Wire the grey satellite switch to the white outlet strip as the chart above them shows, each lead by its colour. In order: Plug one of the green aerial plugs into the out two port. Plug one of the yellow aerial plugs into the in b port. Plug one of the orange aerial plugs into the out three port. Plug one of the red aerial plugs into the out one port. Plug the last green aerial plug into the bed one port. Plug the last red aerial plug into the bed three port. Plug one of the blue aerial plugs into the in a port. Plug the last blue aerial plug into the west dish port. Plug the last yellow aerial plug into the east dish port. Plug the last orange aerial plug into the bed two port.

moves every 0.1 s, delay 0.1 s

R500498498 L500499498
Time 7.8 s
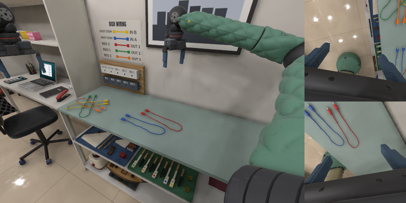C531 R525552427500600500581500559110e630526362 L361551385500600500581500559110e339515260 E465530

E510501
E535503
E568505
E595507
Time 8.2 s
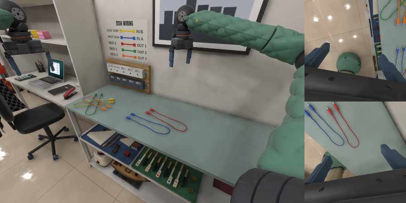C532 R549552422500600500587500549110e645526345 L381551400500600500587500549110e345515279 E471531

E605508
E594507
E564505
hold
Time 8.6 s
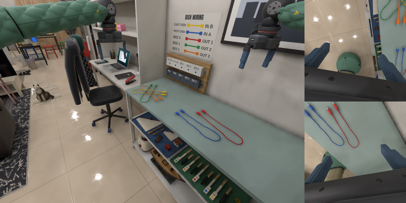C534 R622551387500600500599500511110e680525278 L459550432500600500599500511110e378514335 E494533

hold
hold
hold
hold
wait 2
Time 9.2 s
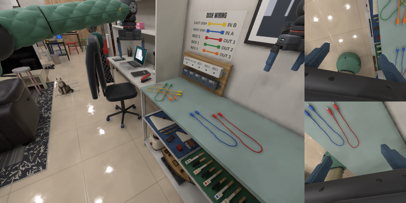C534 R629551381500600500600500506110e683525269 L468550433500600500600500506110e383514340 E497533

B501501499
B503503496
B507506492
B510509489
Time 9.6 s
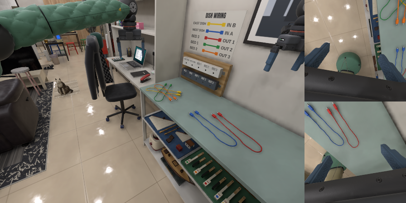C534 R629551381500600500600500506110e682525270 L468550434500600500600500506110e383514341 E497533

B513512486
B515515483
B518517479
B521519476
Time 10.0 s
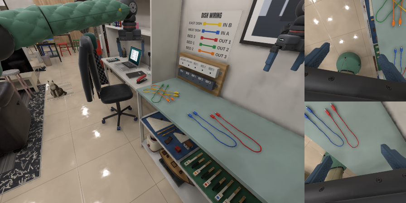C534 R629551381500600500600500506110e682525270 L468550434500600500600500506110e383514340 E497533

B523521474
B525524472
B528526469
B530527467
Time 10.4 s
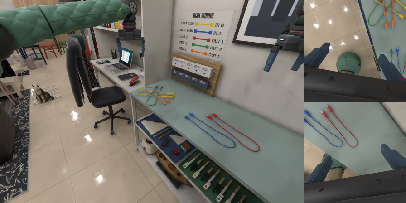C534 R629551381500600500600500506110e682525270 L468550434500600500600500506110e383514341 E497533

B532528465
B532529464
B534531462
B535532461
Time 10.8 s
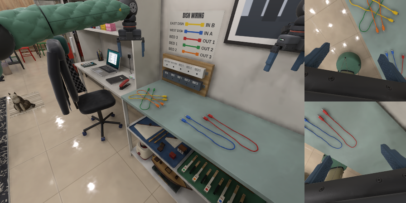C534 R629551381500600500600500506110e682525269 L468550434500600500600500506110e383514340 E497533

B536532461
B536532460
B535532460
B535532461
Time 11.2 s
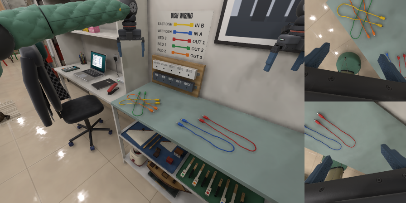C534 R629551381500600500600500506110e683525269 L468551434500600500600500506110e383514340 E497533

B536532460
B534530462
B534531462
B532529465
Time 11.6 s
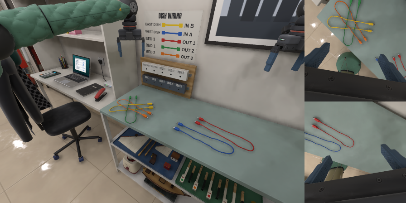C534 R629551381500600500600500506110e683525269 L468550433500600500600500506110e383514340 E497533

B531528466
B528526469
B526523471
B524522472
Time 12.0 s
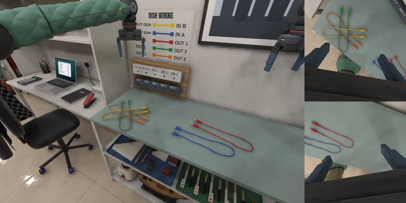C534 R630551381500600500600500506110e683526269 L468550433500600500600500506110e384514340 E497533

B521520476
B519517479
B517515481
B514513485
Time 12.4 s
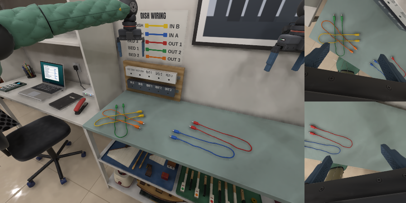C534 R629551381500600500600500506110e683525269 L468550433500600500600500506110e383514340 E497533

B511510488
B507507491
B504504495
hold
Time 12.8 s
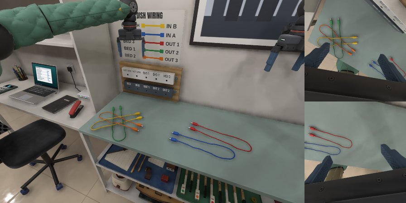C534 R630551381500600500600500506110e683525269 L468550433500600500600500506110e383514339 E497533

hold
hold
L491513496502499500460
L483528493504499500460
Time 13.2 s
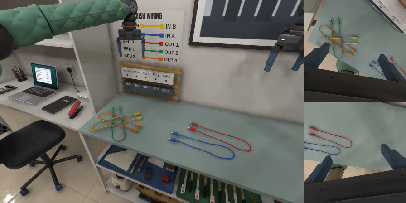C534 R629551381500600500600500506110e682525269 L467552433499600501600500506104e381515340 E497533

L472543490507498500460
L468550487510496500460
L464555484512496501470e459525484
L465554483513496501500e461521481
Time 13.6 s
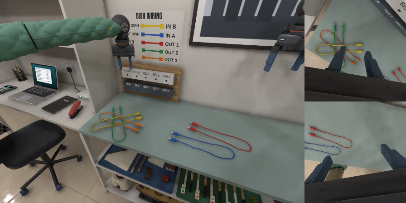C534 R629551381500600500600500506110e683525269 L455573428498599514599500511034e363524333 E497533

L465555484513495501500
L466554485513495502500
L467555487513496502500
L468556489513496502500
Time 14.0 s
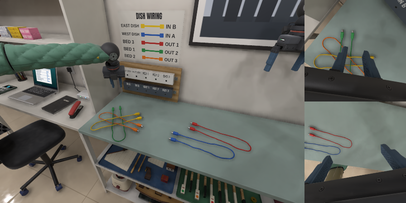C534 R630551381500600500600500506110e683525270 L441597422494594533598500518034e347533323 E497533

L471558493512496502500
L478553497510497502500e489526495
L485544501507497501500e496521500
L491534503505498501500e501518504
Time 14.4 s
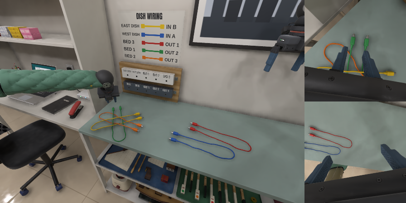C534 R630551381500600500600500506110e683526270 L431621421489588546597500523034e340544318 E497533

L495522503
L498509501
L499502500501500500500
L499499499
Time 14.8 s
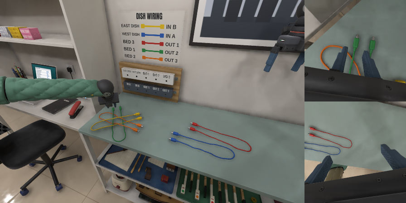C534 R630551381500600500600500506110e683526269 L430627422488587548597500524034e340547319 E497533

hold
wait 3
L499498499
L499497499
hold
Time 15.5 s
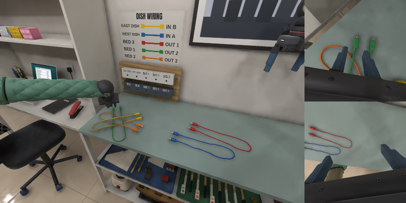C534 R630551381500600500600500506110e683526270 L430627422488587549597500524034e340547319 E497533

hold
hold
L498503504
L496509510
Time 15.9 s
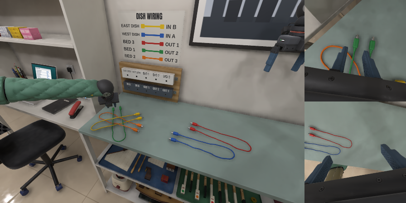C534 R630551381500600500600500506110e683526270 L430627423488586549597500524034e340548319 E497533

L496515514
L496518514
L497518510
L498515506
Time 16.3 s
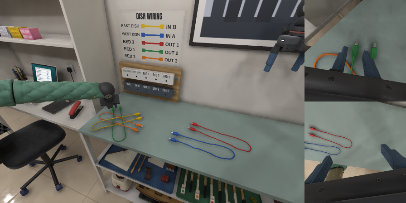C534 R630551381500600500600500506110e683526270 L428635429488587549597500523034e343551322 E497533

L498511502
L499506499
L499502499
hold
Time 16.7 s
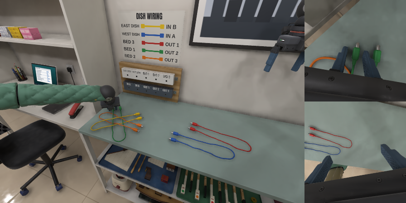C534 R630551381500600500600500506110e683526270 L428639430488587549597500524034e343553323 E497533

hold
L500499499500500500466
hold
hold
hold
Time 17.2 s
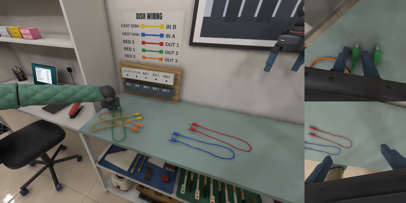C534 R630551381500600500600500506110e683526270 L428639430488587549597500524015e344554323 E497533

hold
hold
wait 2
L503484501
L509468505500501500500e509485507
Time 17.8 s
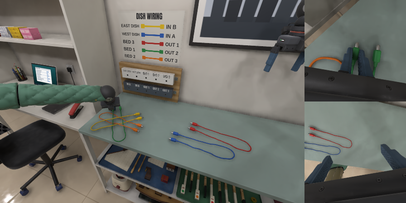C534 R630551381500600500600500506110e683526270 L428638430488587549597500524014e344553323 E497533

L522455508500506500500
L535452509500511500500
L548458510500514500500
L556468510501516499500
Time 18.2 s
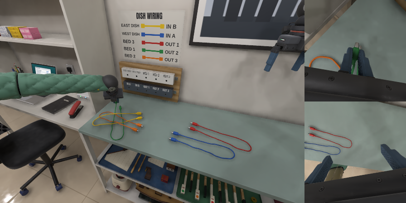C534 R630551381500600500600500506110e683525270 L440620434493586550599500513014e350544328 E497533

L562479510501518499500e537494527
L562488509501518500500
L566495509501518500500
L563502509501516499500
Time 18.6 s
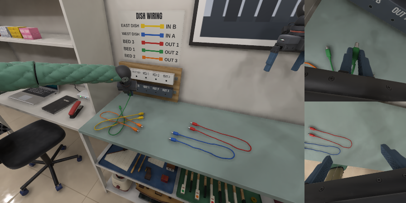C534 R630551381500600500600500506110e683525270 L467613438506586550599501487014e365541338 E497533

L561508511501515499500
L554513513501512499500
L541514514500507499500e542513521
L528514513500504500500e536513517
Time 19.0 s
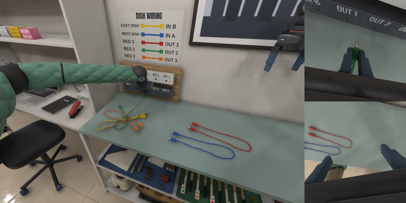C534 R629551381500600500600500506110e682525269 L492617444517586548594500467014e381546347 E497533

L515508510
L506505505
hold
hold
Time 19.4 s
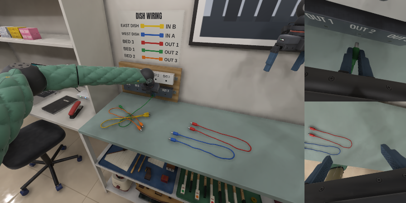C534 R629551381500600500600500506110e682525269 L498622448518586548594500465014e386548349 E497533

hold
hold
hold
hold
L500499500
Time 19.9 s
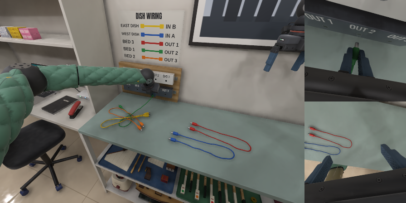C534 R629551381500600500600500506110e682525269 L498622448518586548594500465014e386548349 E497533

L501499502501500499500
L501498503
L501498504
L502498504501500500500
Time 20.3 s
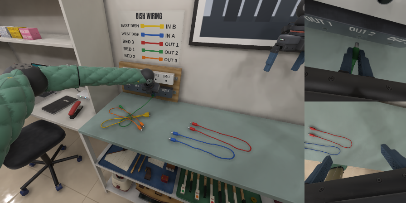C534 R629551381500600500600500506110e682525269 L498622449518585549594500465014e386549350 E497533

L502498504
L501498504
L501498504
L501498503
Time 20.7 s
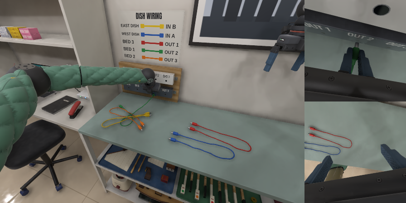C534 R629551381500600500600500506110e682525269 L499622452518585549594500465014e389549351 E497533

L501498504
L501498504
L500498504
L501498505
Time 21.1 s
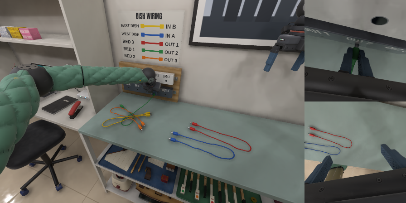C534 R629551381500600500600500506110e682525270 L500622454518585549594500465014e390550351 E497533

L501498506
L501498506
L502498507
L502498508502499499500
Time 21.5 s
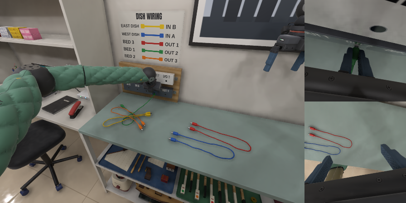C534 R629551381500600500600500506110e682525270 L501622456518586548594500465014e392550352 E497533

L502498507
L499498499501500500500
hold
hold
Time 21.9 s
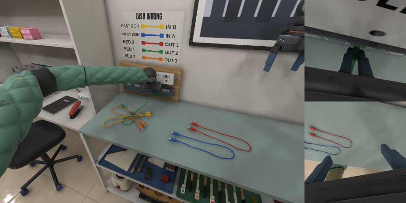C534 R629551381500600500600500506110e682525270 L501622455518585549594500465014e392550352 E497533

hold
hold
hold
L499498499501500499520
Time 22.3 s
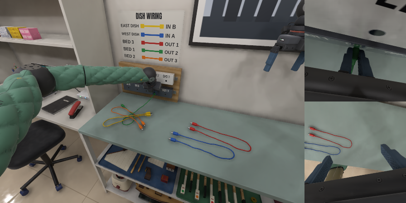C534 R629551381500600500600500506110e682525269 L501622455518585549594500465014e392550352 E497533

hold
hold
hold
hold
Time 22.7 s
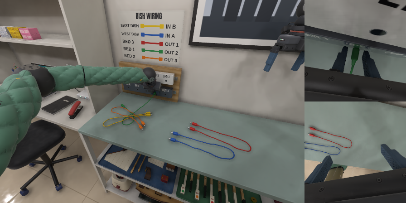C534 R629551381500600500600500506110e682525269 L501622455518585550594500465034e391550351 E497533

hold
L499498498
L499498497
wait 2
L499498499
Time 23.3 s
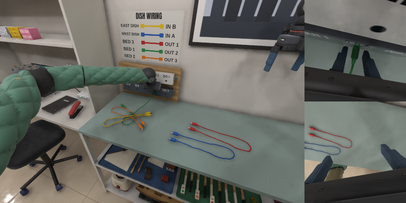C534 R629551381500600500600500506110e682525269 L500622455518585550594500465034e391550351 E497533

hold
R497499499500500500460 L498496498
R485505502501502500460 L496485493
R470512506502505500460 L493472485
R454518510503509500460e488486524 L485466471
R442522513505512500460e483480530 L477466457
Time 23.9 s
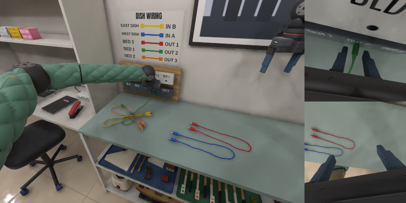C534 R621555383500600502600500501072e680523274 L498614450519585550594500465034e384544348 E497533

R437523514505513499470e480478534 L471469450499500500500
R438523514506514499500e477479537 L468475448
R438525515506516499500e473478541 L466479446
R438523515506516499500e469476543 L466482446
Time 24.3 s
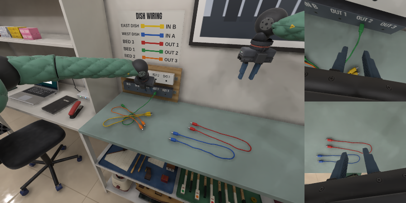C534 R595566389503600509598499480034e671513287 L487602429518585550594500465034e366536337 E497533

R438522515507517499500e465477546 L465484446498500501500
R437522514507518499500e459477549 L464484444
R439521514507518498500e453478550 L464485445
R440520514506518497500e448480551 L464485446
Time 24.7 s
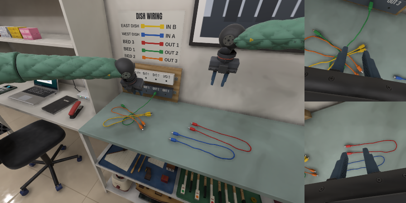C534 R572576395508598516591499459034e660505301 L474596409518585549594500466034e352533327 E497533

R440521514506518497500e442482553 L464485446498500500500
R441521514506518496500e437484552 L465485447
R441522513506518496500e431488551 L467485449
R440523514506518495500e426493550 L468485451
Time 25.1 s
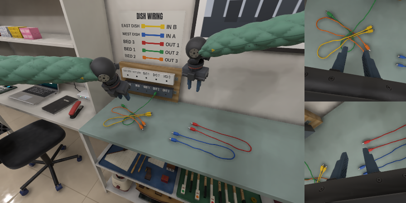C534 R544586402520596521574499433034e630494326 L458589384518586548594500466034e332531305 E497533

R441522513505518495500e424499548 L474487459
R442524513504518495500e422505545 L482490469
R443526513504517495500e420510541 L490493481
R446527513504516495500e423517536 L496496491499500501500
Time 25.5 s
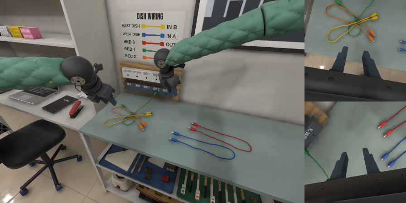C534 R519597409533592520554499416034e598494343 L449585369518586548594500465034e324532292 E497533

R446528513503515496500e423523533 L500497496
R445532512503515496500e422529530
R451534512503513496500
R458536510502511496500
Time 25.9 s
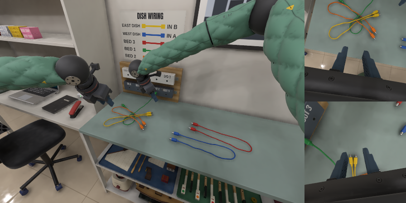C534 R495611414543589515533500406034e568503354 L448584367517586547594500465034e324531291 E497533

R472534508501508497500e462549521
R487530504501506498500e481546517
R499520502e490531511
R501510500501501500500
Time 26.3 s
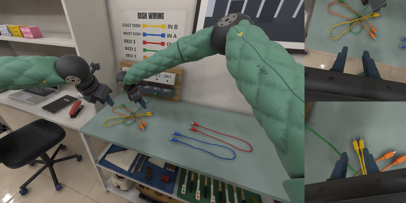C534 R485625417549587510522500402034e559517360 L449584367517587547594500465034e325531292 E497533

hold
R501500499500500500500 L500499498
hold
hold
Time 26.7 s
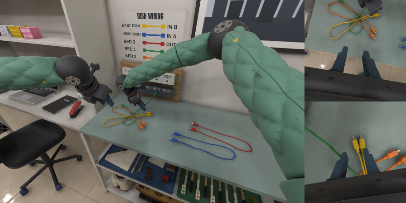C534 R485627417549586511521500402034e558518360 L448584367517586547594500465034e324531291 E497533

hold
R501498499
R501497498 L502498499
R502496498 L503498499
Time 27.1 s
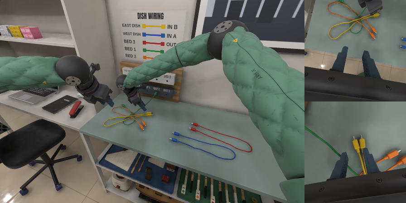C534 R485627417549587510521500402034e558518360 L449584367517587547594500465034e324531292 E497533

L504499499
L503499499
hold
hold
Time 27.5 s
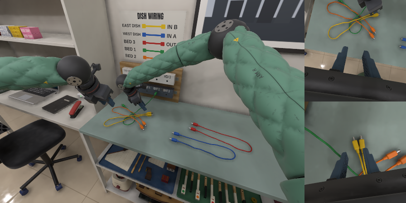C534 R485627417549587511521500402034e558518360 L449585367517587547594500465034e325531292 E497533

R509500500500498500490
R517503503500496500500
R523506505500494500500
R524508506500493500500
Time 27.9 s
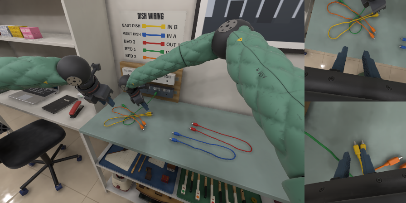C534 R491628419549586513526500404024e563518360 L449584367517586547594500465034e325531292 E497533

R526510506500493500500e521518504
R525512505500494500500e525526505
R520513504e517525505
R514512503
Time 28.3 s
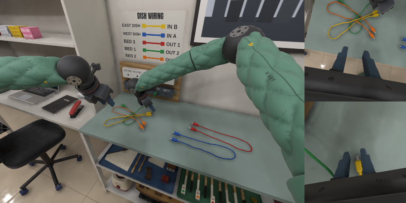C534 R500633421547586517534500406024e572522361 L449584367517586547594500465034e324531292 E497533

R507510501
R503507499
R499502498
R496500497
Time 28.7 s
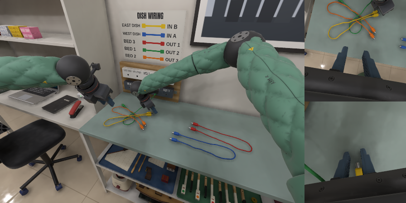C534 R502637422548586517534500406024e574526361 L449584367517586547594500465034e324531292 E497533

R492499496
R489499495
R488498494
R488498494
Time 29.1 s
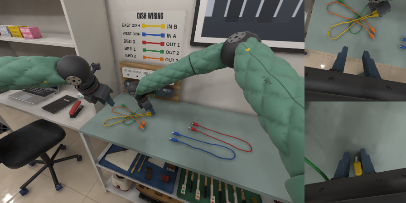C534 R497637420548586517534500406024e571526362 L449584367517587547594500465034e324531292 E497533

R489499495
R491499496
R493498496
R495498497
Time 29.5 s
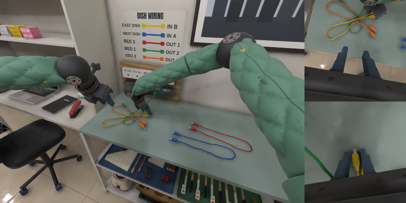C534 R493637418548586517534500406024e568527362 L449584367517587547594500465034e324531292 E497533

hold
hold
R501498499500500501476
hold
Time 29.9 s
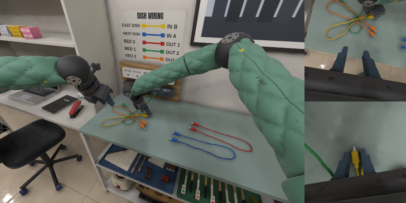C534 R492637418547587517534500406024e567527362 L449584367517586547594500465034e324531292 E497533

hold
hold
hold
hold
hold
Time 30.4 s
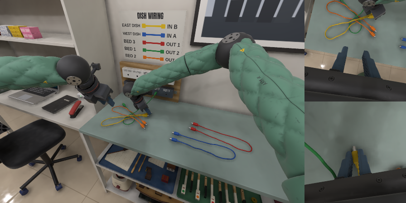C534 R492637418547587517534500406014e568527362 L449584367517586547594500465034e324531292 E497533

R499484502501498500500
R495469506501494500500
R488459516500486499500e491484496
R481458526500478499500e485486497
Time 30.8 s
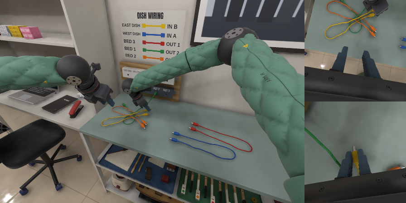C534 R489627421545586522544500410014e567521361 L449584367517587547594500465034e324531292 E497533

R475466533501474499500
R473477537501473499500
R471485541501472500500
R470491543501472500500
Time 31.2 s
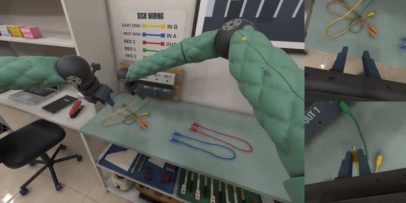C534 R477616438534586538575499434014e562518360 L449584367517587547594500465034e325531292 E497533

R473498543502474500500
R474502543502476500500
R482507537501483500500
R490509530501490501500
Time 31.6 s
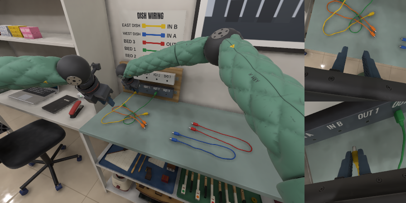C534 R467617456521585548592499462014e555526362 L449584367517587547594500465034e325531292 E497533

R497507518
R502504509
hold
hold
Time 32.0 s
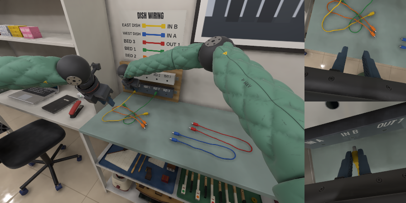C534 R466620461518585549594500465014e554530363 L449584367517586547594500465034e325531292 E497533

hold
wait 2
R501499499
hold
R501499499
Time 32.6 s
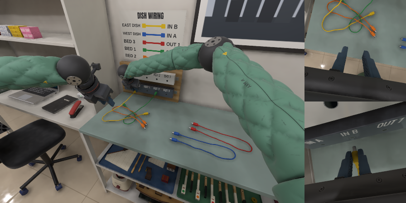C534 R466620461518585549594500465014e554530363 L449584367517587547594500465034e325531292 E497533

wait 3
R501498500
R502499502502500499500
R503499504503499499500e487507502
R503499505503499499500
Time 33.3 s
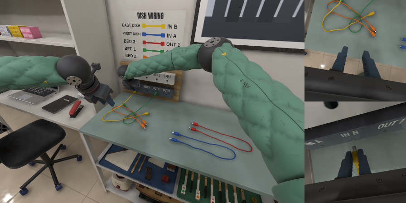C534 R466621462519584551594500465014e553530363 L449584367517586547594500465034e325531292 E497533

R503497505
R503499504501500500500
R503498504
R503498504
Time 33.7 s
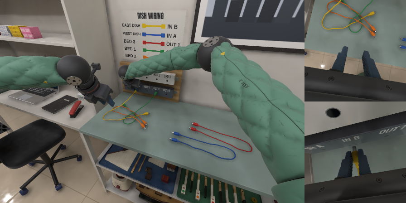C534 R467621465519583553594500466014e552530363 L449584367517587547594500465034e325531292 E497533

R503498503
R503499503
R503498504
R503498504
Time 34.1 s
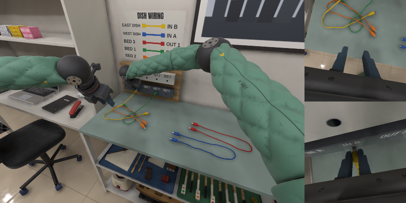C534 R468621466519583552594500466014e552531363 L449584367517586547594500465034e325531292 E497533

R503498505
R503498505
R503498506
R504498507
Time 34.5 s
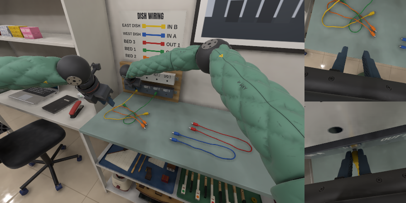C534 R468621468519583552594500465014e552532364 L449584367517586547594500465034e325531293 E497533

R504498508
R504498509
R501499499500500500500
R501498499501500500500
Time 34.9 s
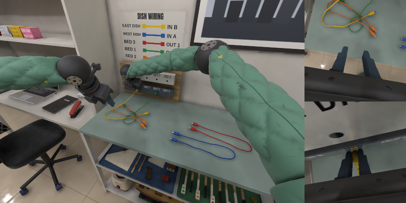C534 R469621469519584551594500465014e551532364 L449584368517586547594500465034e325531293 E497533

hold
hold
hold
hold
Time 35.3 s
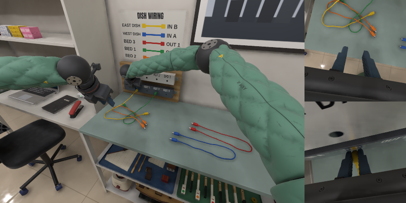C534 R468621468519583552594500465014e552532363 L449584367517586547594500465034e325531292 E497533

R501498500501500500510
R501498500501500500507
hold
hold
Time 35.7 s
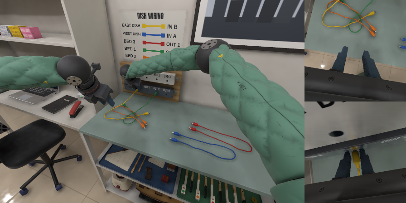C534 R468620468520583552594500465021e551532363 L449584367517586547594500465034e325531292 E497533

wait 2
R501498499499500500500
R500500497494500502500
R499501494490500504500
R500500495492500504500
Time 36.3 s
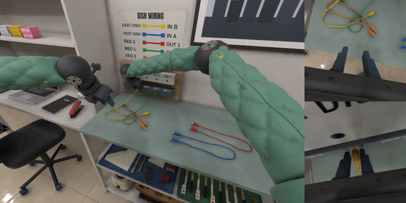C534 R468621468518586547594499465021e552533364 L449584367517586547594500465034e325531292 E497533

R500499496
hold
hold
R501498499500500500479
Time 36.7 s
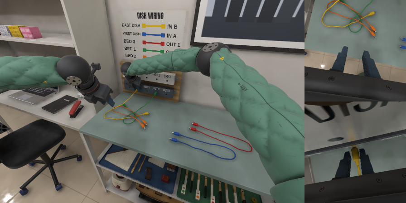C534 R468621467516589543594500465021e553534364 L449584367517586547594500465034e325531292 E497533

hold
hold
hold
hold
hold
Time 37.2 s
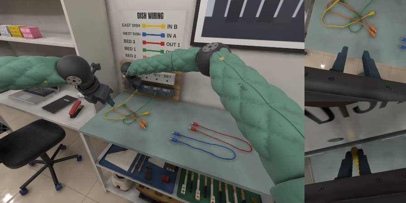C534 R468621467516589543594500465014e552534364 L449584367517586547594500465034e325531292 E497533

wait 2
R500498497
R499498495501500500500
R498498493
R498498492
R499498493501499500500
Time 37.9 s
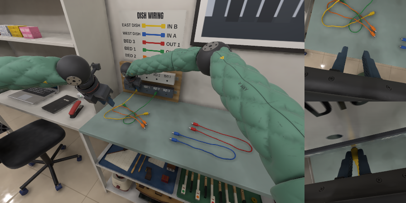C534 R468621466517588544594500465014e553533363 L449584367517587547594500465034e324531292 E497533

R500498496
R501498501501500500500
R502498504
R503498505
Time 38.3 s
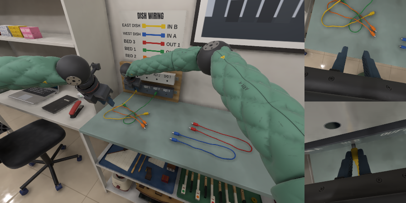C534 R467621465517588545594500465014e553533364 L449584367517586547594500465034e325531292 E497533

hold
R501499500
R500499498
R500498497
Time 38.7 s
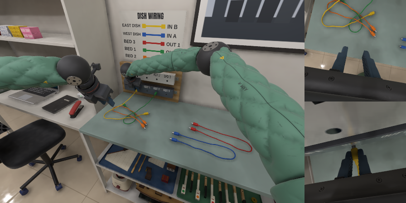C534 R467621466517588545594500465014e553533364 L449584367517587547594500465034e325531292 E497533

R500498498
R501498501500500500500
R502498503
R503498505
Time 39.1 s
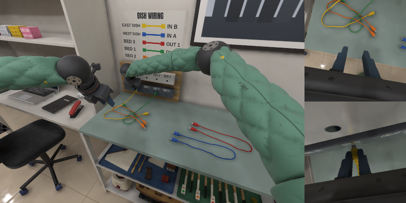C534 R467621466517588545594499465014e552534364 L449584367517586547594500465034e324531292 E497533

R504498507
R504498509
R505498510
R504498509
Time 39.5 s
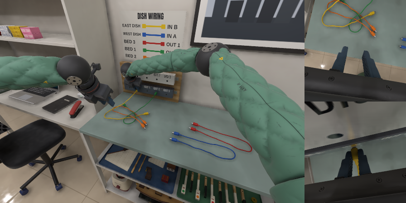C534 R468621468517588544594499465014e552535365 L449584367517586547594500465034e325531293 E497533

R501499499502500500500
hold
hold
L501498498
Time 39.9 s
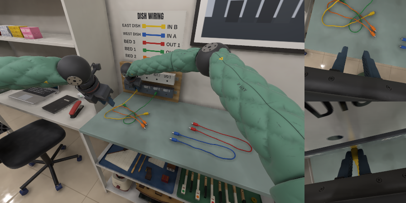C534 R468621467517588545594500465014e552534364 L449584367517587547594500465034e325531292 E497533

hold
hold
R501498499501499500520
hold
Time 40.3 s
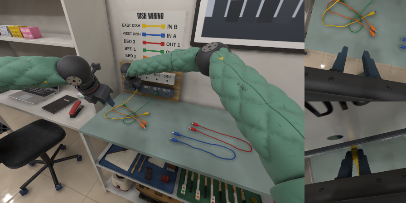C534 R468621467517588545594500465014e552534364 L449584367517586547594500465034e325531292 E497533

hold
hold
hold
hold
hold
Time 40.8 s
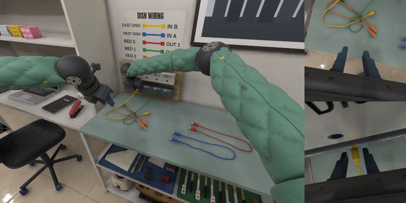C534 R468621467517587546594500466034e553534364 L449584367517586547594500465034e325531292 E497533

hold
R501498498
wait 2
R501498499
R501496498
R498485492
R496472485500502500500
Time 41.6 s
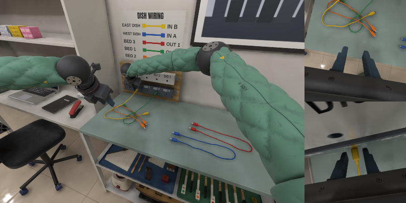C534 R468621467517587546594500466034e553533364 L449584367517586547594500465034e325531292 E497533

R497467472500510500500
R499471461500518500500
R502480458500525500500
R506488459500530500500
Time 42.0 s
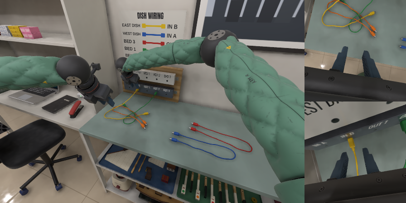C534 R466608454525587542586500449034e553521361 L449584367517586547594500465034e324531292 E497533

R508494462500531500500e483496498
R508497464500531500500
R508498464500532500500
R509500464499532500500
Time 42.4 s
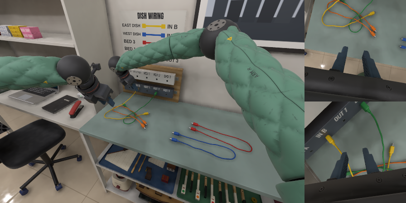C534 R469606438541587528555501417034e551517360 L449584367517587547594500465034e325531292 E497533

R509502465499532500500
R508504466499532500500
R508505466499532499500
R508506467500532499500e497511503
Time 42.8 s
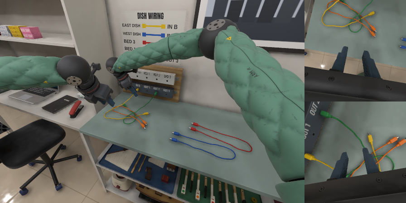C534 R472608424549587506512500401034e551519360 L449584367517586547594500465034e325531292 E497533

R508509467500532500500e500512504
R508510467500532500500e505513504
R508513467499532500500
R508516468499532500500
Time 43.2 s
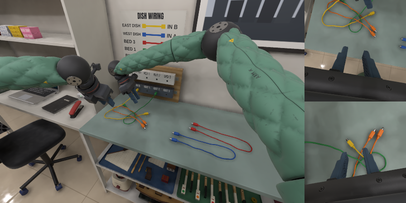C534 R476612410547587484466501406034e556520361 L449584367517586547594500465034e325531292 E497533

R508521471499530500500
R507523474499527500500
R506522480500523500500
R504520486500517500500
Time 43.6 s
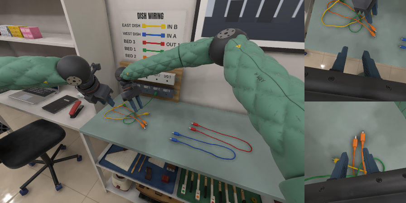C534 R478620399538587467433500425034e562525362 L449584367517586547594500465034e325531292 E497533

R503513492500510501500
R502507496500505501500e496508502
Re493506502
hold
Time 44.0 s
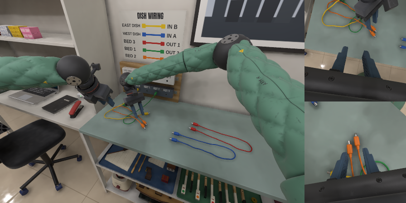C534 R479627396531587461421500439034e566527362 L449584367517587547594500465034e324531292 E497533

R501499499500500500500
hold
hold
hold
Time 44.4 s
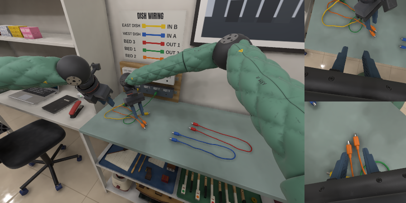C534 R479627396531587461421500439034e566528363 L449584367517587547594500465034e324531292 E497533

R505500492500500500491
R509503485
R513505480
R514507478
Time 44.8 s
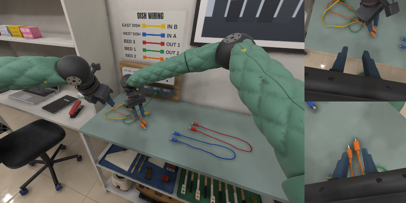C534 R482629391531587461421500439025e570527362 L449584367517586547594500465034e325531292 E497533

R514510478
R513513479
R509513483
R507512488
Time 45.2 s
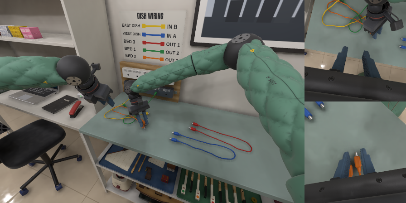C534 R487634382531587461421500438025e575528362 L449584367517586547594500465034e324531292 E497533

R504509493
R503507497
R500503501
R497500504
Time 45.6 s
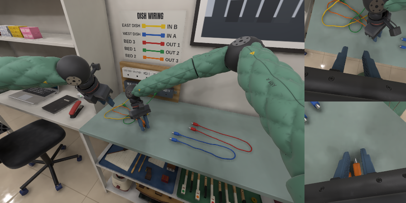C534 R488638381531587461421500439025e576530362 L449584367517587547594500465034e324531292 E497533

R494498507
R493499509
R493499509
R494498508e484506503
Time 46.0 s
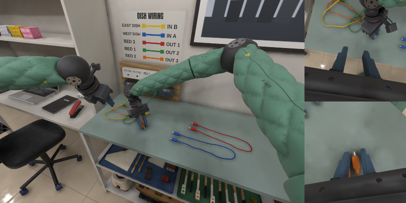C534 R485638385531587460421500439025e573531363 L449584367517586547594500465034e324531292 E497533

R495498507
R497498505
R499499502
hold
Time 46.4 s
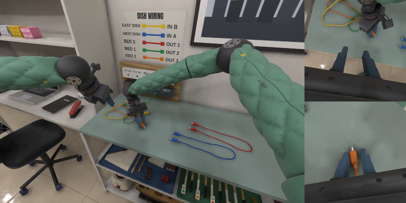C534 R483638387531587460421500439025e570531363 L449584367517586547594500465034e324531292 E497533

hold
R501499499500500500475
hold
hold
hold
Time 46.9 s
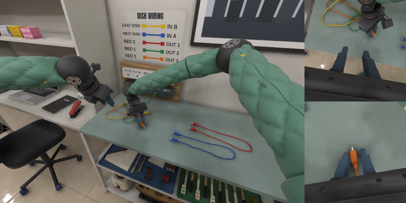C534 R483638388531586460421500439021e570531363 L449584367517586547594500465034e324531292 E497533

hold
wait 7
R503486501500498500500
R505472504500494500500
R510466509500484500500
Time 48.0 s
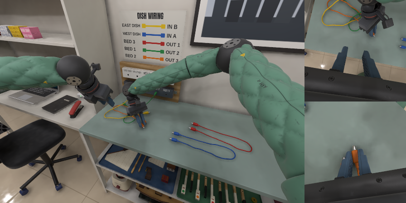C534 R483634388532586461423500437014e570528362 L449584367517587547594500465034e324531292 E497533

R515467513500475500500
R518471517500470499500
R519478519500470499500e494487497
R519482521500469498500e496489497
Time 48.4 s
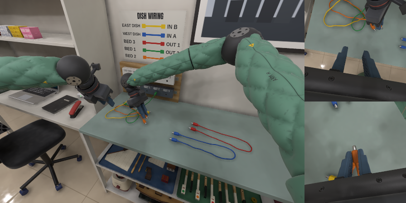C534 R489622395544586475450500413014e571520360 L449584367517586547594500465034e324531292 E497533

R519485522500469499500e500493498
R519489522500469499500e503495498
R519492522500470499500
R518494523500469499500
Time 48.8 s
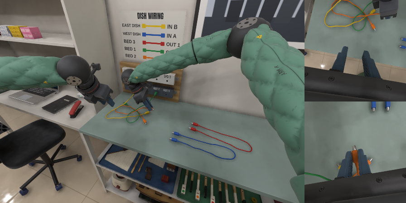C534 R496617403552585494488500401014e573516359 L449584367517587547594500465034e324531292 E497533

R517495522501470499500
R517497523501469499500
R516498523501469499500e515498497
R516499525501469499500e518499496
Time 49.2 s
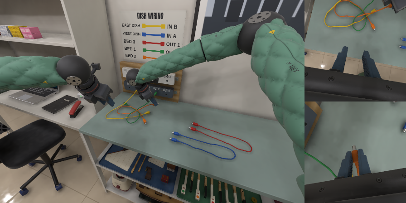C534 R504615415550584521539500408014e582512356 L449584367517586547594500465034e324531292 E497533

R516500525501469500500e521502496
R516502525500469500500
R515502526501470500500
R516505527501472500500
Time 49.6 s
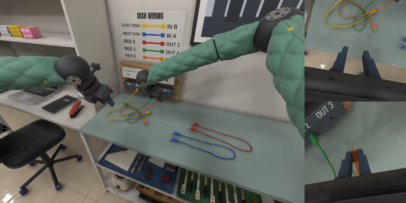C534 R510616426535584541576500435014e594512353 L449584367517586547594500465034e324531292 E497533

R516506527501474500500
R514507526501480500500e521523501
R512507523501489500500e516531505
R509505516501496500500e507525506
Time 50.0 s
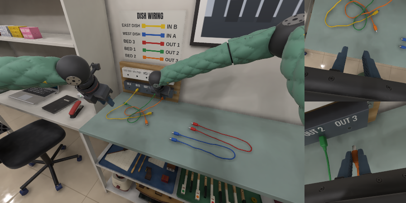C534 R516619438520583552593500464014e604519352 L449584367517586547594500465034e324531292 E497533

R505502508
R502499502
hold
hold
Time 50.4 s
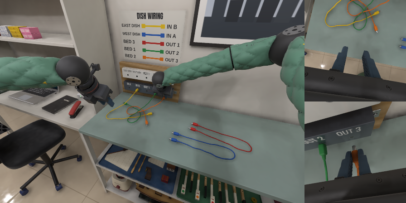C534 R517621442519583553594500465014e605521352 L449585367517587547594500465034e324531292 E497533

hold
hold
hold
R501499500
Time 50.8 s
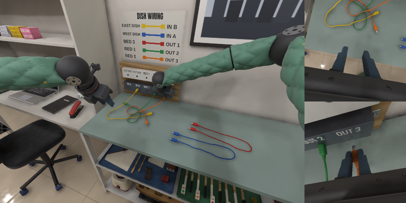C534 R517621442519583553594500465014e605521352 L449584367517587547594500465034e324531292 E497533

R501499501501500500500
R502499503
R502499503502500499500
R503498504502500499500
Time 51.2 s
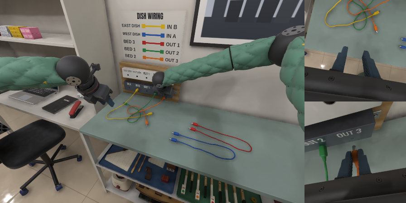C534 R518621443520582554594500465014e605522353 L449584367517587547594500465034e324531292 E497533

R502498503502500499500
R503498503
R502499503501500500500
R503499503
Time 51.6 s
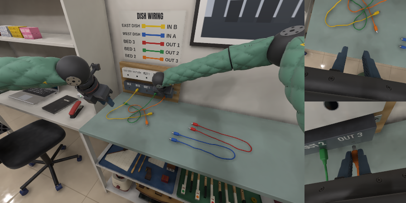C534 R518621445521581555594500465014e604522353 L449584367517586547594500465034e324531292 E497533

R503499503
R503498504
R503498504
R503498504
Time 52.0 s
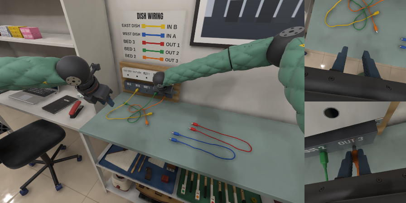C534 R519621447521581555594500465014e604522353 L449584367517587547594500465034e324531292 E497533

R503498504
R503499505
R503499506
R504499506
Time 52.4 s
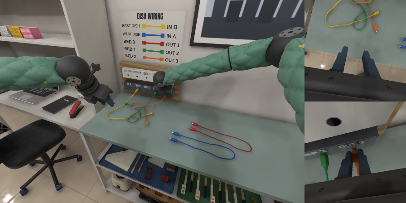C534 R519621449521581555594500465014e604523354 L449584367517586547594500465034e324531292 E497533

R504499507
R505499508
R505499509
R504499508
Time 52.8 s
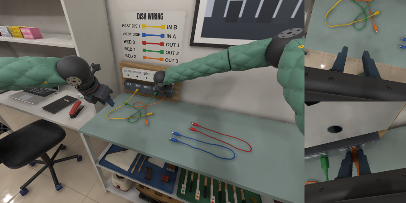C534 R520621450520581554594500465014e604523354 L449584368517586547594500465034e324531293 E497533

R501499499501500500500
hold
hold
hold
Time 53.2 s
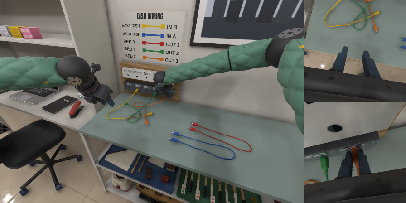C534 R520621449521581555594500465014e604523353 L449585367517587547594500465034e324531292 E497533

hold
hold
R501499499501500500520
hold
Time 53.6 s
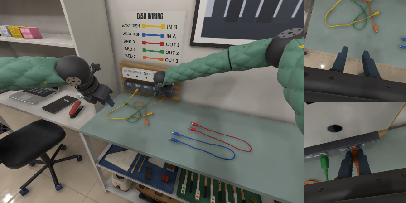C534 R520621449521581555594500465014e604523354 L449584367517586547594500465034e324531292 E497533

hold
hold
hold
R498486493
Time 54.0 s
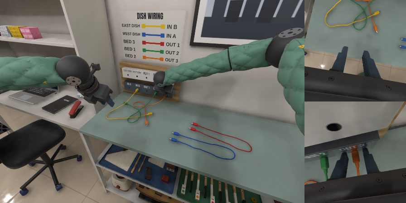C534 R520621449521580556594500465034e604523353 L449584367517587547594500465034e324531292 E497533

R497473484500499500500
R503466470500495500500
R512469459499490501500
R523478455498485501500e544488474
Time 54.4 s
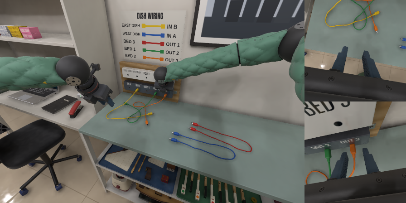C534 R521609438516581557596500472034e614515347 L449584367517586547594500465034e324531292 E497533

R530487456498481500500
R535494457497478500500
R535498459497477500500
R535501461497476500500e554512461
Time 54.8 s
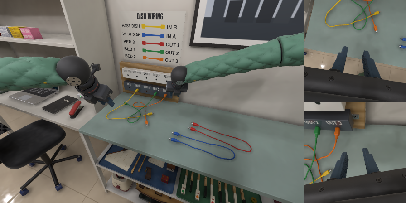C534 R534606420499582557600500502034e638514331 L449585367517586547594500465034e323531292 E497533

R536502461497475500500e552512457
R537505462497475500500e549515456
R536507463498475500500e544518457
R536512464498476499500e543530458
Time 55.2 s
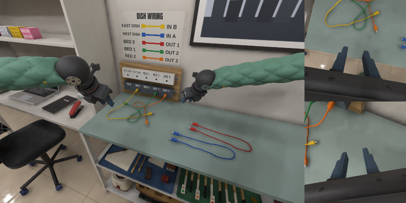C534 R549608405479584550592500538034e660520311 L448584368517586547594500465034e323531292 E497533

R536517464498477499500e544548457
R535525467497478499500e537552461
R530529473498481499500e526543469
R519530482499485499500e514532483
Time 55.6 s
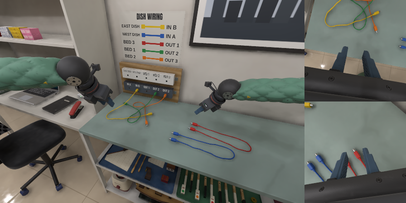C534 R564618391466586538576500566034e677540293 L448584368517587547594500465034e323532293 E497533

R507526491499490499500e503518499
R501517497499494499500
R499508499500497500500
R499503499
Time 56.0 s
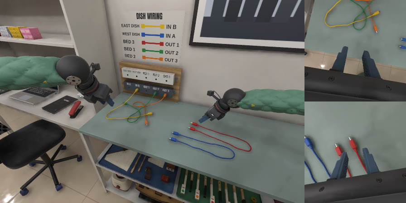C534 R566627389463587534568500573034e679544291 L448584368517587547594500465034e323531292 E497533

hold
R499498499
hold
hold
R499498499
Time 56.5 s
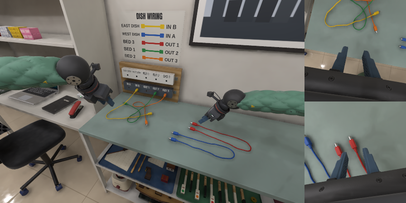C534 R566627389463586534568500573034e679545291 L448584368517587547594500465034e323531293 E497533

R498498499
R497497499
hold
hold
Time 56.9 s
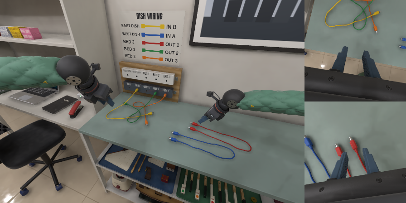C534 R565627389463586534568500573034e678544292 L448584368517587547594500465034e323531293 E497533

hold
R495503502
R490509506500502499500
R487514508500503499500
R486517508500503500500
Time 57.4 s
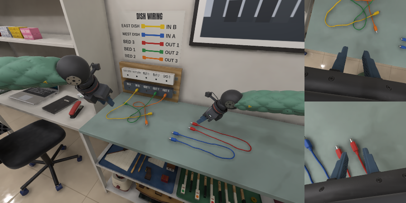C534 R563629391464587535569500572034e675544297 L448584368517587547594500465034e323531293 E497533

R490517506
R494515503
R498510500
R499506499
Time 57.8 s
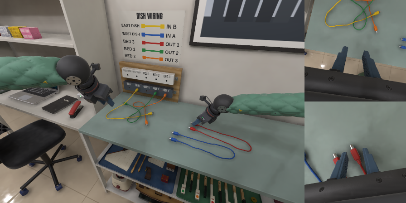C534 R559637394465587535571500571034e673546302 L448584368517587547594500465034e323531292 E497533

Re495498508
R499500499
hold
hold
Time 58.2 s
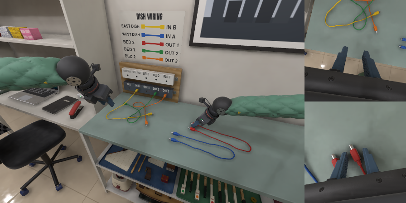C534 R559639394465587535571500571034e673546302 L448585368517587547594500465034e323532293 E497533

R500499499500501500466
hold
hold
hold
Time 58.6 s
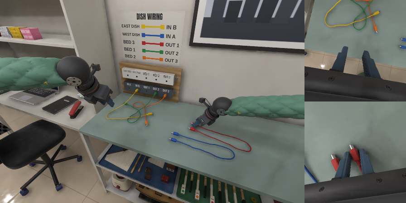C534 R559639394465587536572500570014e673546302 L448585368517587547594500465034e323532293 E497533

hold
hold
R498485503
R495469509
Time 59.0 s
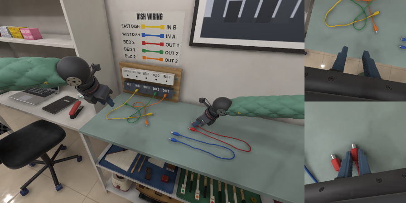C534 R559639394465587535571500570014e673546302 L448585368517587547594500465034e323532292 E497533

R488456518500505500500
R479451524500511500500e479476526
R470453529500516499500
R463461531500518499500
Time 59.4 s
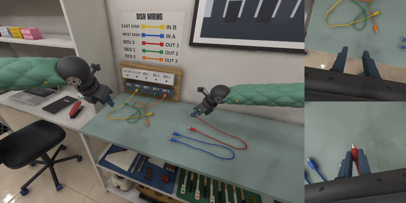C534 R553620403469587539579501562014e665536310 L448584368517587547594500465034e323532293 E497533

R459470533501520500500
R457477533501521500500e450479549
R455483533501522500500e442481551
R453488532500522500500e438486550
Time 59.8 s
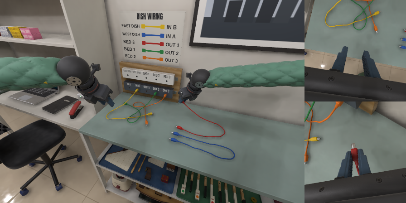C534 R535609417482587546593500536014e646527329 L448585368517587547594500466034e323532292 E497533

R452493531500522500500e435492548
R453496531501522500500e432495545
R453500531501522500500
R453504531501521500500
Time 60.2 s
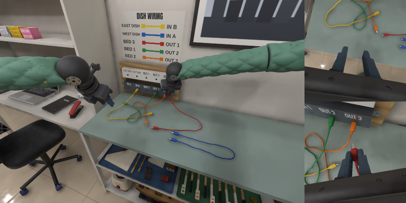C534 R515607430498587549600500503014e619523347 L448584367517587547594500466034e323531292 E497533

R453509532500520500500
R455512532500518500500
R457517531501516500500
R462520529501513500500
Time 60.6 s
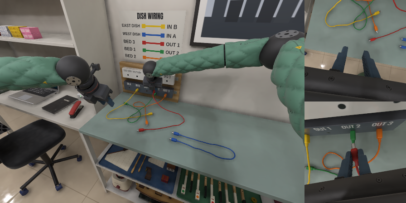C534 R495612444513587547597500475014e591527359 L449584367517587547594500466034e324531292 E497533

R471520524501508500500
R481518519e463521510
R491512511
R498506505
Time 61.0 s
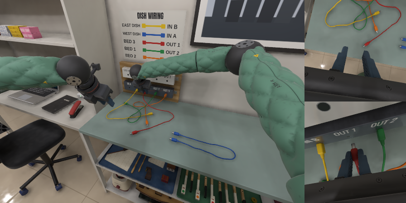C534 R483620454518587546594500465014e576534363 L449584367517587547594500466034e325531292 E497533

hold
R502500500
hold
hold
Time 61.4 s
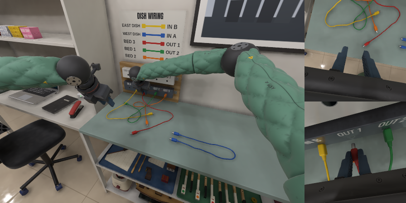C534 R483622455517587547594500465014e575534363 L449584367517586547594500465034e324531292 E497533

R501498499
hold
R502498499
R504498499
hold
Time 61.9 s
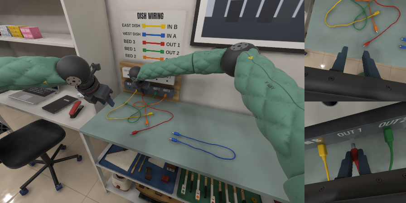C534 R483622455517587547594500466014e575534363 L449584367517587547594500465034e324531292 E497533

hold
hold
R501499500
R502499502499500501500
R502499503
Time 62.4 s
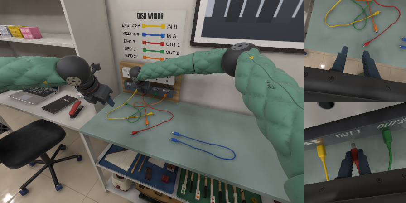C534 R483622455517587546594500466014e576535363 L449584367517586547594500465034e324531292 E497533

R503499504499500501500
R502498504
R503498504
R502498503
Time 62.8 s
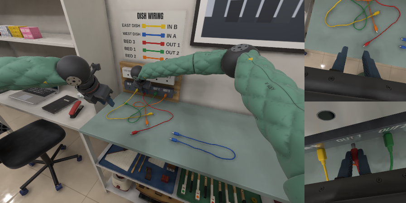C534 R484622458516588545594500466014e576536363 L449584367517587547594500465034e324531292 E497533

R503498503
R502498503
R503499505
R504499505
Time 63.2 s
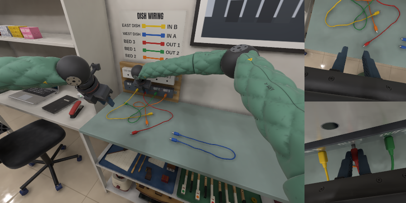C534 R485622459516588545594500466014e575536364 L449584367517586547594500465034e324531292 E497533

R504499506
R504499507
R505499508
R505499509
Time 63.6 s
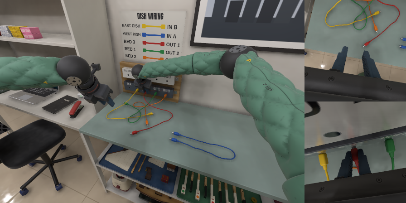C534 R485622461516588544594500465014e575537364 L449584367517586547594500465034e324531293 E497533

R505499508
R501499499500500500500
R501499499501500500500
hold
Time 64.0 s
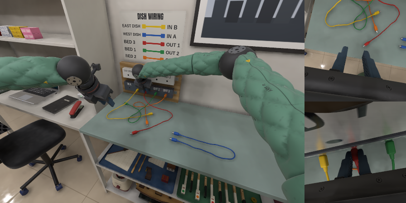C534 R485622461517588544594500465014e575537364 L449585368517587547594500465034e324531293 E497533

hold
hold
hold
R502499499501500500520
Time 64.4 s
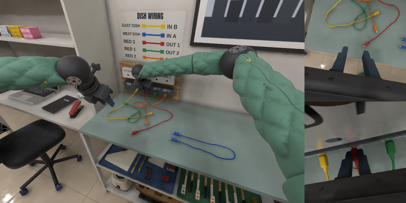C534 R485622461517588545594500465014e575537364 L449584367517586547594500465034e324531292 E497533

hold
R501499498
hold
hold
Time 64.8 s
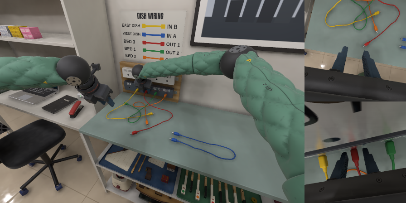C534 R485622461517588545594500465034e575537363 L449584367517587547594500465034e324531292 E497533

hold
R501498499
R501496498
R499485493
R496474487500498500500
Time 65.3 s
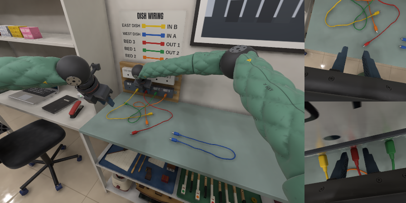C534 R485621460517588545594500465034e576535363 L449584367517587547594500465034e324531292 E497533

R489468479500491500500
R483471473500482500500
R479479474500475500500
R477489479500473500500
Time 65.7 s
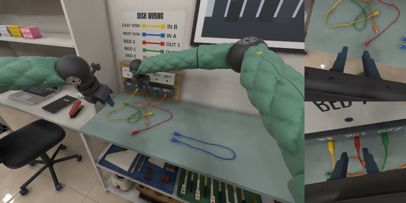C534 R479609451508587548599500483034e582528361 L449584367517586547594500465034e324531292 E497533

R475498482501472500500
R474502484501471500500
R474506486500471501500
R474509487500471501500e498518504
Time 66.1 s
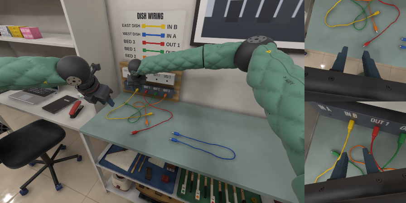C534 R468609444488587548597499525034e585531361 L449585367517587547594500465034e324531292 E497533

R476514489501472501500e496522505
R477517491501474501500
R484519495500479500500
R489516498500484500500
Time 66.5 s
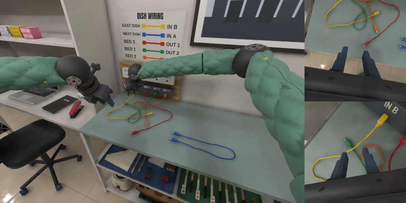C534 R458616440470587540579500561034e585539363 L449584367517586547594500465034e324531292 E497533

R494511499500490501500
R498505498500496501500
hold
R501498499
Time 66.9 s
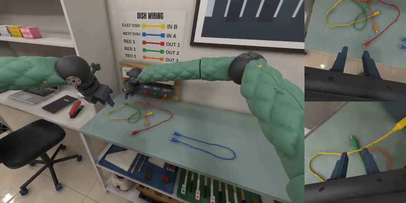C534 R455621440465587535571500570034e584543363 L449584367517587547594500465034e324531292 E497533

hold
hold
hold
hold
R508496492500498500500
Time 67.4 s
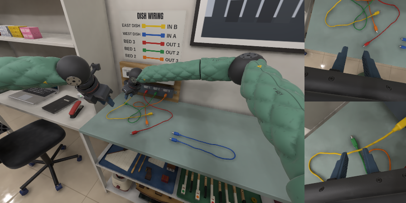C534 R455621440465587535571500570034e584543363 L449584367517587547594500465034e324531292 E497533

R515496486500496500500
R516502486500496500500
R511512490500496500500
R501521499
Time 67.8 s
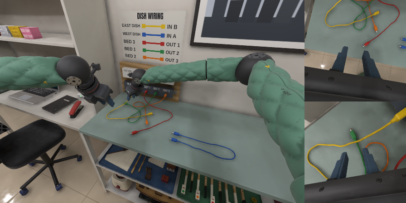C534 R460622436463587534568500574034e590543362 L449584367517586547594500465034e324531292 E497533

R491526508
R485528512
R484525514
R487518512
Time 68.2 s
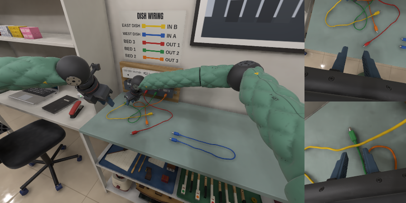C534 R455635440463587533567500575034e584552364 L449585367517587547594500466034e324531292 E497533

R488512509
R488506505e477511504
R487501503
R490498504
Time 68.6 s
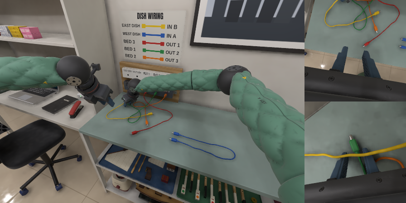C534 R449639443463587533567500575034e576555365 L449585367517586547594500465034e324531292 E497533

R496499507
R499499507
R501499506
hold
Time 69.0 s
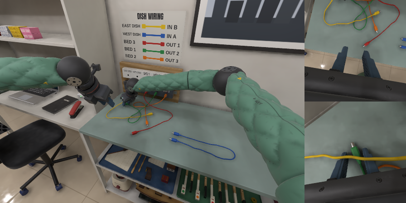C534 R448639446463587533567500575034e574556366 L449585367517587547594500465034e324531292 E497533

hold
hold
R500499499500500500490
R500499499500500500490
R500499499500500501490
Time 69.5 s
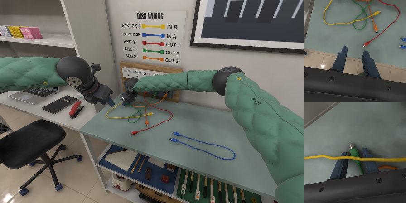C534 R448639447463587533567500574024e573556366 L449585367517586547594500465034e324531292 E497533

R501499499501500501490
R501499499500500500490
R501499499500500500493
R500499499500500500493
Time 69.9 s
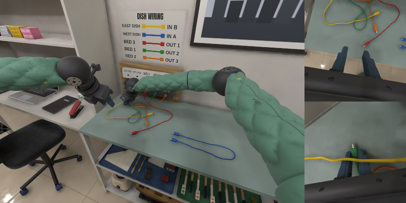C534 R448639447463587533567500574015e574556366 L449585367517587547594500465034e324531292 E497533

R501499499500500500493
hold
hold
hold
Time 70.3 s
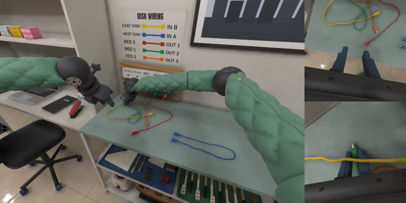C534 R448639447463587533567500574014e574556366 L449585367517587547594500465034e324531292 E497533

hold
R511494489
R523487479
R533475472500501500500
R536467469500504500500
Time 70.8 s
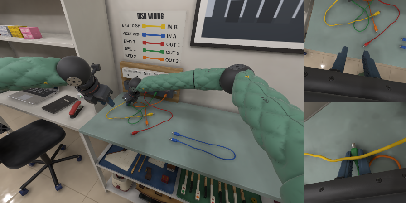C534 R456634439463587534567500574014e585551363 L449585367517587547594500465034e324531292 E497533

R533461476500514500500
R527459486499524500500
R522460495499529500500e498469496
R521463501500531500500
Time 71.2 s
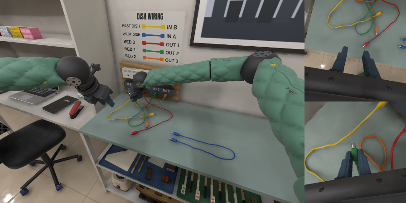C534 R468618433474586543586501551014e594536360 L449585367517586547594500465034e324531292 E497533

R519466507500531499500
R519467510500531499500
R518468515500531500500
R518470519500530500500
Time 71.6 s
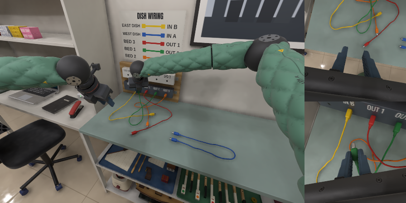C534 R475604438496587550600500507014e590526359 L449584367517586547594500465034e324531292 E497533

R516474524500528500500
R514478528501526499500
R513484528501520499500
R511490525501512500500
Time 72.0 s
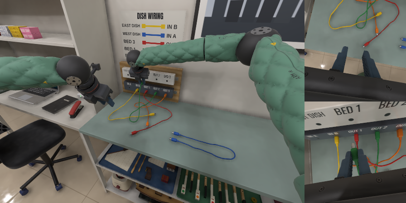C534 R481596450515586548596500470014e581523360 L449584367517587547594500465034e324531292 E497533

R508496518500506500500
R504498509
R502499503
hold
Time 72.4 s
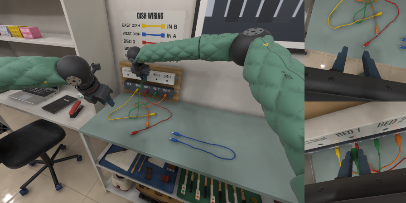C534 R483595455518586547594500465014e578524360 L449584367517587547594500465034e324531292 E497533

hold
hold
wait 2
R501499498
hold
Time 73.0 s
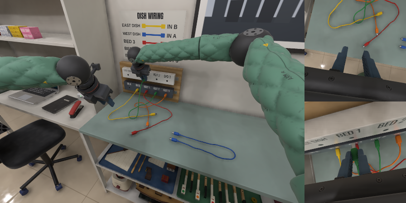C534 R483595455518586547594500465014e579524360 L449584367517587547594500465034e324531292 E497533

hold
hold
R501498501
R502498503
R502499503
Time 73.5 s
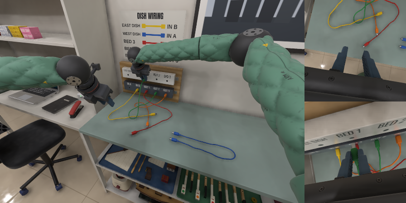C534 R483595456518586547594500465014e578524360 L449584367517586547594500465034e324531292 E497533

R502499503
R503498504
R503498504
R503498503
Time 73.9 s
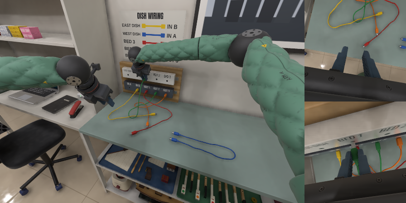C534 R484596458518586547594500465014e578525361 L449584367517587547594500465034e324531292 E497533

R503498503
R503498504
R503499505
R503499505
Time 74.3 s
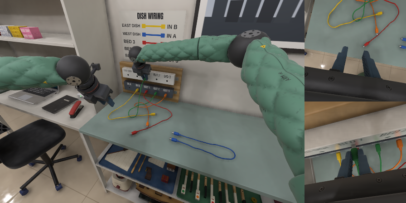C534 R485596460518587547594499465014e577525361 L449584367517586547594500465034e324531292 E497533

R503499505
R504499507
R504499508
R504499509
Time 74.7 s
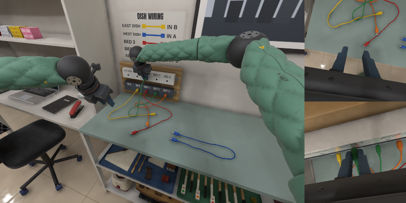C534 R485596461518587546594499465014e577526362 L449584368517586547594500465034e324531293 E497533

R504499508
R501499499501500500500
hold
hold
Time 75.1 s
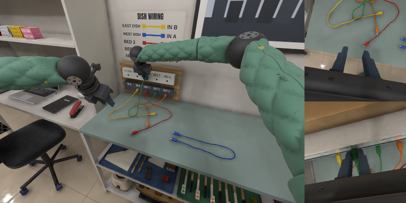C534 R485596461518587547594499465014e577526361 L449585368517587547594500465034e324531293 E497533

hold
hold
hold
R501499499501499501520
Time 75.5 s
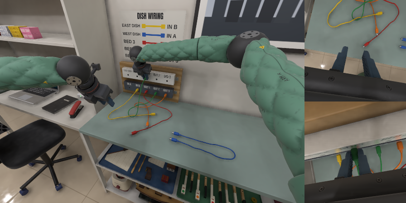C534 R485596461518587547594499465014e577526361 L449584367517586547594500465034e324531292 E497533

hold
hold
hold
hold
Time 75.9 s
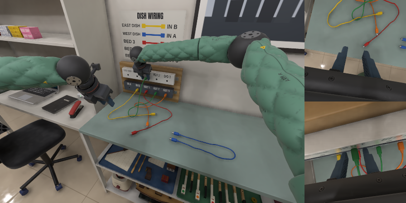C534 R485596461517586547594500466034e578526361 L449584367517586547594500465034e324531292 E497533

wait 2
R499485492 L506505502500493500500
R498471484 L511512506500485500500
R505461472 L516515508500477500500
R515458461 L519517509500471500500
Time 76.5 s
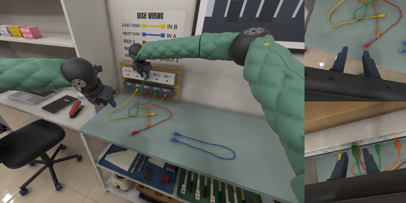C534 R484590458517586547594500466034e579522360 L451587368513587548597500475034e328531297 E497533

R529460458 L520516509500468501500e540494548
R540466460 L518514508501468501500e543494545
R546468461 L516513507501468501500e543498542
R548471463 L515512507500468500500e541503538
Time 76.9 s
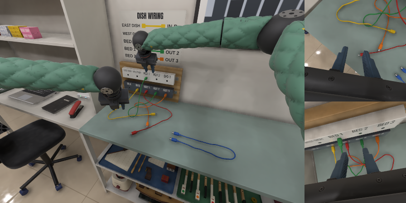C534 R497572439517586548594501466034e601509349 L459595373487586549596500526034e348527320 E497533

R549472464 L514512506500467500500e541504536
R551473464 L514512505500467500500
R551474465 L515511504500469500500
R551474466e544496470 L515513504500469500500e539509527
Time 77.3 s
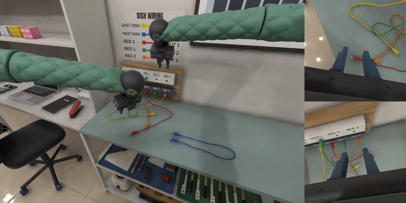C534 R518561425517586548594501466034e624505336 L464601376466587536573500569034e364529334 E497533

R551474466e542497468 L515513504500468500500e541494523
R550473465e542500467 L514513503500468500500e543483519
R548473465e540503467 L514513503501468500500e541486517
R544475468e534505470 L514516502501468500500e535499516
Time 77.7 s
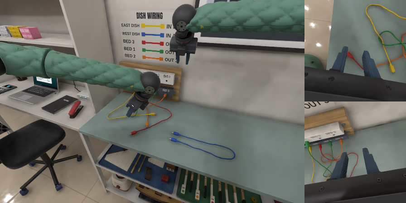C534 R537552412517586548594501466034e639503324 L470607378454587519539500592034e377525340 E497533

R534480474e526506476 L513518502500469500500e534499514
R525484480 L511521502500469499500e530505513
R515489487 L509523501500469499500e521516512
R506494493 L506525499500472500500
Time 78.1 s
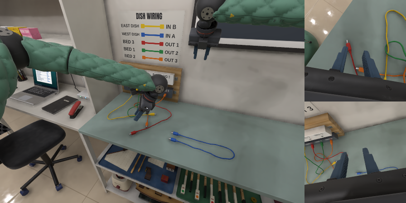C534 R553543401516586548594501466034e652505311 L475615380450586496492500600034e390523346 E497533

R501497496 L503523498500477500500
L500518497500483499500
L499511496500489499500
L499505497501495500500
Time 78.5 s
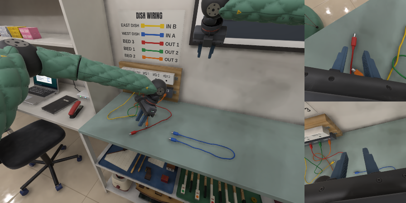C534 R555542400517586547594500466034e654505309 L477626379455586478456500590034e392532349 E497533

hold
L499499499500500500500
hold
hold
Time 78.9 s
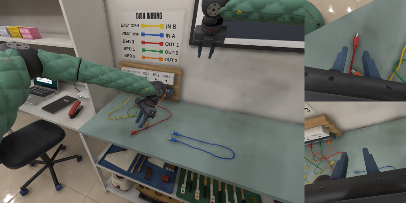C534 R555542400517586547594501466034e654505309 L477627379455586477454500589034e392532349 E497533

hold
hold
R498498499
R497497498 L497499498
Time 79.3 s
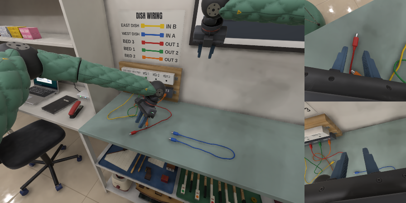C534 R555542400517586547594500466034e654505309 L477627379455586477454500589034e392532349 E497533

hold
R497498499
hold
hold
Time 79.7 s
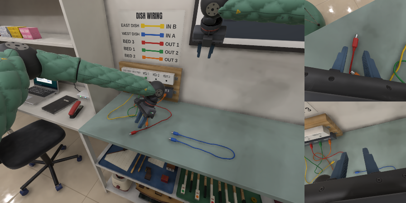C534 R554541400517586547594500466034e653504310 L477627379455586477454500589034e391532349 E497533

L494503496500499500500
L488508493
R499498498 L485514492500498499500
L486518492
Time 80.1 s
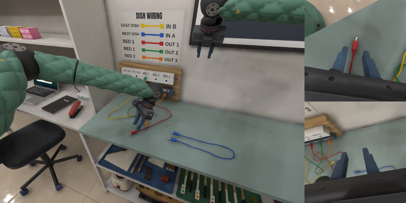C534 R554541400517586547594500466034e653504310 L473630377456587476452500588034e388534348 E497533

L489519494500499500500
L494515496
L497510498
L498507498
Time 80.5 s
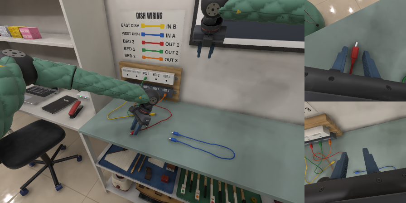C534 R554542400517586547594500466034e654505310 L470637375456586476452500587034e386538348 E497533

hold
hold
L499499499500500500466
hold
hold
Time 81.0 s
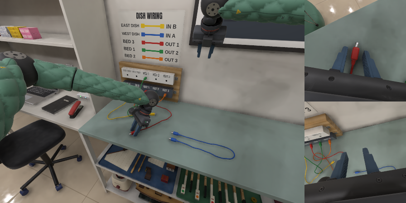C534 R554541400517586547594500466034e653504310 L470638375456586476452500587034e386539348 E497533

hold
hold
hold
hold
hold
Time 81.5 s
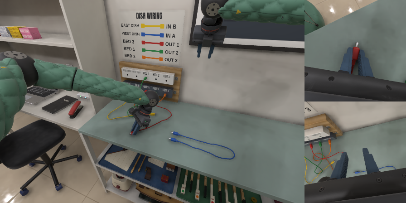C534 R554541400517586547594500466034e653504310 L470638375456586476452500587014e386539348 E497533

L501485501e505493501
L503470504501503500500
L505461509501513500500
L508459513500523500500
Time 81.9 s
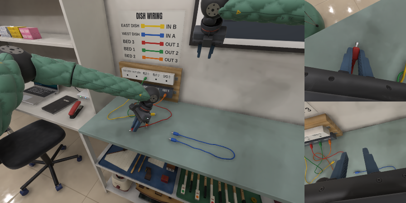C534 R554542400517586547594500466034e654505309 L471629377454587480459500591014e387532347 E497533

L510463517500527500500
L512467519500529500500
L513472521500530500500e515484501
L513476521500530500500e515486501
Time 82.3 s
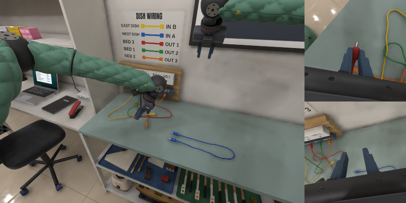C534 R554542400517586547594500466034e653505310 L476615386450587500501500600014e392523346 E497533

L514478521500529500500e510488500
L515480522500529500500
L516481523501530500500
L516484523501530499500
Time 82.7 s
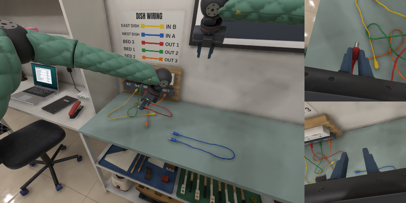C534 R554542400517586547594500466034e653504310 L483607396454586521543500590014e395517346 E497533

L517485522500530499500
L517486522500529500500
L518487523501530500500e501499500
L519489523501530499500
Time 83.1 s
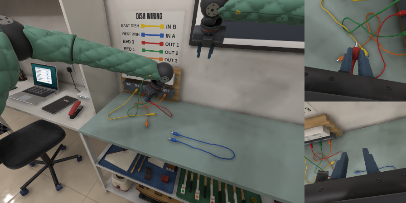C534 R554542400517586547594500466034e653505310 L491601406468587539578500563014e394515345 E497533

L519489524500530499500
L519490525500530500500
L519490526500530500500
L521491527500530499500
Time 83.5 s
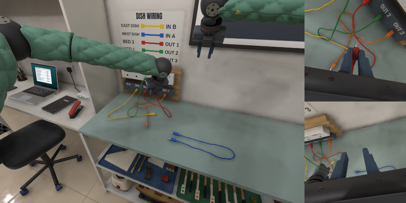C534 R554542400517586547594500466034e653504310 L500597417488587548597501523014e393516345 E497533

L521493527500529499500
L522494529500530499500e505517507
L522494530500527499500
L521496532501525499500
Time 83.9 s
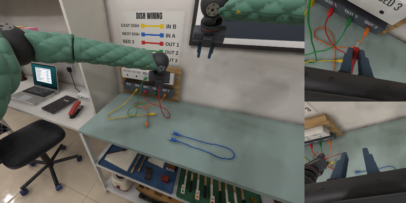C534 R554542400517586547594500466034e653504310 L509595430509587548598501480014e394521347 E497533

L518499530501516499500
L514499527500507499500
L508500517500502500500
L503499508
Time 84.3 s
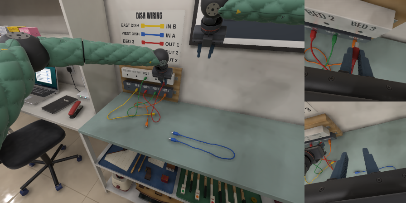C534 R554542399517586547594500466034e653504309 L515595441517587546594500466014e399526350 E497533

hold
hold
hold
hold
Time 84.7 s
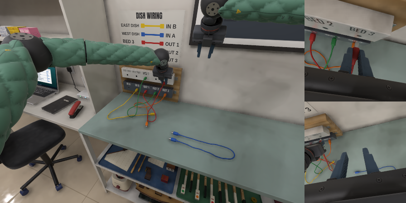C534 R554541399517586547594500466034e653504310 L516595442517587547594500466014e400526350 E497533

hold
hold
L499498500
L500499501
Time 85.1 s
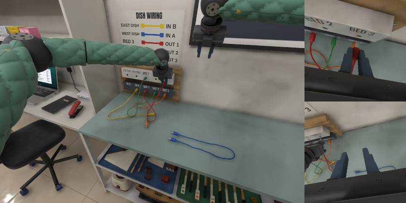C534 R554542400517586547594500466034e653504309 L516595442517587547594500466014e400526350 E497533

L501499502501500499500
L501499502
L500499502
L501499503
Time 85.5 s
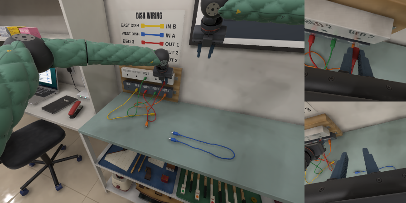C534 R554541400517586547594500466034e653504309 L517595444517586547594500466014e401527350 E497533

L501498503
L501498503
L500498503
L501498503
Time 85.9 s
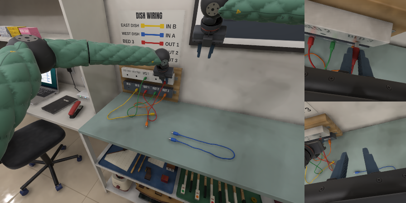C534 R554541399517586547594500466034e653504309 L517595446517586547594500466014e402527351 E497533

L501498503
L500499505
L501499505
L501499505
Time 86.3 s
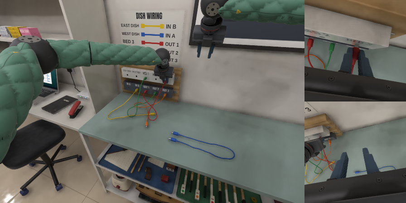C534 R554541400517586547594500466034e653504310 L518595447517587547594500465014e404528352 E497533

L501499506
L501499508
L501499508
L499499499500500500500
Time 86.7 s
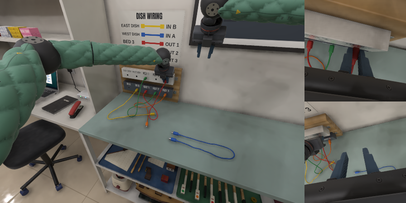C534 R554541400517586547594500466034e653505310 L519595449517587546594500465014e405529353 E497533

L499499499501500500500
hold
hold
hold
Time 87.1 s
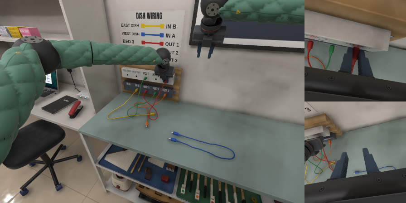C534 R554542400517586547594500466034e653504310 L518595448517587547594500465014e405528352 E497533

hold
L499499500501500499520
L499499499
hold
L499497498
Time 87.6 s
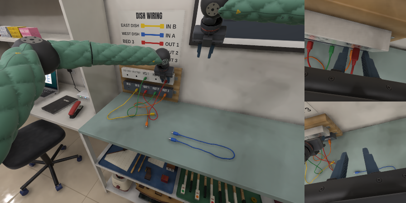C534 R554542400517586547594500466034e653504309 L518596448518586548594500465034e404529352 E497533

hold
hold
hold
hold
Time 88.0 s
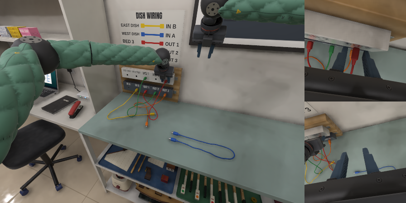C534 R554541399517586547594500466034e653504309 L518595448518586548594500465034e404528352 E497533

R512499494 L497486492
R527499488 L494473483500499500500
R543497481 L494468467500494500500
R550497478e532523468 L496475452500489500500
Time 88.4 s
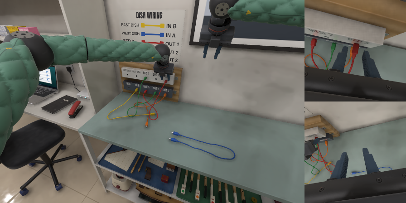C534 R565542395517586547594501466034e662509301 L517587441516586548595500468034e400522349 E497533

R554498478e532524464 L501486446500483500500
R549499481e527524468 L507499447499478500500
R540500485e521523475 L510509450499475500500
R530500489e515517481 L512513452499473501500
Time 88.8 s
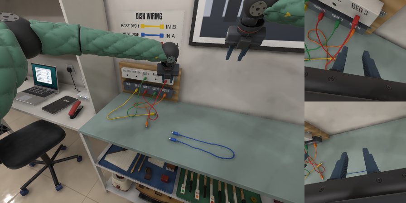C534 R584542389516586548594501466034e672517290 L519584422504586551600499493034e400514347 E497533

R518499493 L512516454499473501500
R508498495 L513517455499473500500
L512519456499472500500
L513520458500473500500e543505508
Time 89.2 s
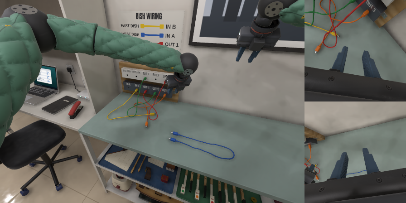C534 R591542386517586547594501466034e677522283 L525593401481586547593500538034e416510349 E497533

L514524459500473500500e544509508
L513526461499473500500
L513529461499474500500
L512533462500474500500
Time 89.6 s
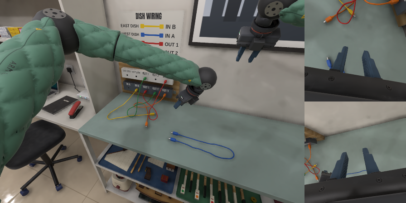C534 R591542386517586547594500466034e676522283 L531605384465587536571500571034e432514352 E497533

L510537466500476500500
R499498498 L507539471500478500500
L503535480500483500500
L499528490500489500500
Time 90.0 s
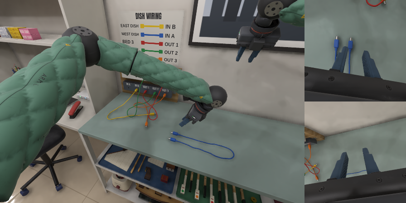C534 R591542386517586547594500466034e676522283 L534621372455586523545500589034e442525355 E497533

L497518496500493499500
L497509498
L498502499500499500500
hold
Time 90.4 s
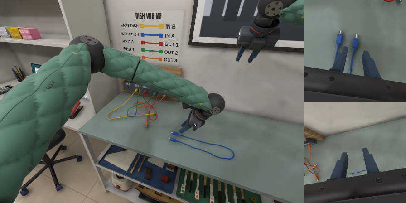C534 R591542386517586547594500466034e676522283 L534627371454587520539500592034e443528356 E497533

R499498499
L499499499
hold
hold
L494503501
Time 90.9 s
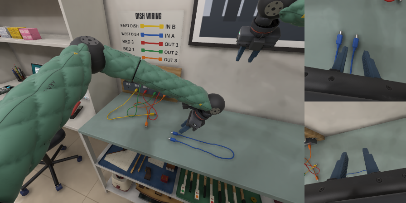C534 R591542386517586547594500466034e676522283 L534627371454586520539500592034e443529356 E497533

L488508503500499500500
L485514505
L486517505500499499500e495513503
L490517503e499514503
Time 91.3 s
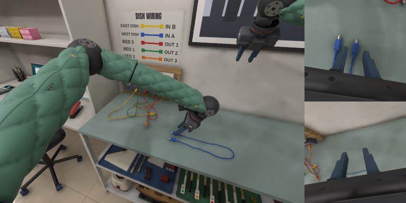C534 R591542386517586547594500466034e676522283 L529633374454587519538500593034e439532357 E497533

L494515501e504512502
L497511500e504512502
L498506500e503511502
L498502499e504507501
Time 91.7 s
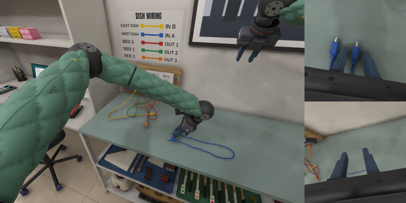C534 R591542386517586547594501466034e676522283 L527638374454587519538500593034e439535357 E497533

L499500499
hold
hold
L499499499500500500466
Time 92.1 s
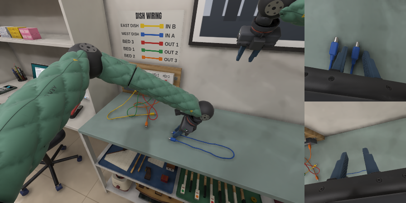C534 R591541386517586547594500466034e676522283 L527638374454587519538500593034e439534357 E497533

hold
hold
hold
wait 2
L494485502
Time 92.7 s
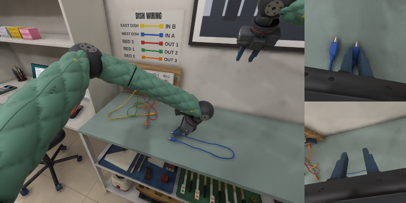C534 R591541386517586547594500466034e676522283 L527638374454587519538500593014e439534357 E497533

L487472506
L473463514500505500500
L461463521500511500500
L452467527500516500500
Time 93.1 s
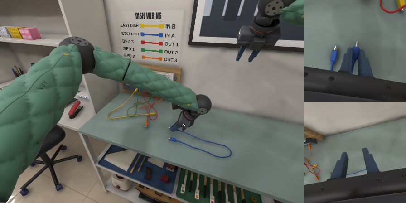C534 R591542386517586547594501466034e676522283 L519627379455587521543500590014e426524355 E497533

L450476529500518500500
L449483531500520500500
L452487530500521500500e450491487
L452490531500523500500e450494485
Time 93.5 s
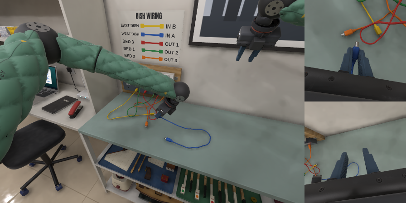C534 R591541386517586547594500466034e677522283 L498618392463587533566500575014e403517349 E497533

L454492532501523500500e450498484
L455495532501524500500
L456495534500524500500
L456497536500524500500
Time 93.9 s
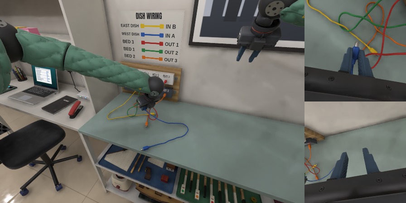C534 R591542386517586547594500466034e677523283 L479616406476587544588500547014e380517340 E497533

L459499535500524500500
L459500538500524500500
L461500540500524500500e470516487
L463502543501523499500e477516490
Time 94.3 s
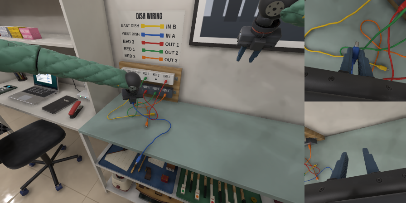C534 R592542386517586547594500466034e678523282 L462616422493587549599501514014e364522332 E497533

L466503545501523499500e484518495
L470505549500521500500
L476505552500519500500
L484507555501517500500
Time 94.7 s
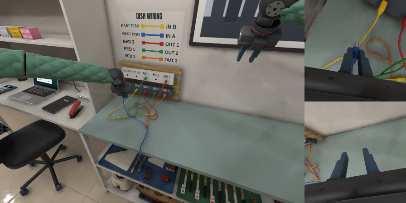C534 R592542386517586547594500466034e678523282 L448618443509587548598500481014e359530331 E497533

L493506552501513500500
L500505545501508500500
L505503533e529517521
L506501519
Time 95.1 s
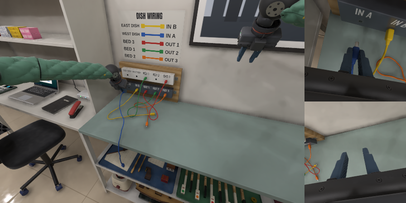C534 R592542386517586547594500466034e678523282 L445621464517587546594500465014e367538338 E497533

L504498508
L501498502
hold
hold
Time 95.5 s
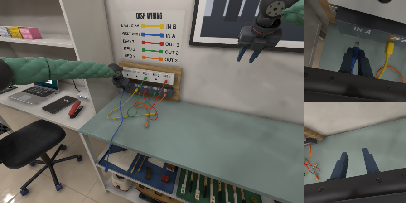C534 R592542386517586547594500466034e678523282 L446622468517587547594500465014e369539340 E497533

hold
hold
hold
hold
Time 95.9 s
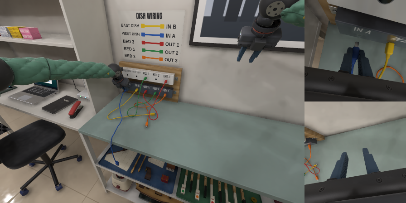C534 R592542386517586547594500466034e678523282 L446622468517587547594500465014e369539340 E497533

hold
L500498500499500500500
L501498502
L502498504499500500500
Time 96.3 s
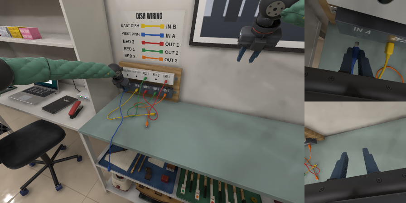C534 R592542386517586547594500466034e678523282 L447622468517587546594500465014e370539340 E497533

L501498504499500501500
L501498503
L502499503
L501499504
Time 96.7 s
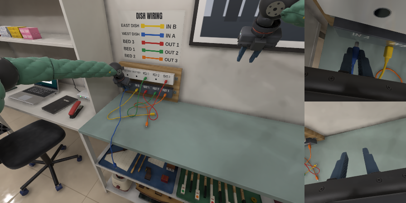C534 R592542386517586547594500466034e678523282 L448622470516588545594500465014e372539342 E497533

L501498504
L501498503
L501498504
L501499505
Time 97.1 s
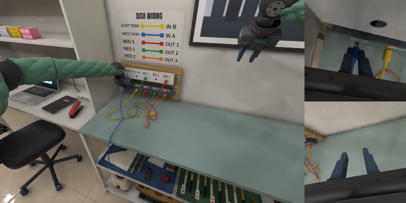C534 R592542386517586547594500466034e678523282 L448622472516588545594500465014e374540343 E497533

L501499505
L501499506
L501499507
L502499508
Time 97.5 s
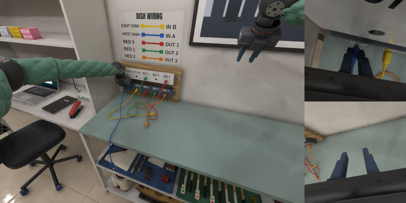C534 R592542386517586547594500466034e678523283 L449622474516588544594500465014e376541344 E497533

L502499507
L499499499501500500500
hold
hold
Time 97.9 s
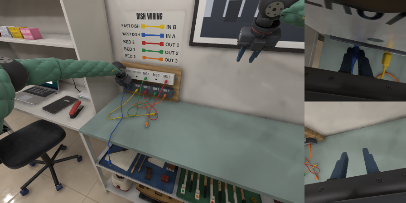C534 R592542387517586547594500466034e678523283 L449622475516588544594500465014e376542345 E497533

hold
hold
hold
L499499499501499499520
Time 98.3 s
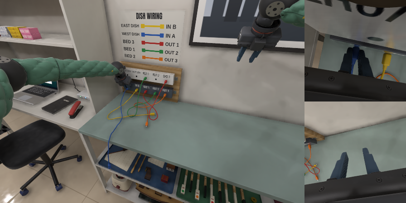C534 R592542386517586547594500466034e678523282 L449622474516588544594500465014e376541344 E497533

hold
hold
hold
hold
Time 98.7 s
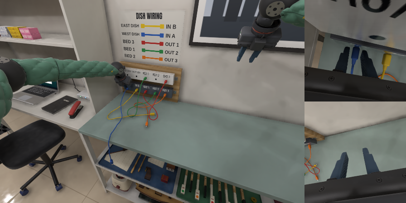C534 R592542386517586547594500466034e678523282 L449622474517588545594500466034e375541343 E497533

hold
hold
hold
hold
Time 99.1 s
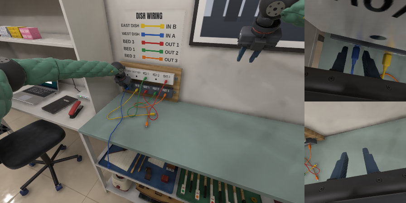C534 R592542386517586547594500466034e678523282 L449622474516588545594500466034e375541343 E497533

hold
hold
hold
hold
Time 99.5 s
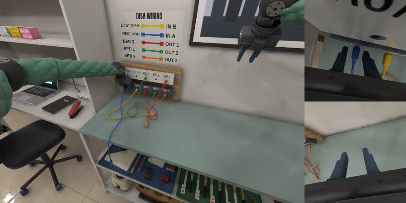C534 R592542386517586547594500466034e678523282 L449622474516588545594500466034e375541343 E497533

hold
hold
hold
hold
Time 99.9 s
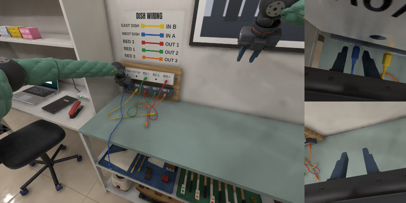C534 R592542386517586547594500466034e678523282 L449622474516588545594500466034e375541343 E497533

hold
hold
hold
hold
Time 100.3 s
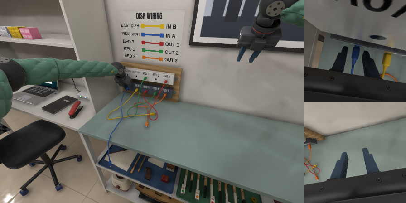C534 R592542386517586547594500466034e678523282 L449622474516588545594500466034e375541343 E497533

hold
hold
hold
hold
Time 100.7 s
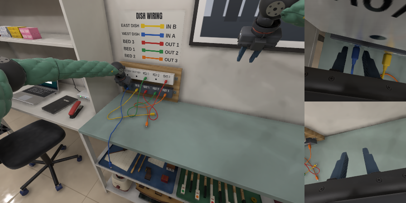C534 R592542386517586547594500466034e678523282 L449622474516588545594500466034e375541343 E497533

hold
hold
hold
hold
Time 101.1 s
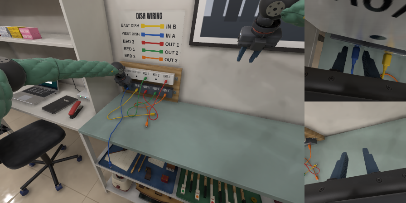C534 R592542386517586547594500466034e678523282 L449622474516588545594500466034e375541343 E497533

hold
L497484492
L494472483
L488468465498496501500
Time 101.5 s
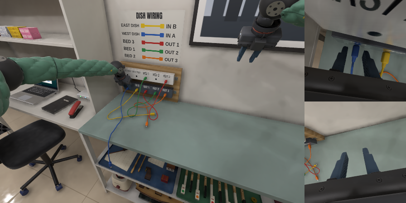C534 R592542386517586547594500466034e678523281 L448616471516588545594500466034e372537341 E497533

L483477449495491502500
L482485441491485503500e483473483
L483495441488480504500e492476488
L485500443486478503500e495482491
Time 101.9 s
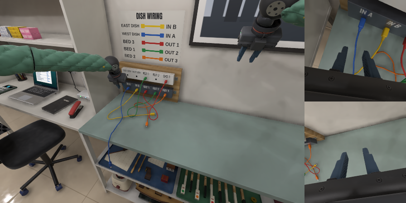C534 R592541386517586547594500466034e678523282 L442610448504593538599501486034e362524332 E497533

L484503444485476502500e496487493
L485504445484475501500
L487504446484475500500
L488505447484475499500
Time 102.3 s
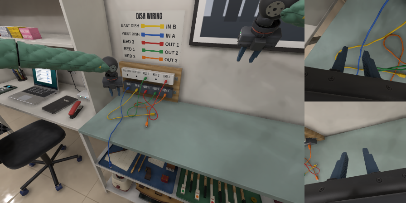C534 R592542386517586547594500466034e678523282 L436611425494598517598503521034e357519326 E497533

L489505447484474498500e492501494
L490506449484474496500e489502492
L491506451485474495500
L493507453486474493500
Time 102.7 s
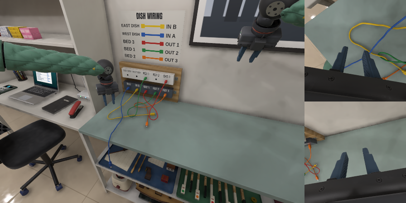C534 R592542386517586547594500466034e678523282 L432614404497600493584506554034e350519321 E497533

L493508452486474492500
L493509453486474490500e475517482
L494509455487474489500e473517478
L495510456489474489500e470521474
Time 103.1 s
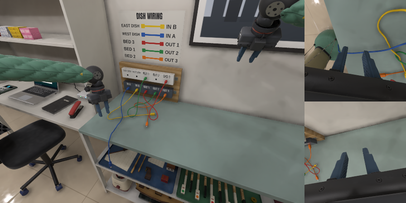C534 R592542386517586547594500466034e678523282 L430618384516596477559509581034e338524310 E497533

L496511457490474488500e467525469
L496512458491474487500e466526464
L495513459493474486500e466528459
L495515459494475485500e464536452
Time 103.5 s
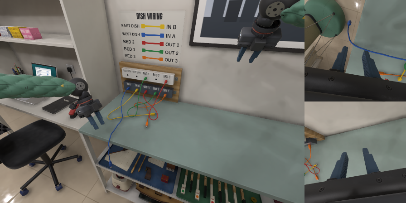C534 R592542386517586547594500466034e678523282 L429623367542588477526512596034e323534293 E497533

L495517460495474485500e465544447
L495520462496475485500e470541446
L495523462498475485500e474533443
L496528464499475485500
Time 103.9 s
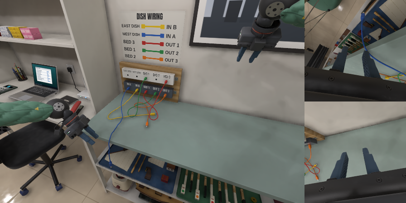C534 R592542387517586547594500466034e679523283 L428633351566575493492516598034e309550267 E497533

L497532468501476486500
L497539474502477487500
L499541483502480488500
L500537493502484490500
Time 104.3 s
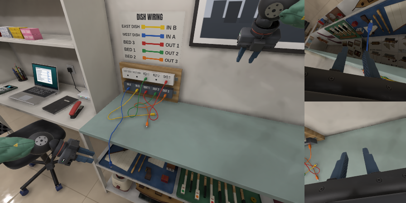C534 R592542387517586547594500466034e678523284 L427649341578560519464518592034e304562249 E497533

L501531500502488493500
L501519502502493497500
L501509501501497499500
L501501500
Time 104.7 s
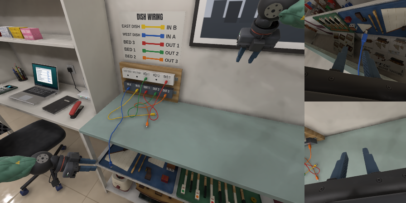C534 R592542387517586547594500466034e678523283 L427658341579554529454519587034e304566249 E497533

hold
hold
hold
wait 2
L502499499
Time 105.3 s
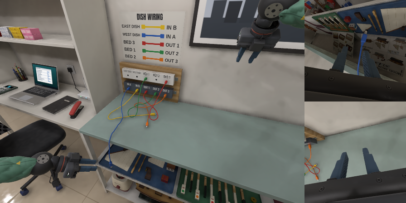C534 R592542387517586547594500466034e678523283 L427658341579554529454519587034e304566249 E497533

hold
hold
hold
L503506504501500500500
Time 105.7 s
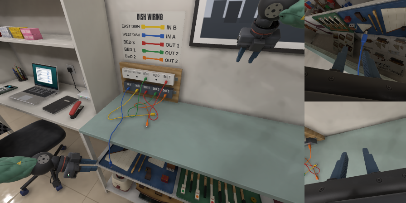C534 R592542387517586547594500466034e678523283 L427659341579554529454519587034e304566250 E497533

L505515508502500501500
L508521511504500503500
L512523512505500504500e509506535
L516521513504500503500e512506540
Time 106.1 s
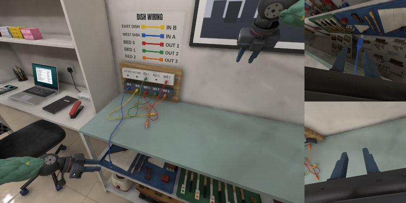C534 R592542387517586547594500466034e678523283 L431667345577555532454513588034e307569260 E497533

L517517514503499502500
L518512512
L517508509501500501500
L512504506
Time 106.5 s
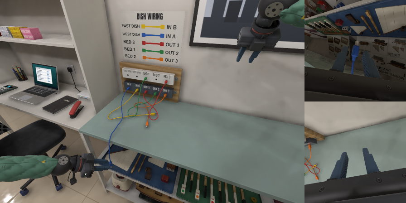C534 R592542387517586547594500466034e678523283 L438673351576556533454510588034e311570273 E497533

L508500504
hold
hold
L501499499
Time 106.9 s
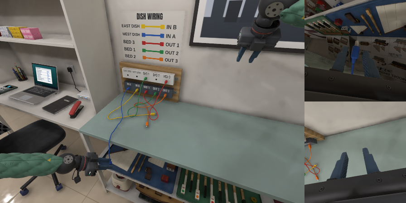C534 R592542387517586547594500466034e678523283 L440673352576556534454510588034e312570276 E497533

L501499499500500500466
hold
hold
hold
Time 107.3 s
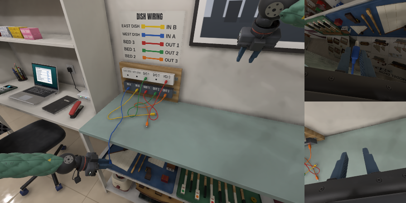C534 R592542387517586547594500466034e678523283 L440674352576556534454510588014e312570277 E497533

hold
hold
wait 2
L499483498
L499467497
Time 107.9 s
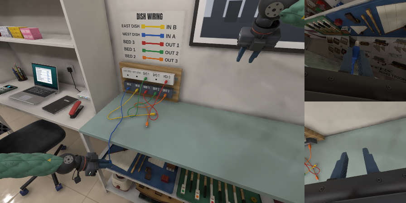C534 R592542387517586547594500466034e678523283 L440674352576556534454510588014e312570277 E497533

L499461498500502501500
L501462499499504503500e501469503
L501462500498506503500
L501458501498510506500e499481496
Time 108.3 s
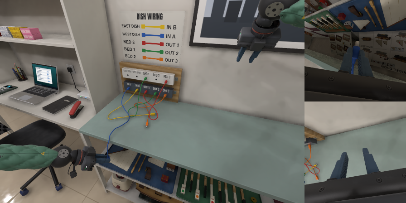C534 R592542387517586547594500466034e678523283 L440657351575558530457509590014e311554275 E497533

L501452502497517510500e499488497
L501448505497522513500e503496505
L501451509497524514500e507499516
L501454513499525515500e514488530
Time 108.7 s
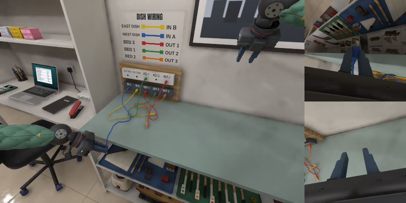C534 R592542387517586547594500466034e678523283 L440637353571570509479508597014e312550276 E497533

L502457517500526516500
L503461521502527516500
L504465523503527516500
L504468526504526516500e535469548
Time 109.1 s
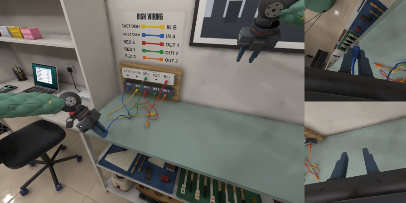C534 R592542387517586547594500466034e678523283 L440621361551585486515507599014e321539292 E497533

L504470529506527515500e538469547
L504475531508527514500e539472543
L504477535509527514500e539474540
L505480536510526513500e538478536
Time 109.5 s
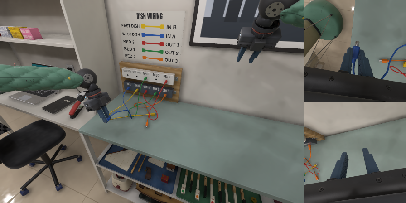C534 R592542387517586547594500466034e678523282 L442609374524595480551505586014e335526308 E497533

L506481539512527512500e537482533
L506483541514527511500e535484529
L507486541514527509500e531489525
L508487543515527508500e528491522
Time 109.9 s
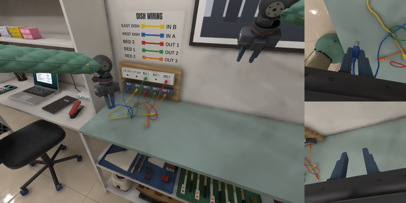C534 R592542386517586547594500466034e678523282 L444603389504599490576504565014e345519316 E497533

L509490544515526506500e525494519
L510491546516526505500
L511492546517526503500
L513493548517526501500
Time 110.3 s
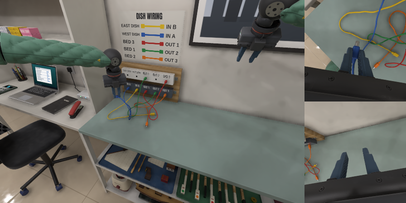C534 R592542386517586547594500466034e678523282 L447598408493599512595503531014e355515323 E497533

L514494550517526500500e513512515
L516496551516526499500e513514515
L518496554516525497500e513520517
L518497555514523496500e515524519
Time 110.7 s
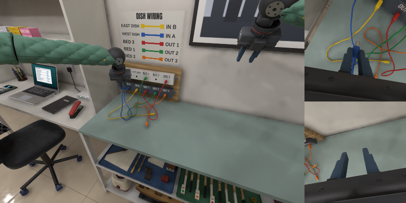C534 R592542386517586547594500466034e678523282 L454595433503592538599501489014e360520329 E497533

L518498554512519496500
L518499549509513496500
L514500540505506498500
L510500528
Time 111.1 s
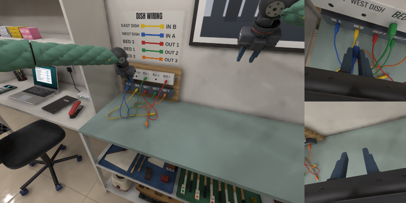C534 R592542386517586547594500466034e678523282 L462595455517586548594500466014e368528337 E497533

L505499515
L502499506
L500498501
hold
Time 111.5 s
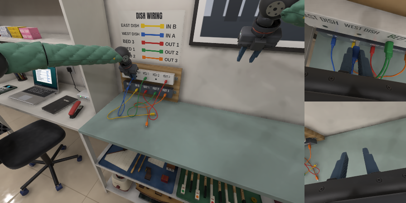C534 R592542386517586547594500466034e678523282 L464595461518585549594500466014e371529339 E497533

hold
hold
hold
hold
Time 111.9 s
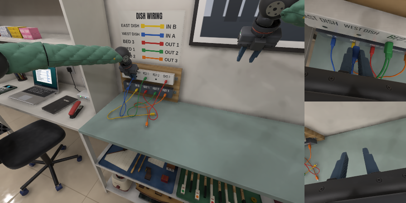C534 R592542386517586547594500466034e678523282 L464595461518585549594500466014e371529339 E497533

L498498498
hold
L498498499
hold
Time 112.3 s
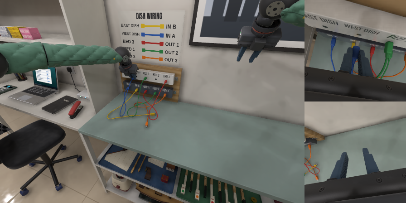C534 R592542386517586547594500466034e678523282 L464595461518585549594500466014e371529339 E497533

hold
hold
L500498500499500500500
L500498502
L501498503499500500500
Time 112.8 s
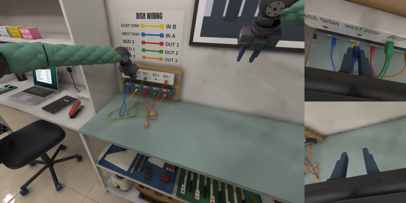C534 R592542386517586547594500466034e678523282 L464595462518586548594500466014e372529339 E497533

L501499504
L501499504
L501499503
L501498503
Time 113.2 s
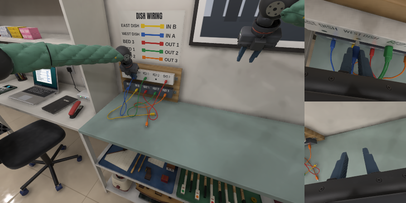C534 R592542386517586547594500466034e678523282 L465595463518586548594500466014e373530340 E497533

L500498503
L500498503
L501499504
L501498505
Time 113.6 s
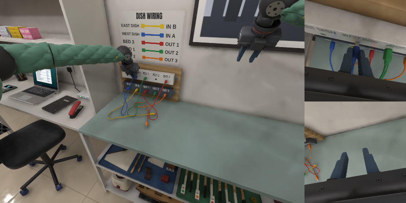C534 R592542386517586547594500466034e678523282 L465595465518586547594500465014e375531342 E497533

L501498505
L501498505
L501498507501500500500
L501498508
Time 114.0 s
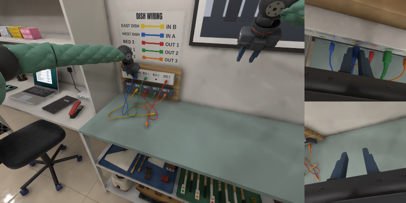C534 R592542386517586547594500466034e678523283 L466595467518587547594500465014e378531343 E497533

L501498507
L499499499501500500500
hold
L499498499
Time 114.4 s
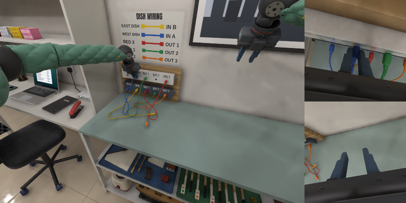C534 R592542387517586547594500466034e678523282 L466595468517587547594500465014e377531343 E497533

hold
hold
hold
L499498500501500499520
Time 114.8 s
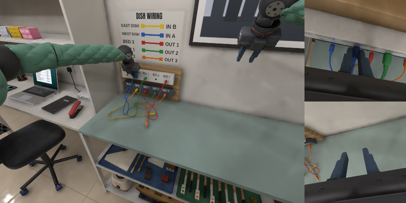C534 R592542386517586547594500466034e678523282 L466595467517587547594500465014e377531343 E497533

L498498499
hold
hold
hold
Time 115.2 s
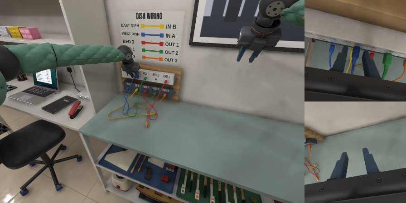C534 R592542386517586547594500466034e678523282 L466595467518586547594500465034e377531342 E497533

hold
hold
L499498498
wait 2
R487506502500502500500 L497484492
R473516506500505500500 L492471484
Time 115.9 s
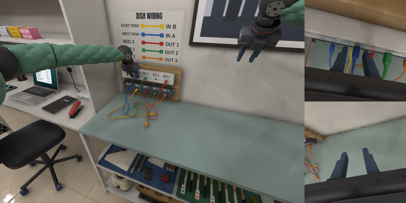C534 R591542386517586547594501465034e677522283 L466595467518586547594500465034e375530341 E497533

R458524509500508500500 L481467470
R450528512500510500500e468481548 L470473457
R446529513500511500500e461479552 L461480452
R444529513500513500500e455482556 L457488450
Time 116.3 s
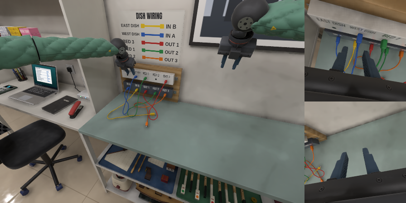C534 R573554391523587545589500454034e664514301 L457583453518586548594500465034e359523329 E497533

R446530513500514500500e451487557 L455496450
R446529514500515500500e446489557 L454499451499500501500
R447527513501515500500e444493554 L454502452
R446528512501515500500e442498552 L454502452
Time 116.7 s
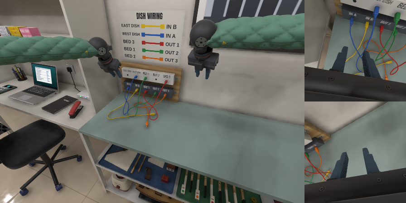C534 R551567397532587538577500436034e644508323 L439581432517586548594500466034e340524311 E497533

R445529512500515500500e437503552 L452502451
R446528512500516500500e436506548 L452502452
R446529512500516501500e435510544 L453504452
R448530512500515501500e436514540 L455503453
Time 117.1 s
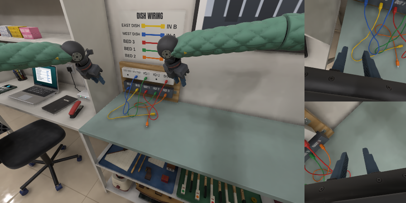C534 R528580403541586530559500420034e618509342 L419583412517586548594500466034e322529289 E497533

R449532513500515500500 L456502453499500500500
R450532512501515500500 L460500457
R450536512501514501500 L467500463e482516461
R453537512501513501500 L477499473e490509474
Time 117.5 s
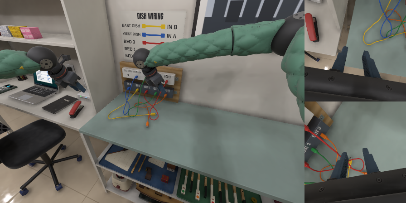C534 R505594408547586520539500408034e593517356 L401584393518586548594500466034e311537266 E497533

R459541512500512501500 L487498483
R466542511500510500500 L494498491
R480538508501507500500
R491532504501505501500 L500498498
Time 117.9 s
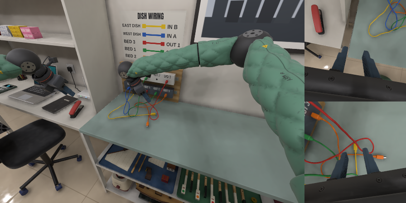C534 R488612413549586511523500403034e574529363 L396584387518586547594500465034e310539260 E497533

R500519501
R502508500500501500500
R502502499
hold
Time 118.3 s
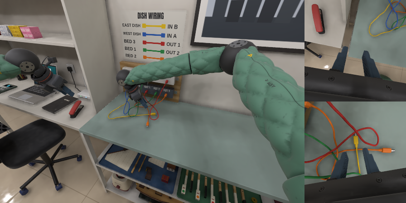C534 R487620414549586510519500402034e573533363 L395584387518586547594500465034e309539260 E497533

hold
hold
hold
hold
R502498499 L502498499
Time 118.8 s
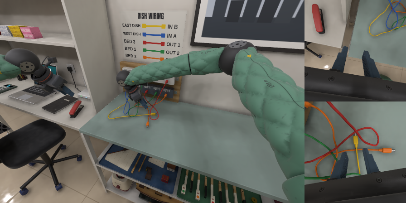C534 R487620414549586510519500402034e573533363 L395584387518586547594500465034e309539260 E497533

R503498499 L504498500
hold
R502499500
hold
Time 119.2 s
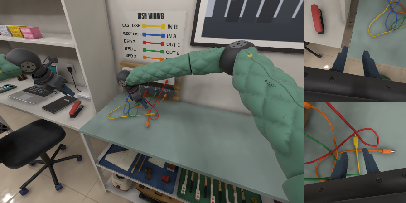C534 R488620414549586510520500402034e573533363 L396584387518586547594500466034e310539261 E497533

hold
R498498499500505501500
R497500500500510501500
R502512500500509500500e487514504
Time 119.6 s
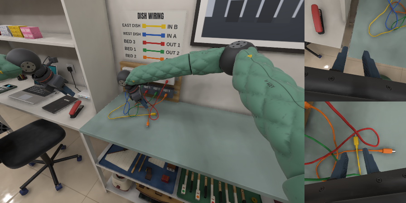C534 R488620414549587509517500401034e573533364 L396584387518586547594500465034e310539261 E497533

R509525501e495517503
R516532501500501500500e501521503
R519531500
R520525500
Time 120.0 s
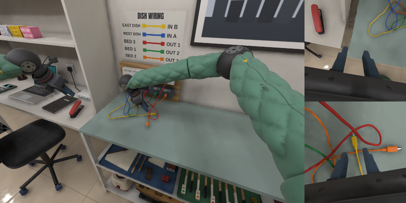C534 R491631415550587504509500400034e574540364 L396584387518586547594500465034e310539261 E497533

R519517500
R514509500
R509503500
R506500500
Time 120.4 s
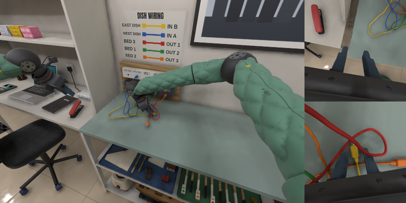C534 R498638416550587504509500400034e578542364 L396584387518586547594500465034e309539261 E497533

R504499499
R503499499
hold
R501498499501500500466
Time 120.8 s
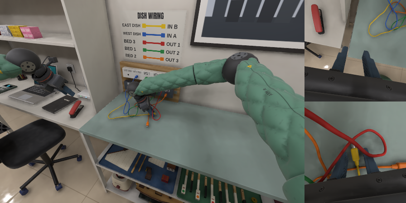C534 R499638416550587504509500400034e579543364 L396584387518586547594500465034e309539261 E497533

hold
hold
R501499499
hold
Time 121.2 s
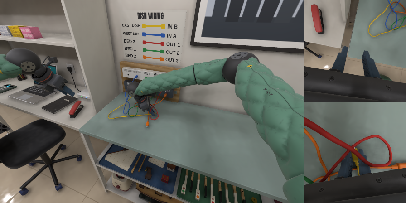C534 R499638416550586505509501400014e579542364 L396584387518586547594500465034e309539261 E497533

hold
hold
hold
R490494496
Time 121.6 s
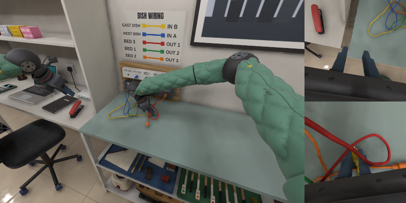C534 R499638416550586505509501400014e579542364 L396584387518586547594500465034e309539261 E497533

R479489492
R472482481500497500500
R470476470500494500500
R474470466500490500500
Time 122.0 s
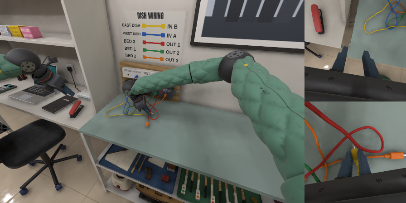C534 R490633410550586506512501401014e573539364 L396584387518586547594500465034e309539260 E497533

R477466468499486500500
R476463476499483500500
R473461487500481500500
R469461496500480500500e478479497
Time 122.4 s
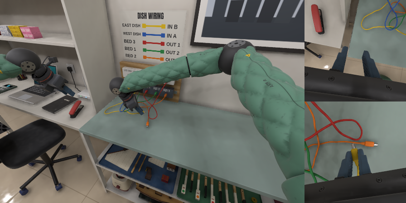C534 R479619399547586517533500406014e569529363 L396584387518586547594500465034e309539261 E497533

R467462502500480500500e475481497
R464463509500479500500e474484497
R465466514500478500500
R465470521500479501500
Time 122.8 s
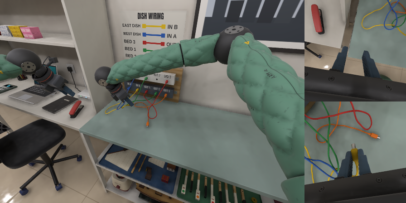C534 R464604401540586530560500420014e561520361 L396584387518586547594500465034e310539261 E497533

R466474527500480501500
R468479534501480500500
R471483540501481500500
R476488545501483501500
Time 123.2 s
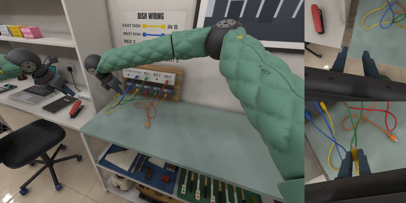C534 R449594414530586541581499442014e552518360 L396584387518586547594500465034e310539261 E497533

R483492548501485501500
R490496552501488501500
R496499553501491501500
R503502552501493501500
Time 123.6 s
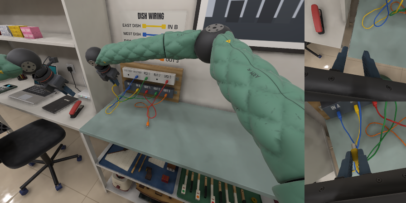C534 R442591435521587546591500459014e546523361 L396584387518586547594500465034e310539261 E497533

R509504552501495500500
R515505549501497500500
R517505545
R516504536
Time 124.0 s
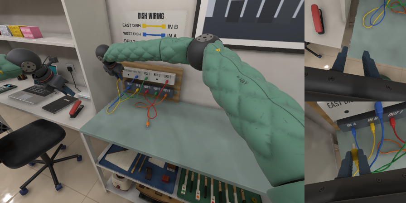C534 R445593457518586547594500466014e542531362 L396584387518586547594500465034e310539261 E497533

R513502527
R509501516
R505499507
R503498502
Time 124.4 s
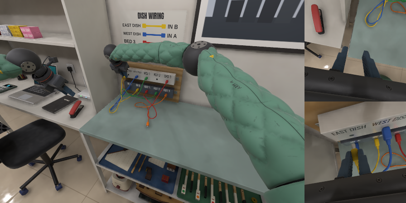C534 R449595467517586547594500466014e540533362 L396584387518586547594500465034e310539261 E497533

hold
hold
hold
R502498499
R502499501
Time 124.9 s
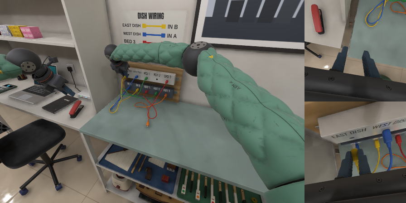C534 R449595468518586548594500465014e540534363 L396584387518586547594500465034e310539261 E497533

R503499502
R503499502
R503498503
R502498503
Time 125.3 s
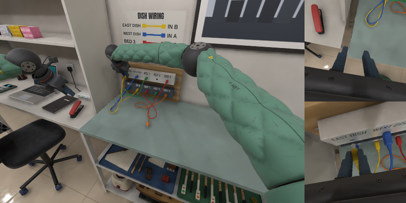C534 R450595470518586547594500465014e539534363 L396584387518586547594500465034e310539261 E497533

R502498503
R503498502
R503498503
R503498504
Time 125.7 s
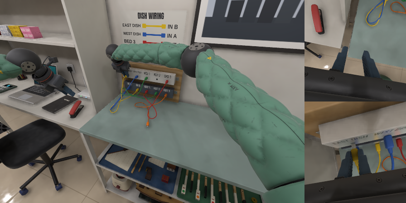C534 R450595471518586547594500465014e538535363 L396584387518586547594500465034e310539261 E497533

R503499503
R504498504
R504498505
R504498505
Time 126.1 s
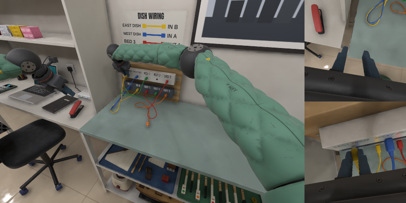C534 R451595473517587547594500465014e538536363 L396584387518586547594500465034e310539261 E497533

R505498506
R505498508
R506498509
R505498508
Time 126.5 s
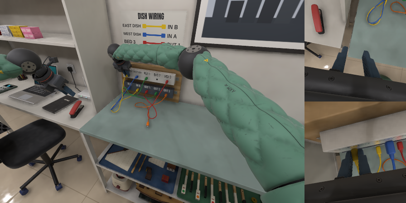C534 R451595474518587546594500465014e536537363 L396584387518586547594500465034e310539262 E497533

R505498508
R502498499
R501498499502500500500
hold
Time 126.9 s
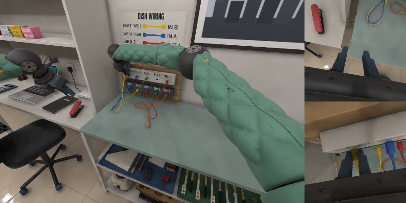C534 R451595474518586547594500465014e536536363 L396584388518587547594500465034e310538261 E497533

R502498499
hold
hold
R502498499501500500520
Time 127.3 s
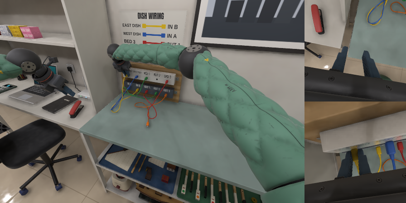C534 R451595474518587547594500465014e537536363 L396584387518586547594500465034e310539261 E497533

R502498498
hold
R501498498
hold
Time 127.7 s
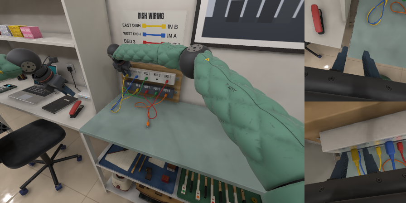C534 R451595474518586548594500465034e537536363 L396584387518586547594500465034e310539261 E497533

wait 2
R499485492
R497472483
R496471465500503500500
R497480449500507500500
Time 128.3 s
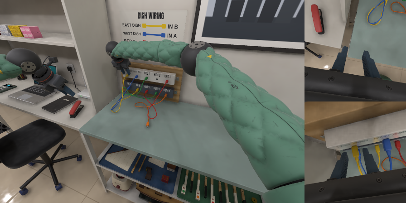C534 R450588469518586548593500464034e541529361 L396584387518586547594500465034e310539260 E497533

R503490447500517500500
R511496451500526501500
R515501459499530500500
R518504462499531500500
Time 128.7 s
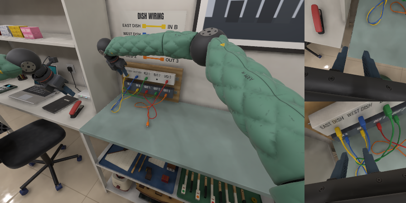C534 R452585448530586542580501441034e546522361 L396584387518586547594500465034e310539261 E497533

R518505464499532500500
R520505466499532500500
R519506468499532500500e494508501
R519507469499531500500e491496498
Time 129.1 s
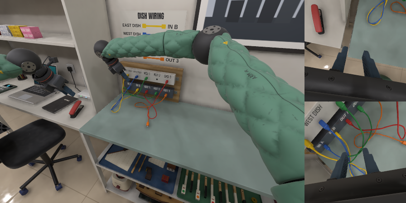C534 R460587433545586524545501411034e548522361 L396584387518586547594500465034e310539261 E497533

R518508470499532500500e488487495
R518507472500532500500e493493497
R518508473500532500500e500503501
R519510474499532501500e501499500
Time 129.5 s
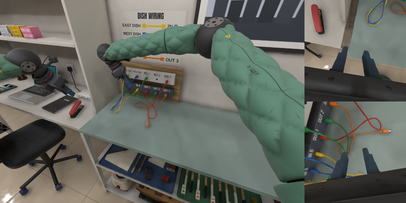C534 R467591422550586501501501400034e550516359 L396584387518586547594500465034e310539261 E497533

R519512475499532501500e504501501
R518512475500532500500e510508503
R517513476500531500500e515514505
R518514477499532501500e520514505
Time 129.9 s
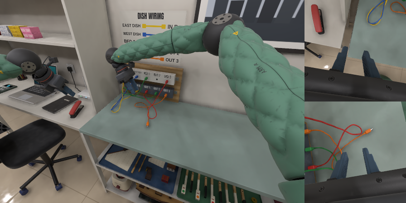C534 R475597411545587479455501410034e557515359 L396584387518586547594500465034e310539261 E497533

R518516478499532501500e523516505
R518519479500532501500e526515504
R518522481500530500500
R518523483499530500500e531524504
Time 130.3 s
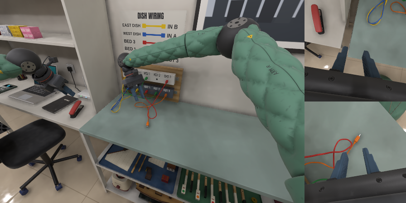C534 R482605402530587461420500440034e571518360 L396584387518586547594500465034e310539261 E497533

R517528486499530501500e533529504
R515530490500527501500
R511528495500521500500
R507524498500514500500
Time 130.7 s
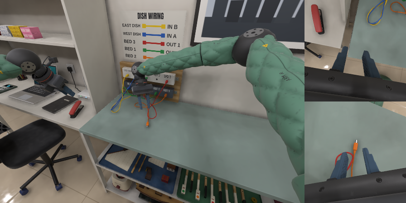C534 R488617397511587452403500477034e584526360 L396584387518586547594500465034e309539261 E497533

R504517500500507500500
R502509501
R501502500
hold
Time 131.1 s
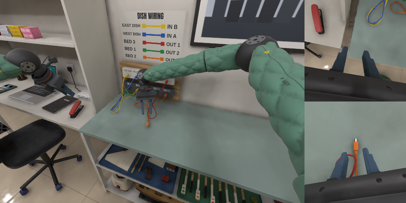C534 R489624398507587451401500486034e586529361 L396584387518586547594500465034e309539261 E497533

R502499499
hold
hold
hold
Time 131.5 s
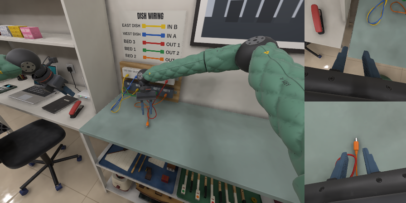C534 R489624398507587451401500486034e586529361 L396584387518586547594500465034e309539261 E497533

R500498499
hold
hold
R501499499
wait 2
R501505494
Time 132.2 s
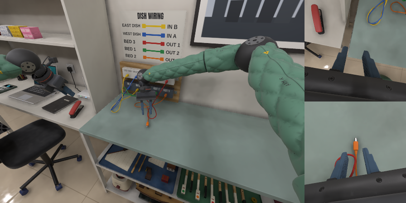C534 R489624398507587451401500486034e585529361 L396584387518586547594500465034e309539261 E497533

R502512488500501500500
R502520486500502500500
R502523487500502501500
R502522490
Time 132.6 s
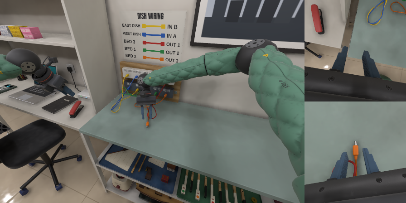C534 R489632393506587450401500488034e587533361 L396584387518586547594500465034e309539261 E497533

R502518494
R501512497
R501508498
R501503499
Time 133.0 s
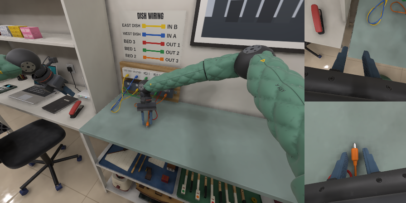C534 R490639391505587450401499488034e587537362 L396584387518586547594500465034e309539261 E497533

hold
R501500499500500500466
hold
hold
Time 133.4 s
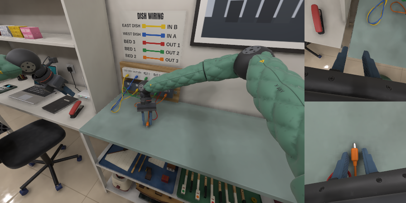C534 R490639392506587450401500488015e587537362 L396584387518586547594500465034e309539261 E497533

hold
hold
hold
hold
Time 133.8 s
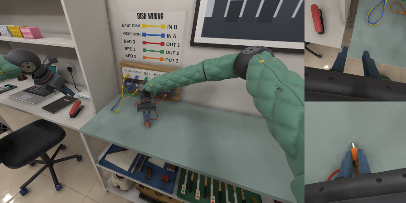C534 R490639392506587450401500488014e587537362 L396584387518586547594500465034e309539261 E497533

hold
R490492497500496500500e481500504
R479484495500490500500
R471474496501482500500
R471469498500475500500
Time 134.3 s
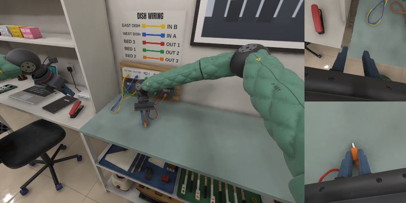C534 R484635391511587451402500479014e578533363 L396584387518586547594500465034e309539260 E497533

R476467501500471500500
R484469504500469500500
R489469507500469500500e465488499
R493469508500468500500
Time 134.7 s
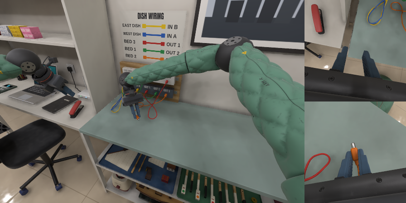C534 R474622392530587460421500439014e564527363 L396584387518586547594500465034e310539261 E497533

R497470508501469500500
R500471509501469500500
R502473511500469499500
R504475512500468499500
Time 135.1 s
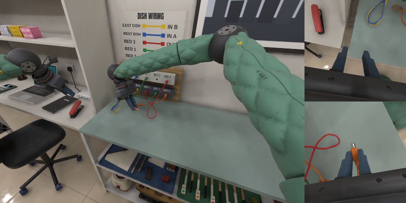C534 R473609396545587479457500410014e559519361 L396584387518586547594500465034e310539261 E497533

R507477513500469500500e495486495
R510477514501469500500
R512480514501469500500
R512482514500468500500
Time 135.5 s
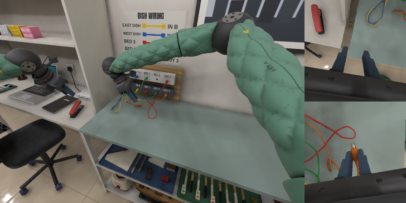C534 R476600402550586501502501400014e562511358 L396584387518586547594500465034e310539261 E497533

R514485516500468500500
R515486517500468500500
R516488518500468500500
R517489521500468500500e525497496
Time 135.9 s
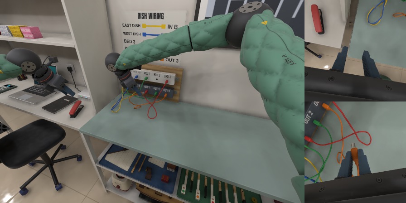C534 R481594410544586524548500412014e573507355 L396584387518586547594500465034e310539261 E497533

R519492525501470501500e527500496
R521494530501470501500
R524499536500470500500
R524502540500472500500
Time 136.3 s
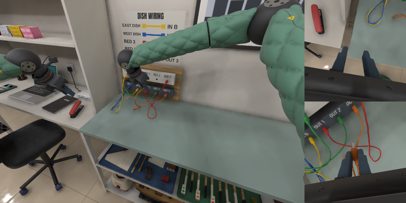C534 R489591422528586542582500443014e588507353 L396584387518586547594500465034e310539261 E497533

R523506543500481500500
R522507546501489500500
R517506540501495500500
R512503530e492512507
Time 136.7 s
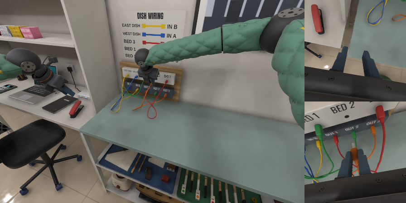C534 R498595441518586547594500465014e595514354 L396584387518586547594500465034e309539261 E497533

R508499518e491508506
R504497508
R502498502
hold
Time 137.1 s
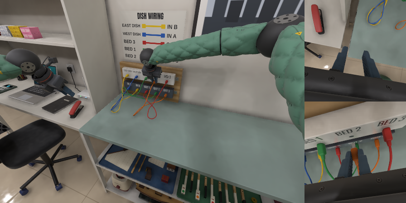C534 R501596448517586548594500466014e594515354 L396584387518586547594500465034e309539260 E497533

R501499499
hold
hold
hold
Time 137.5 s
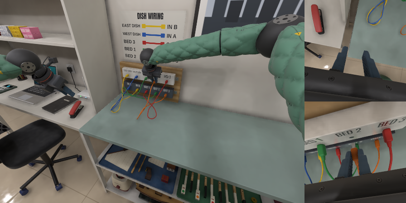C534 R500596449517586548594500465014e594515354 L396584387518586547594500465034e309539261 E497533

hold
R502499502
R503499504
R503499504
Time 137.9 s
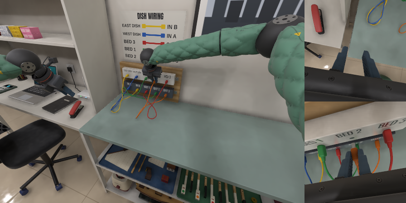C534 R501596450517586548594500465014e594515355 L396584387518586547594500465034e309539261 E497533

R503499504
R503499504
R503498503
R503497503
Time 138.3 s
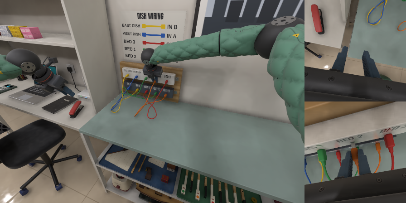C534 R502596452517586548594500465014e594516355 L396584387518586547594500465034e309539261 E497533

R503498504
R503499505
R503499505500500500500
R503499506
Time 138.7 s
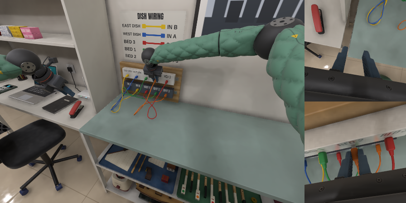C534 R502596454518587547594500465014e593517356 L396584387518586547594500465034e309539261 E497533

R504499507
R504499508
R505499509
R504499508
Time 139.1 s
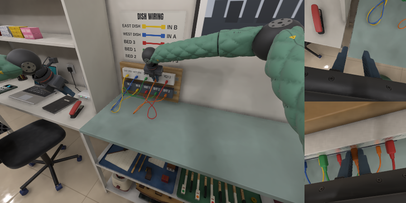C534 R503596455518587546594499465014e593518356 L396584388518586547594500465034e309539262 E497533

R501499499501500500500
hold
hold
hold
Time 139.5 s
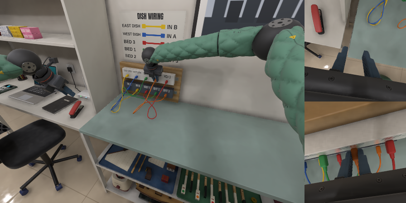C534 R502596455518587546594499465014e593517356 L396585387518587547594500465034e309539261 E497533

hold
hold
R501499499501499501520
hold
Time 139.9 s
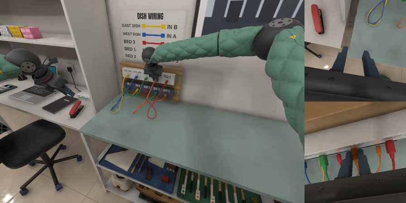C534 R503596455517587547594500465014e593517355 L396584387518586547594500465034e309539261 E497533

R501499499501500500500
hold
hold
hold
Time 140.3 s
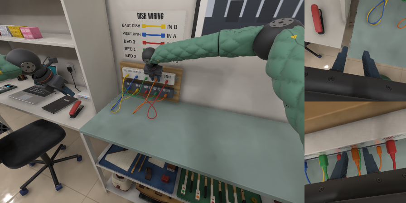C534 R503596454517586547594500465034e593517355 L396584387518586547594500465034e309539261 E497533

hold
hold
R502498499
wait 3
R499485492
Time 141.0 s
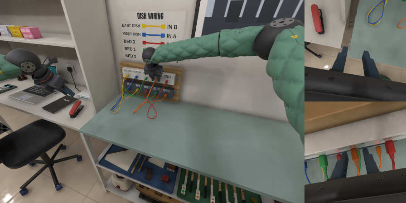C534 R503596454517586547594500465034e594517355 L396584387518586547594500465034e309539261 E497533

R495471484
R489459472
R483456461500500500540
R478454457499500500540
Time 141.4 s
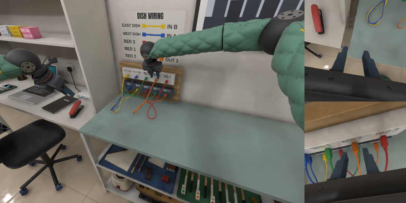C534 R499583446517586548594500465034e595508351 L396584387518586547594500465034e309539260 E497533

R475457457499500500540e487476493
R473460459499500500540e484476493
R474462461500500500536
R480470469
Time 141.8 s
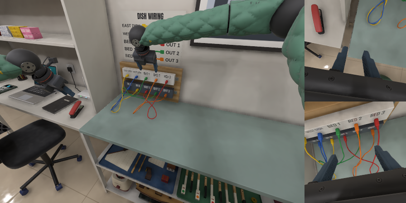C534 R488565428517586547594500466105e592496347 L396584387518586547594500465034e309539261 E497533

R486476476
R492485485
R497492492
R500496496
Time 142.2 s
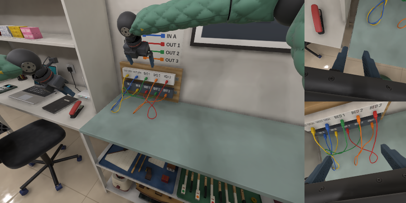C534 R483557420517586548594500466110e590492345 L396584387518586547594500465034e309539261 E497533

hold
hold
hold
hold
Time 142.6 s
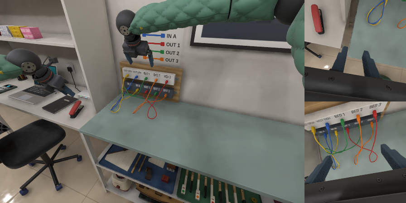C534 R482557419517586547594500466110e590492345 L396584387518586547594500465034e309539261 E497533

hold
hold
hold
hold
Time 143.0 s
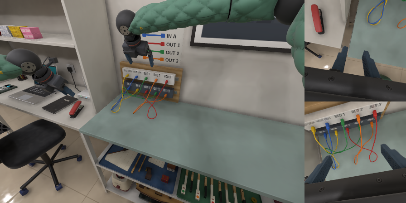C534 R482557419517586547594500466110e590492345 L396584387518586547594500465034e309539261 E497533

hold
hold
hold
hold
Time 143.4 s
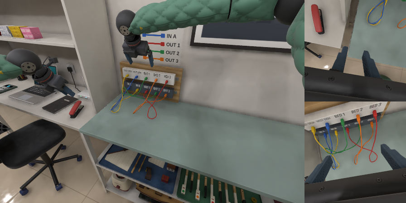C534 R482557419517586547594500466110e590492345 L396584387518586547594500465034e309539261 E497533

done
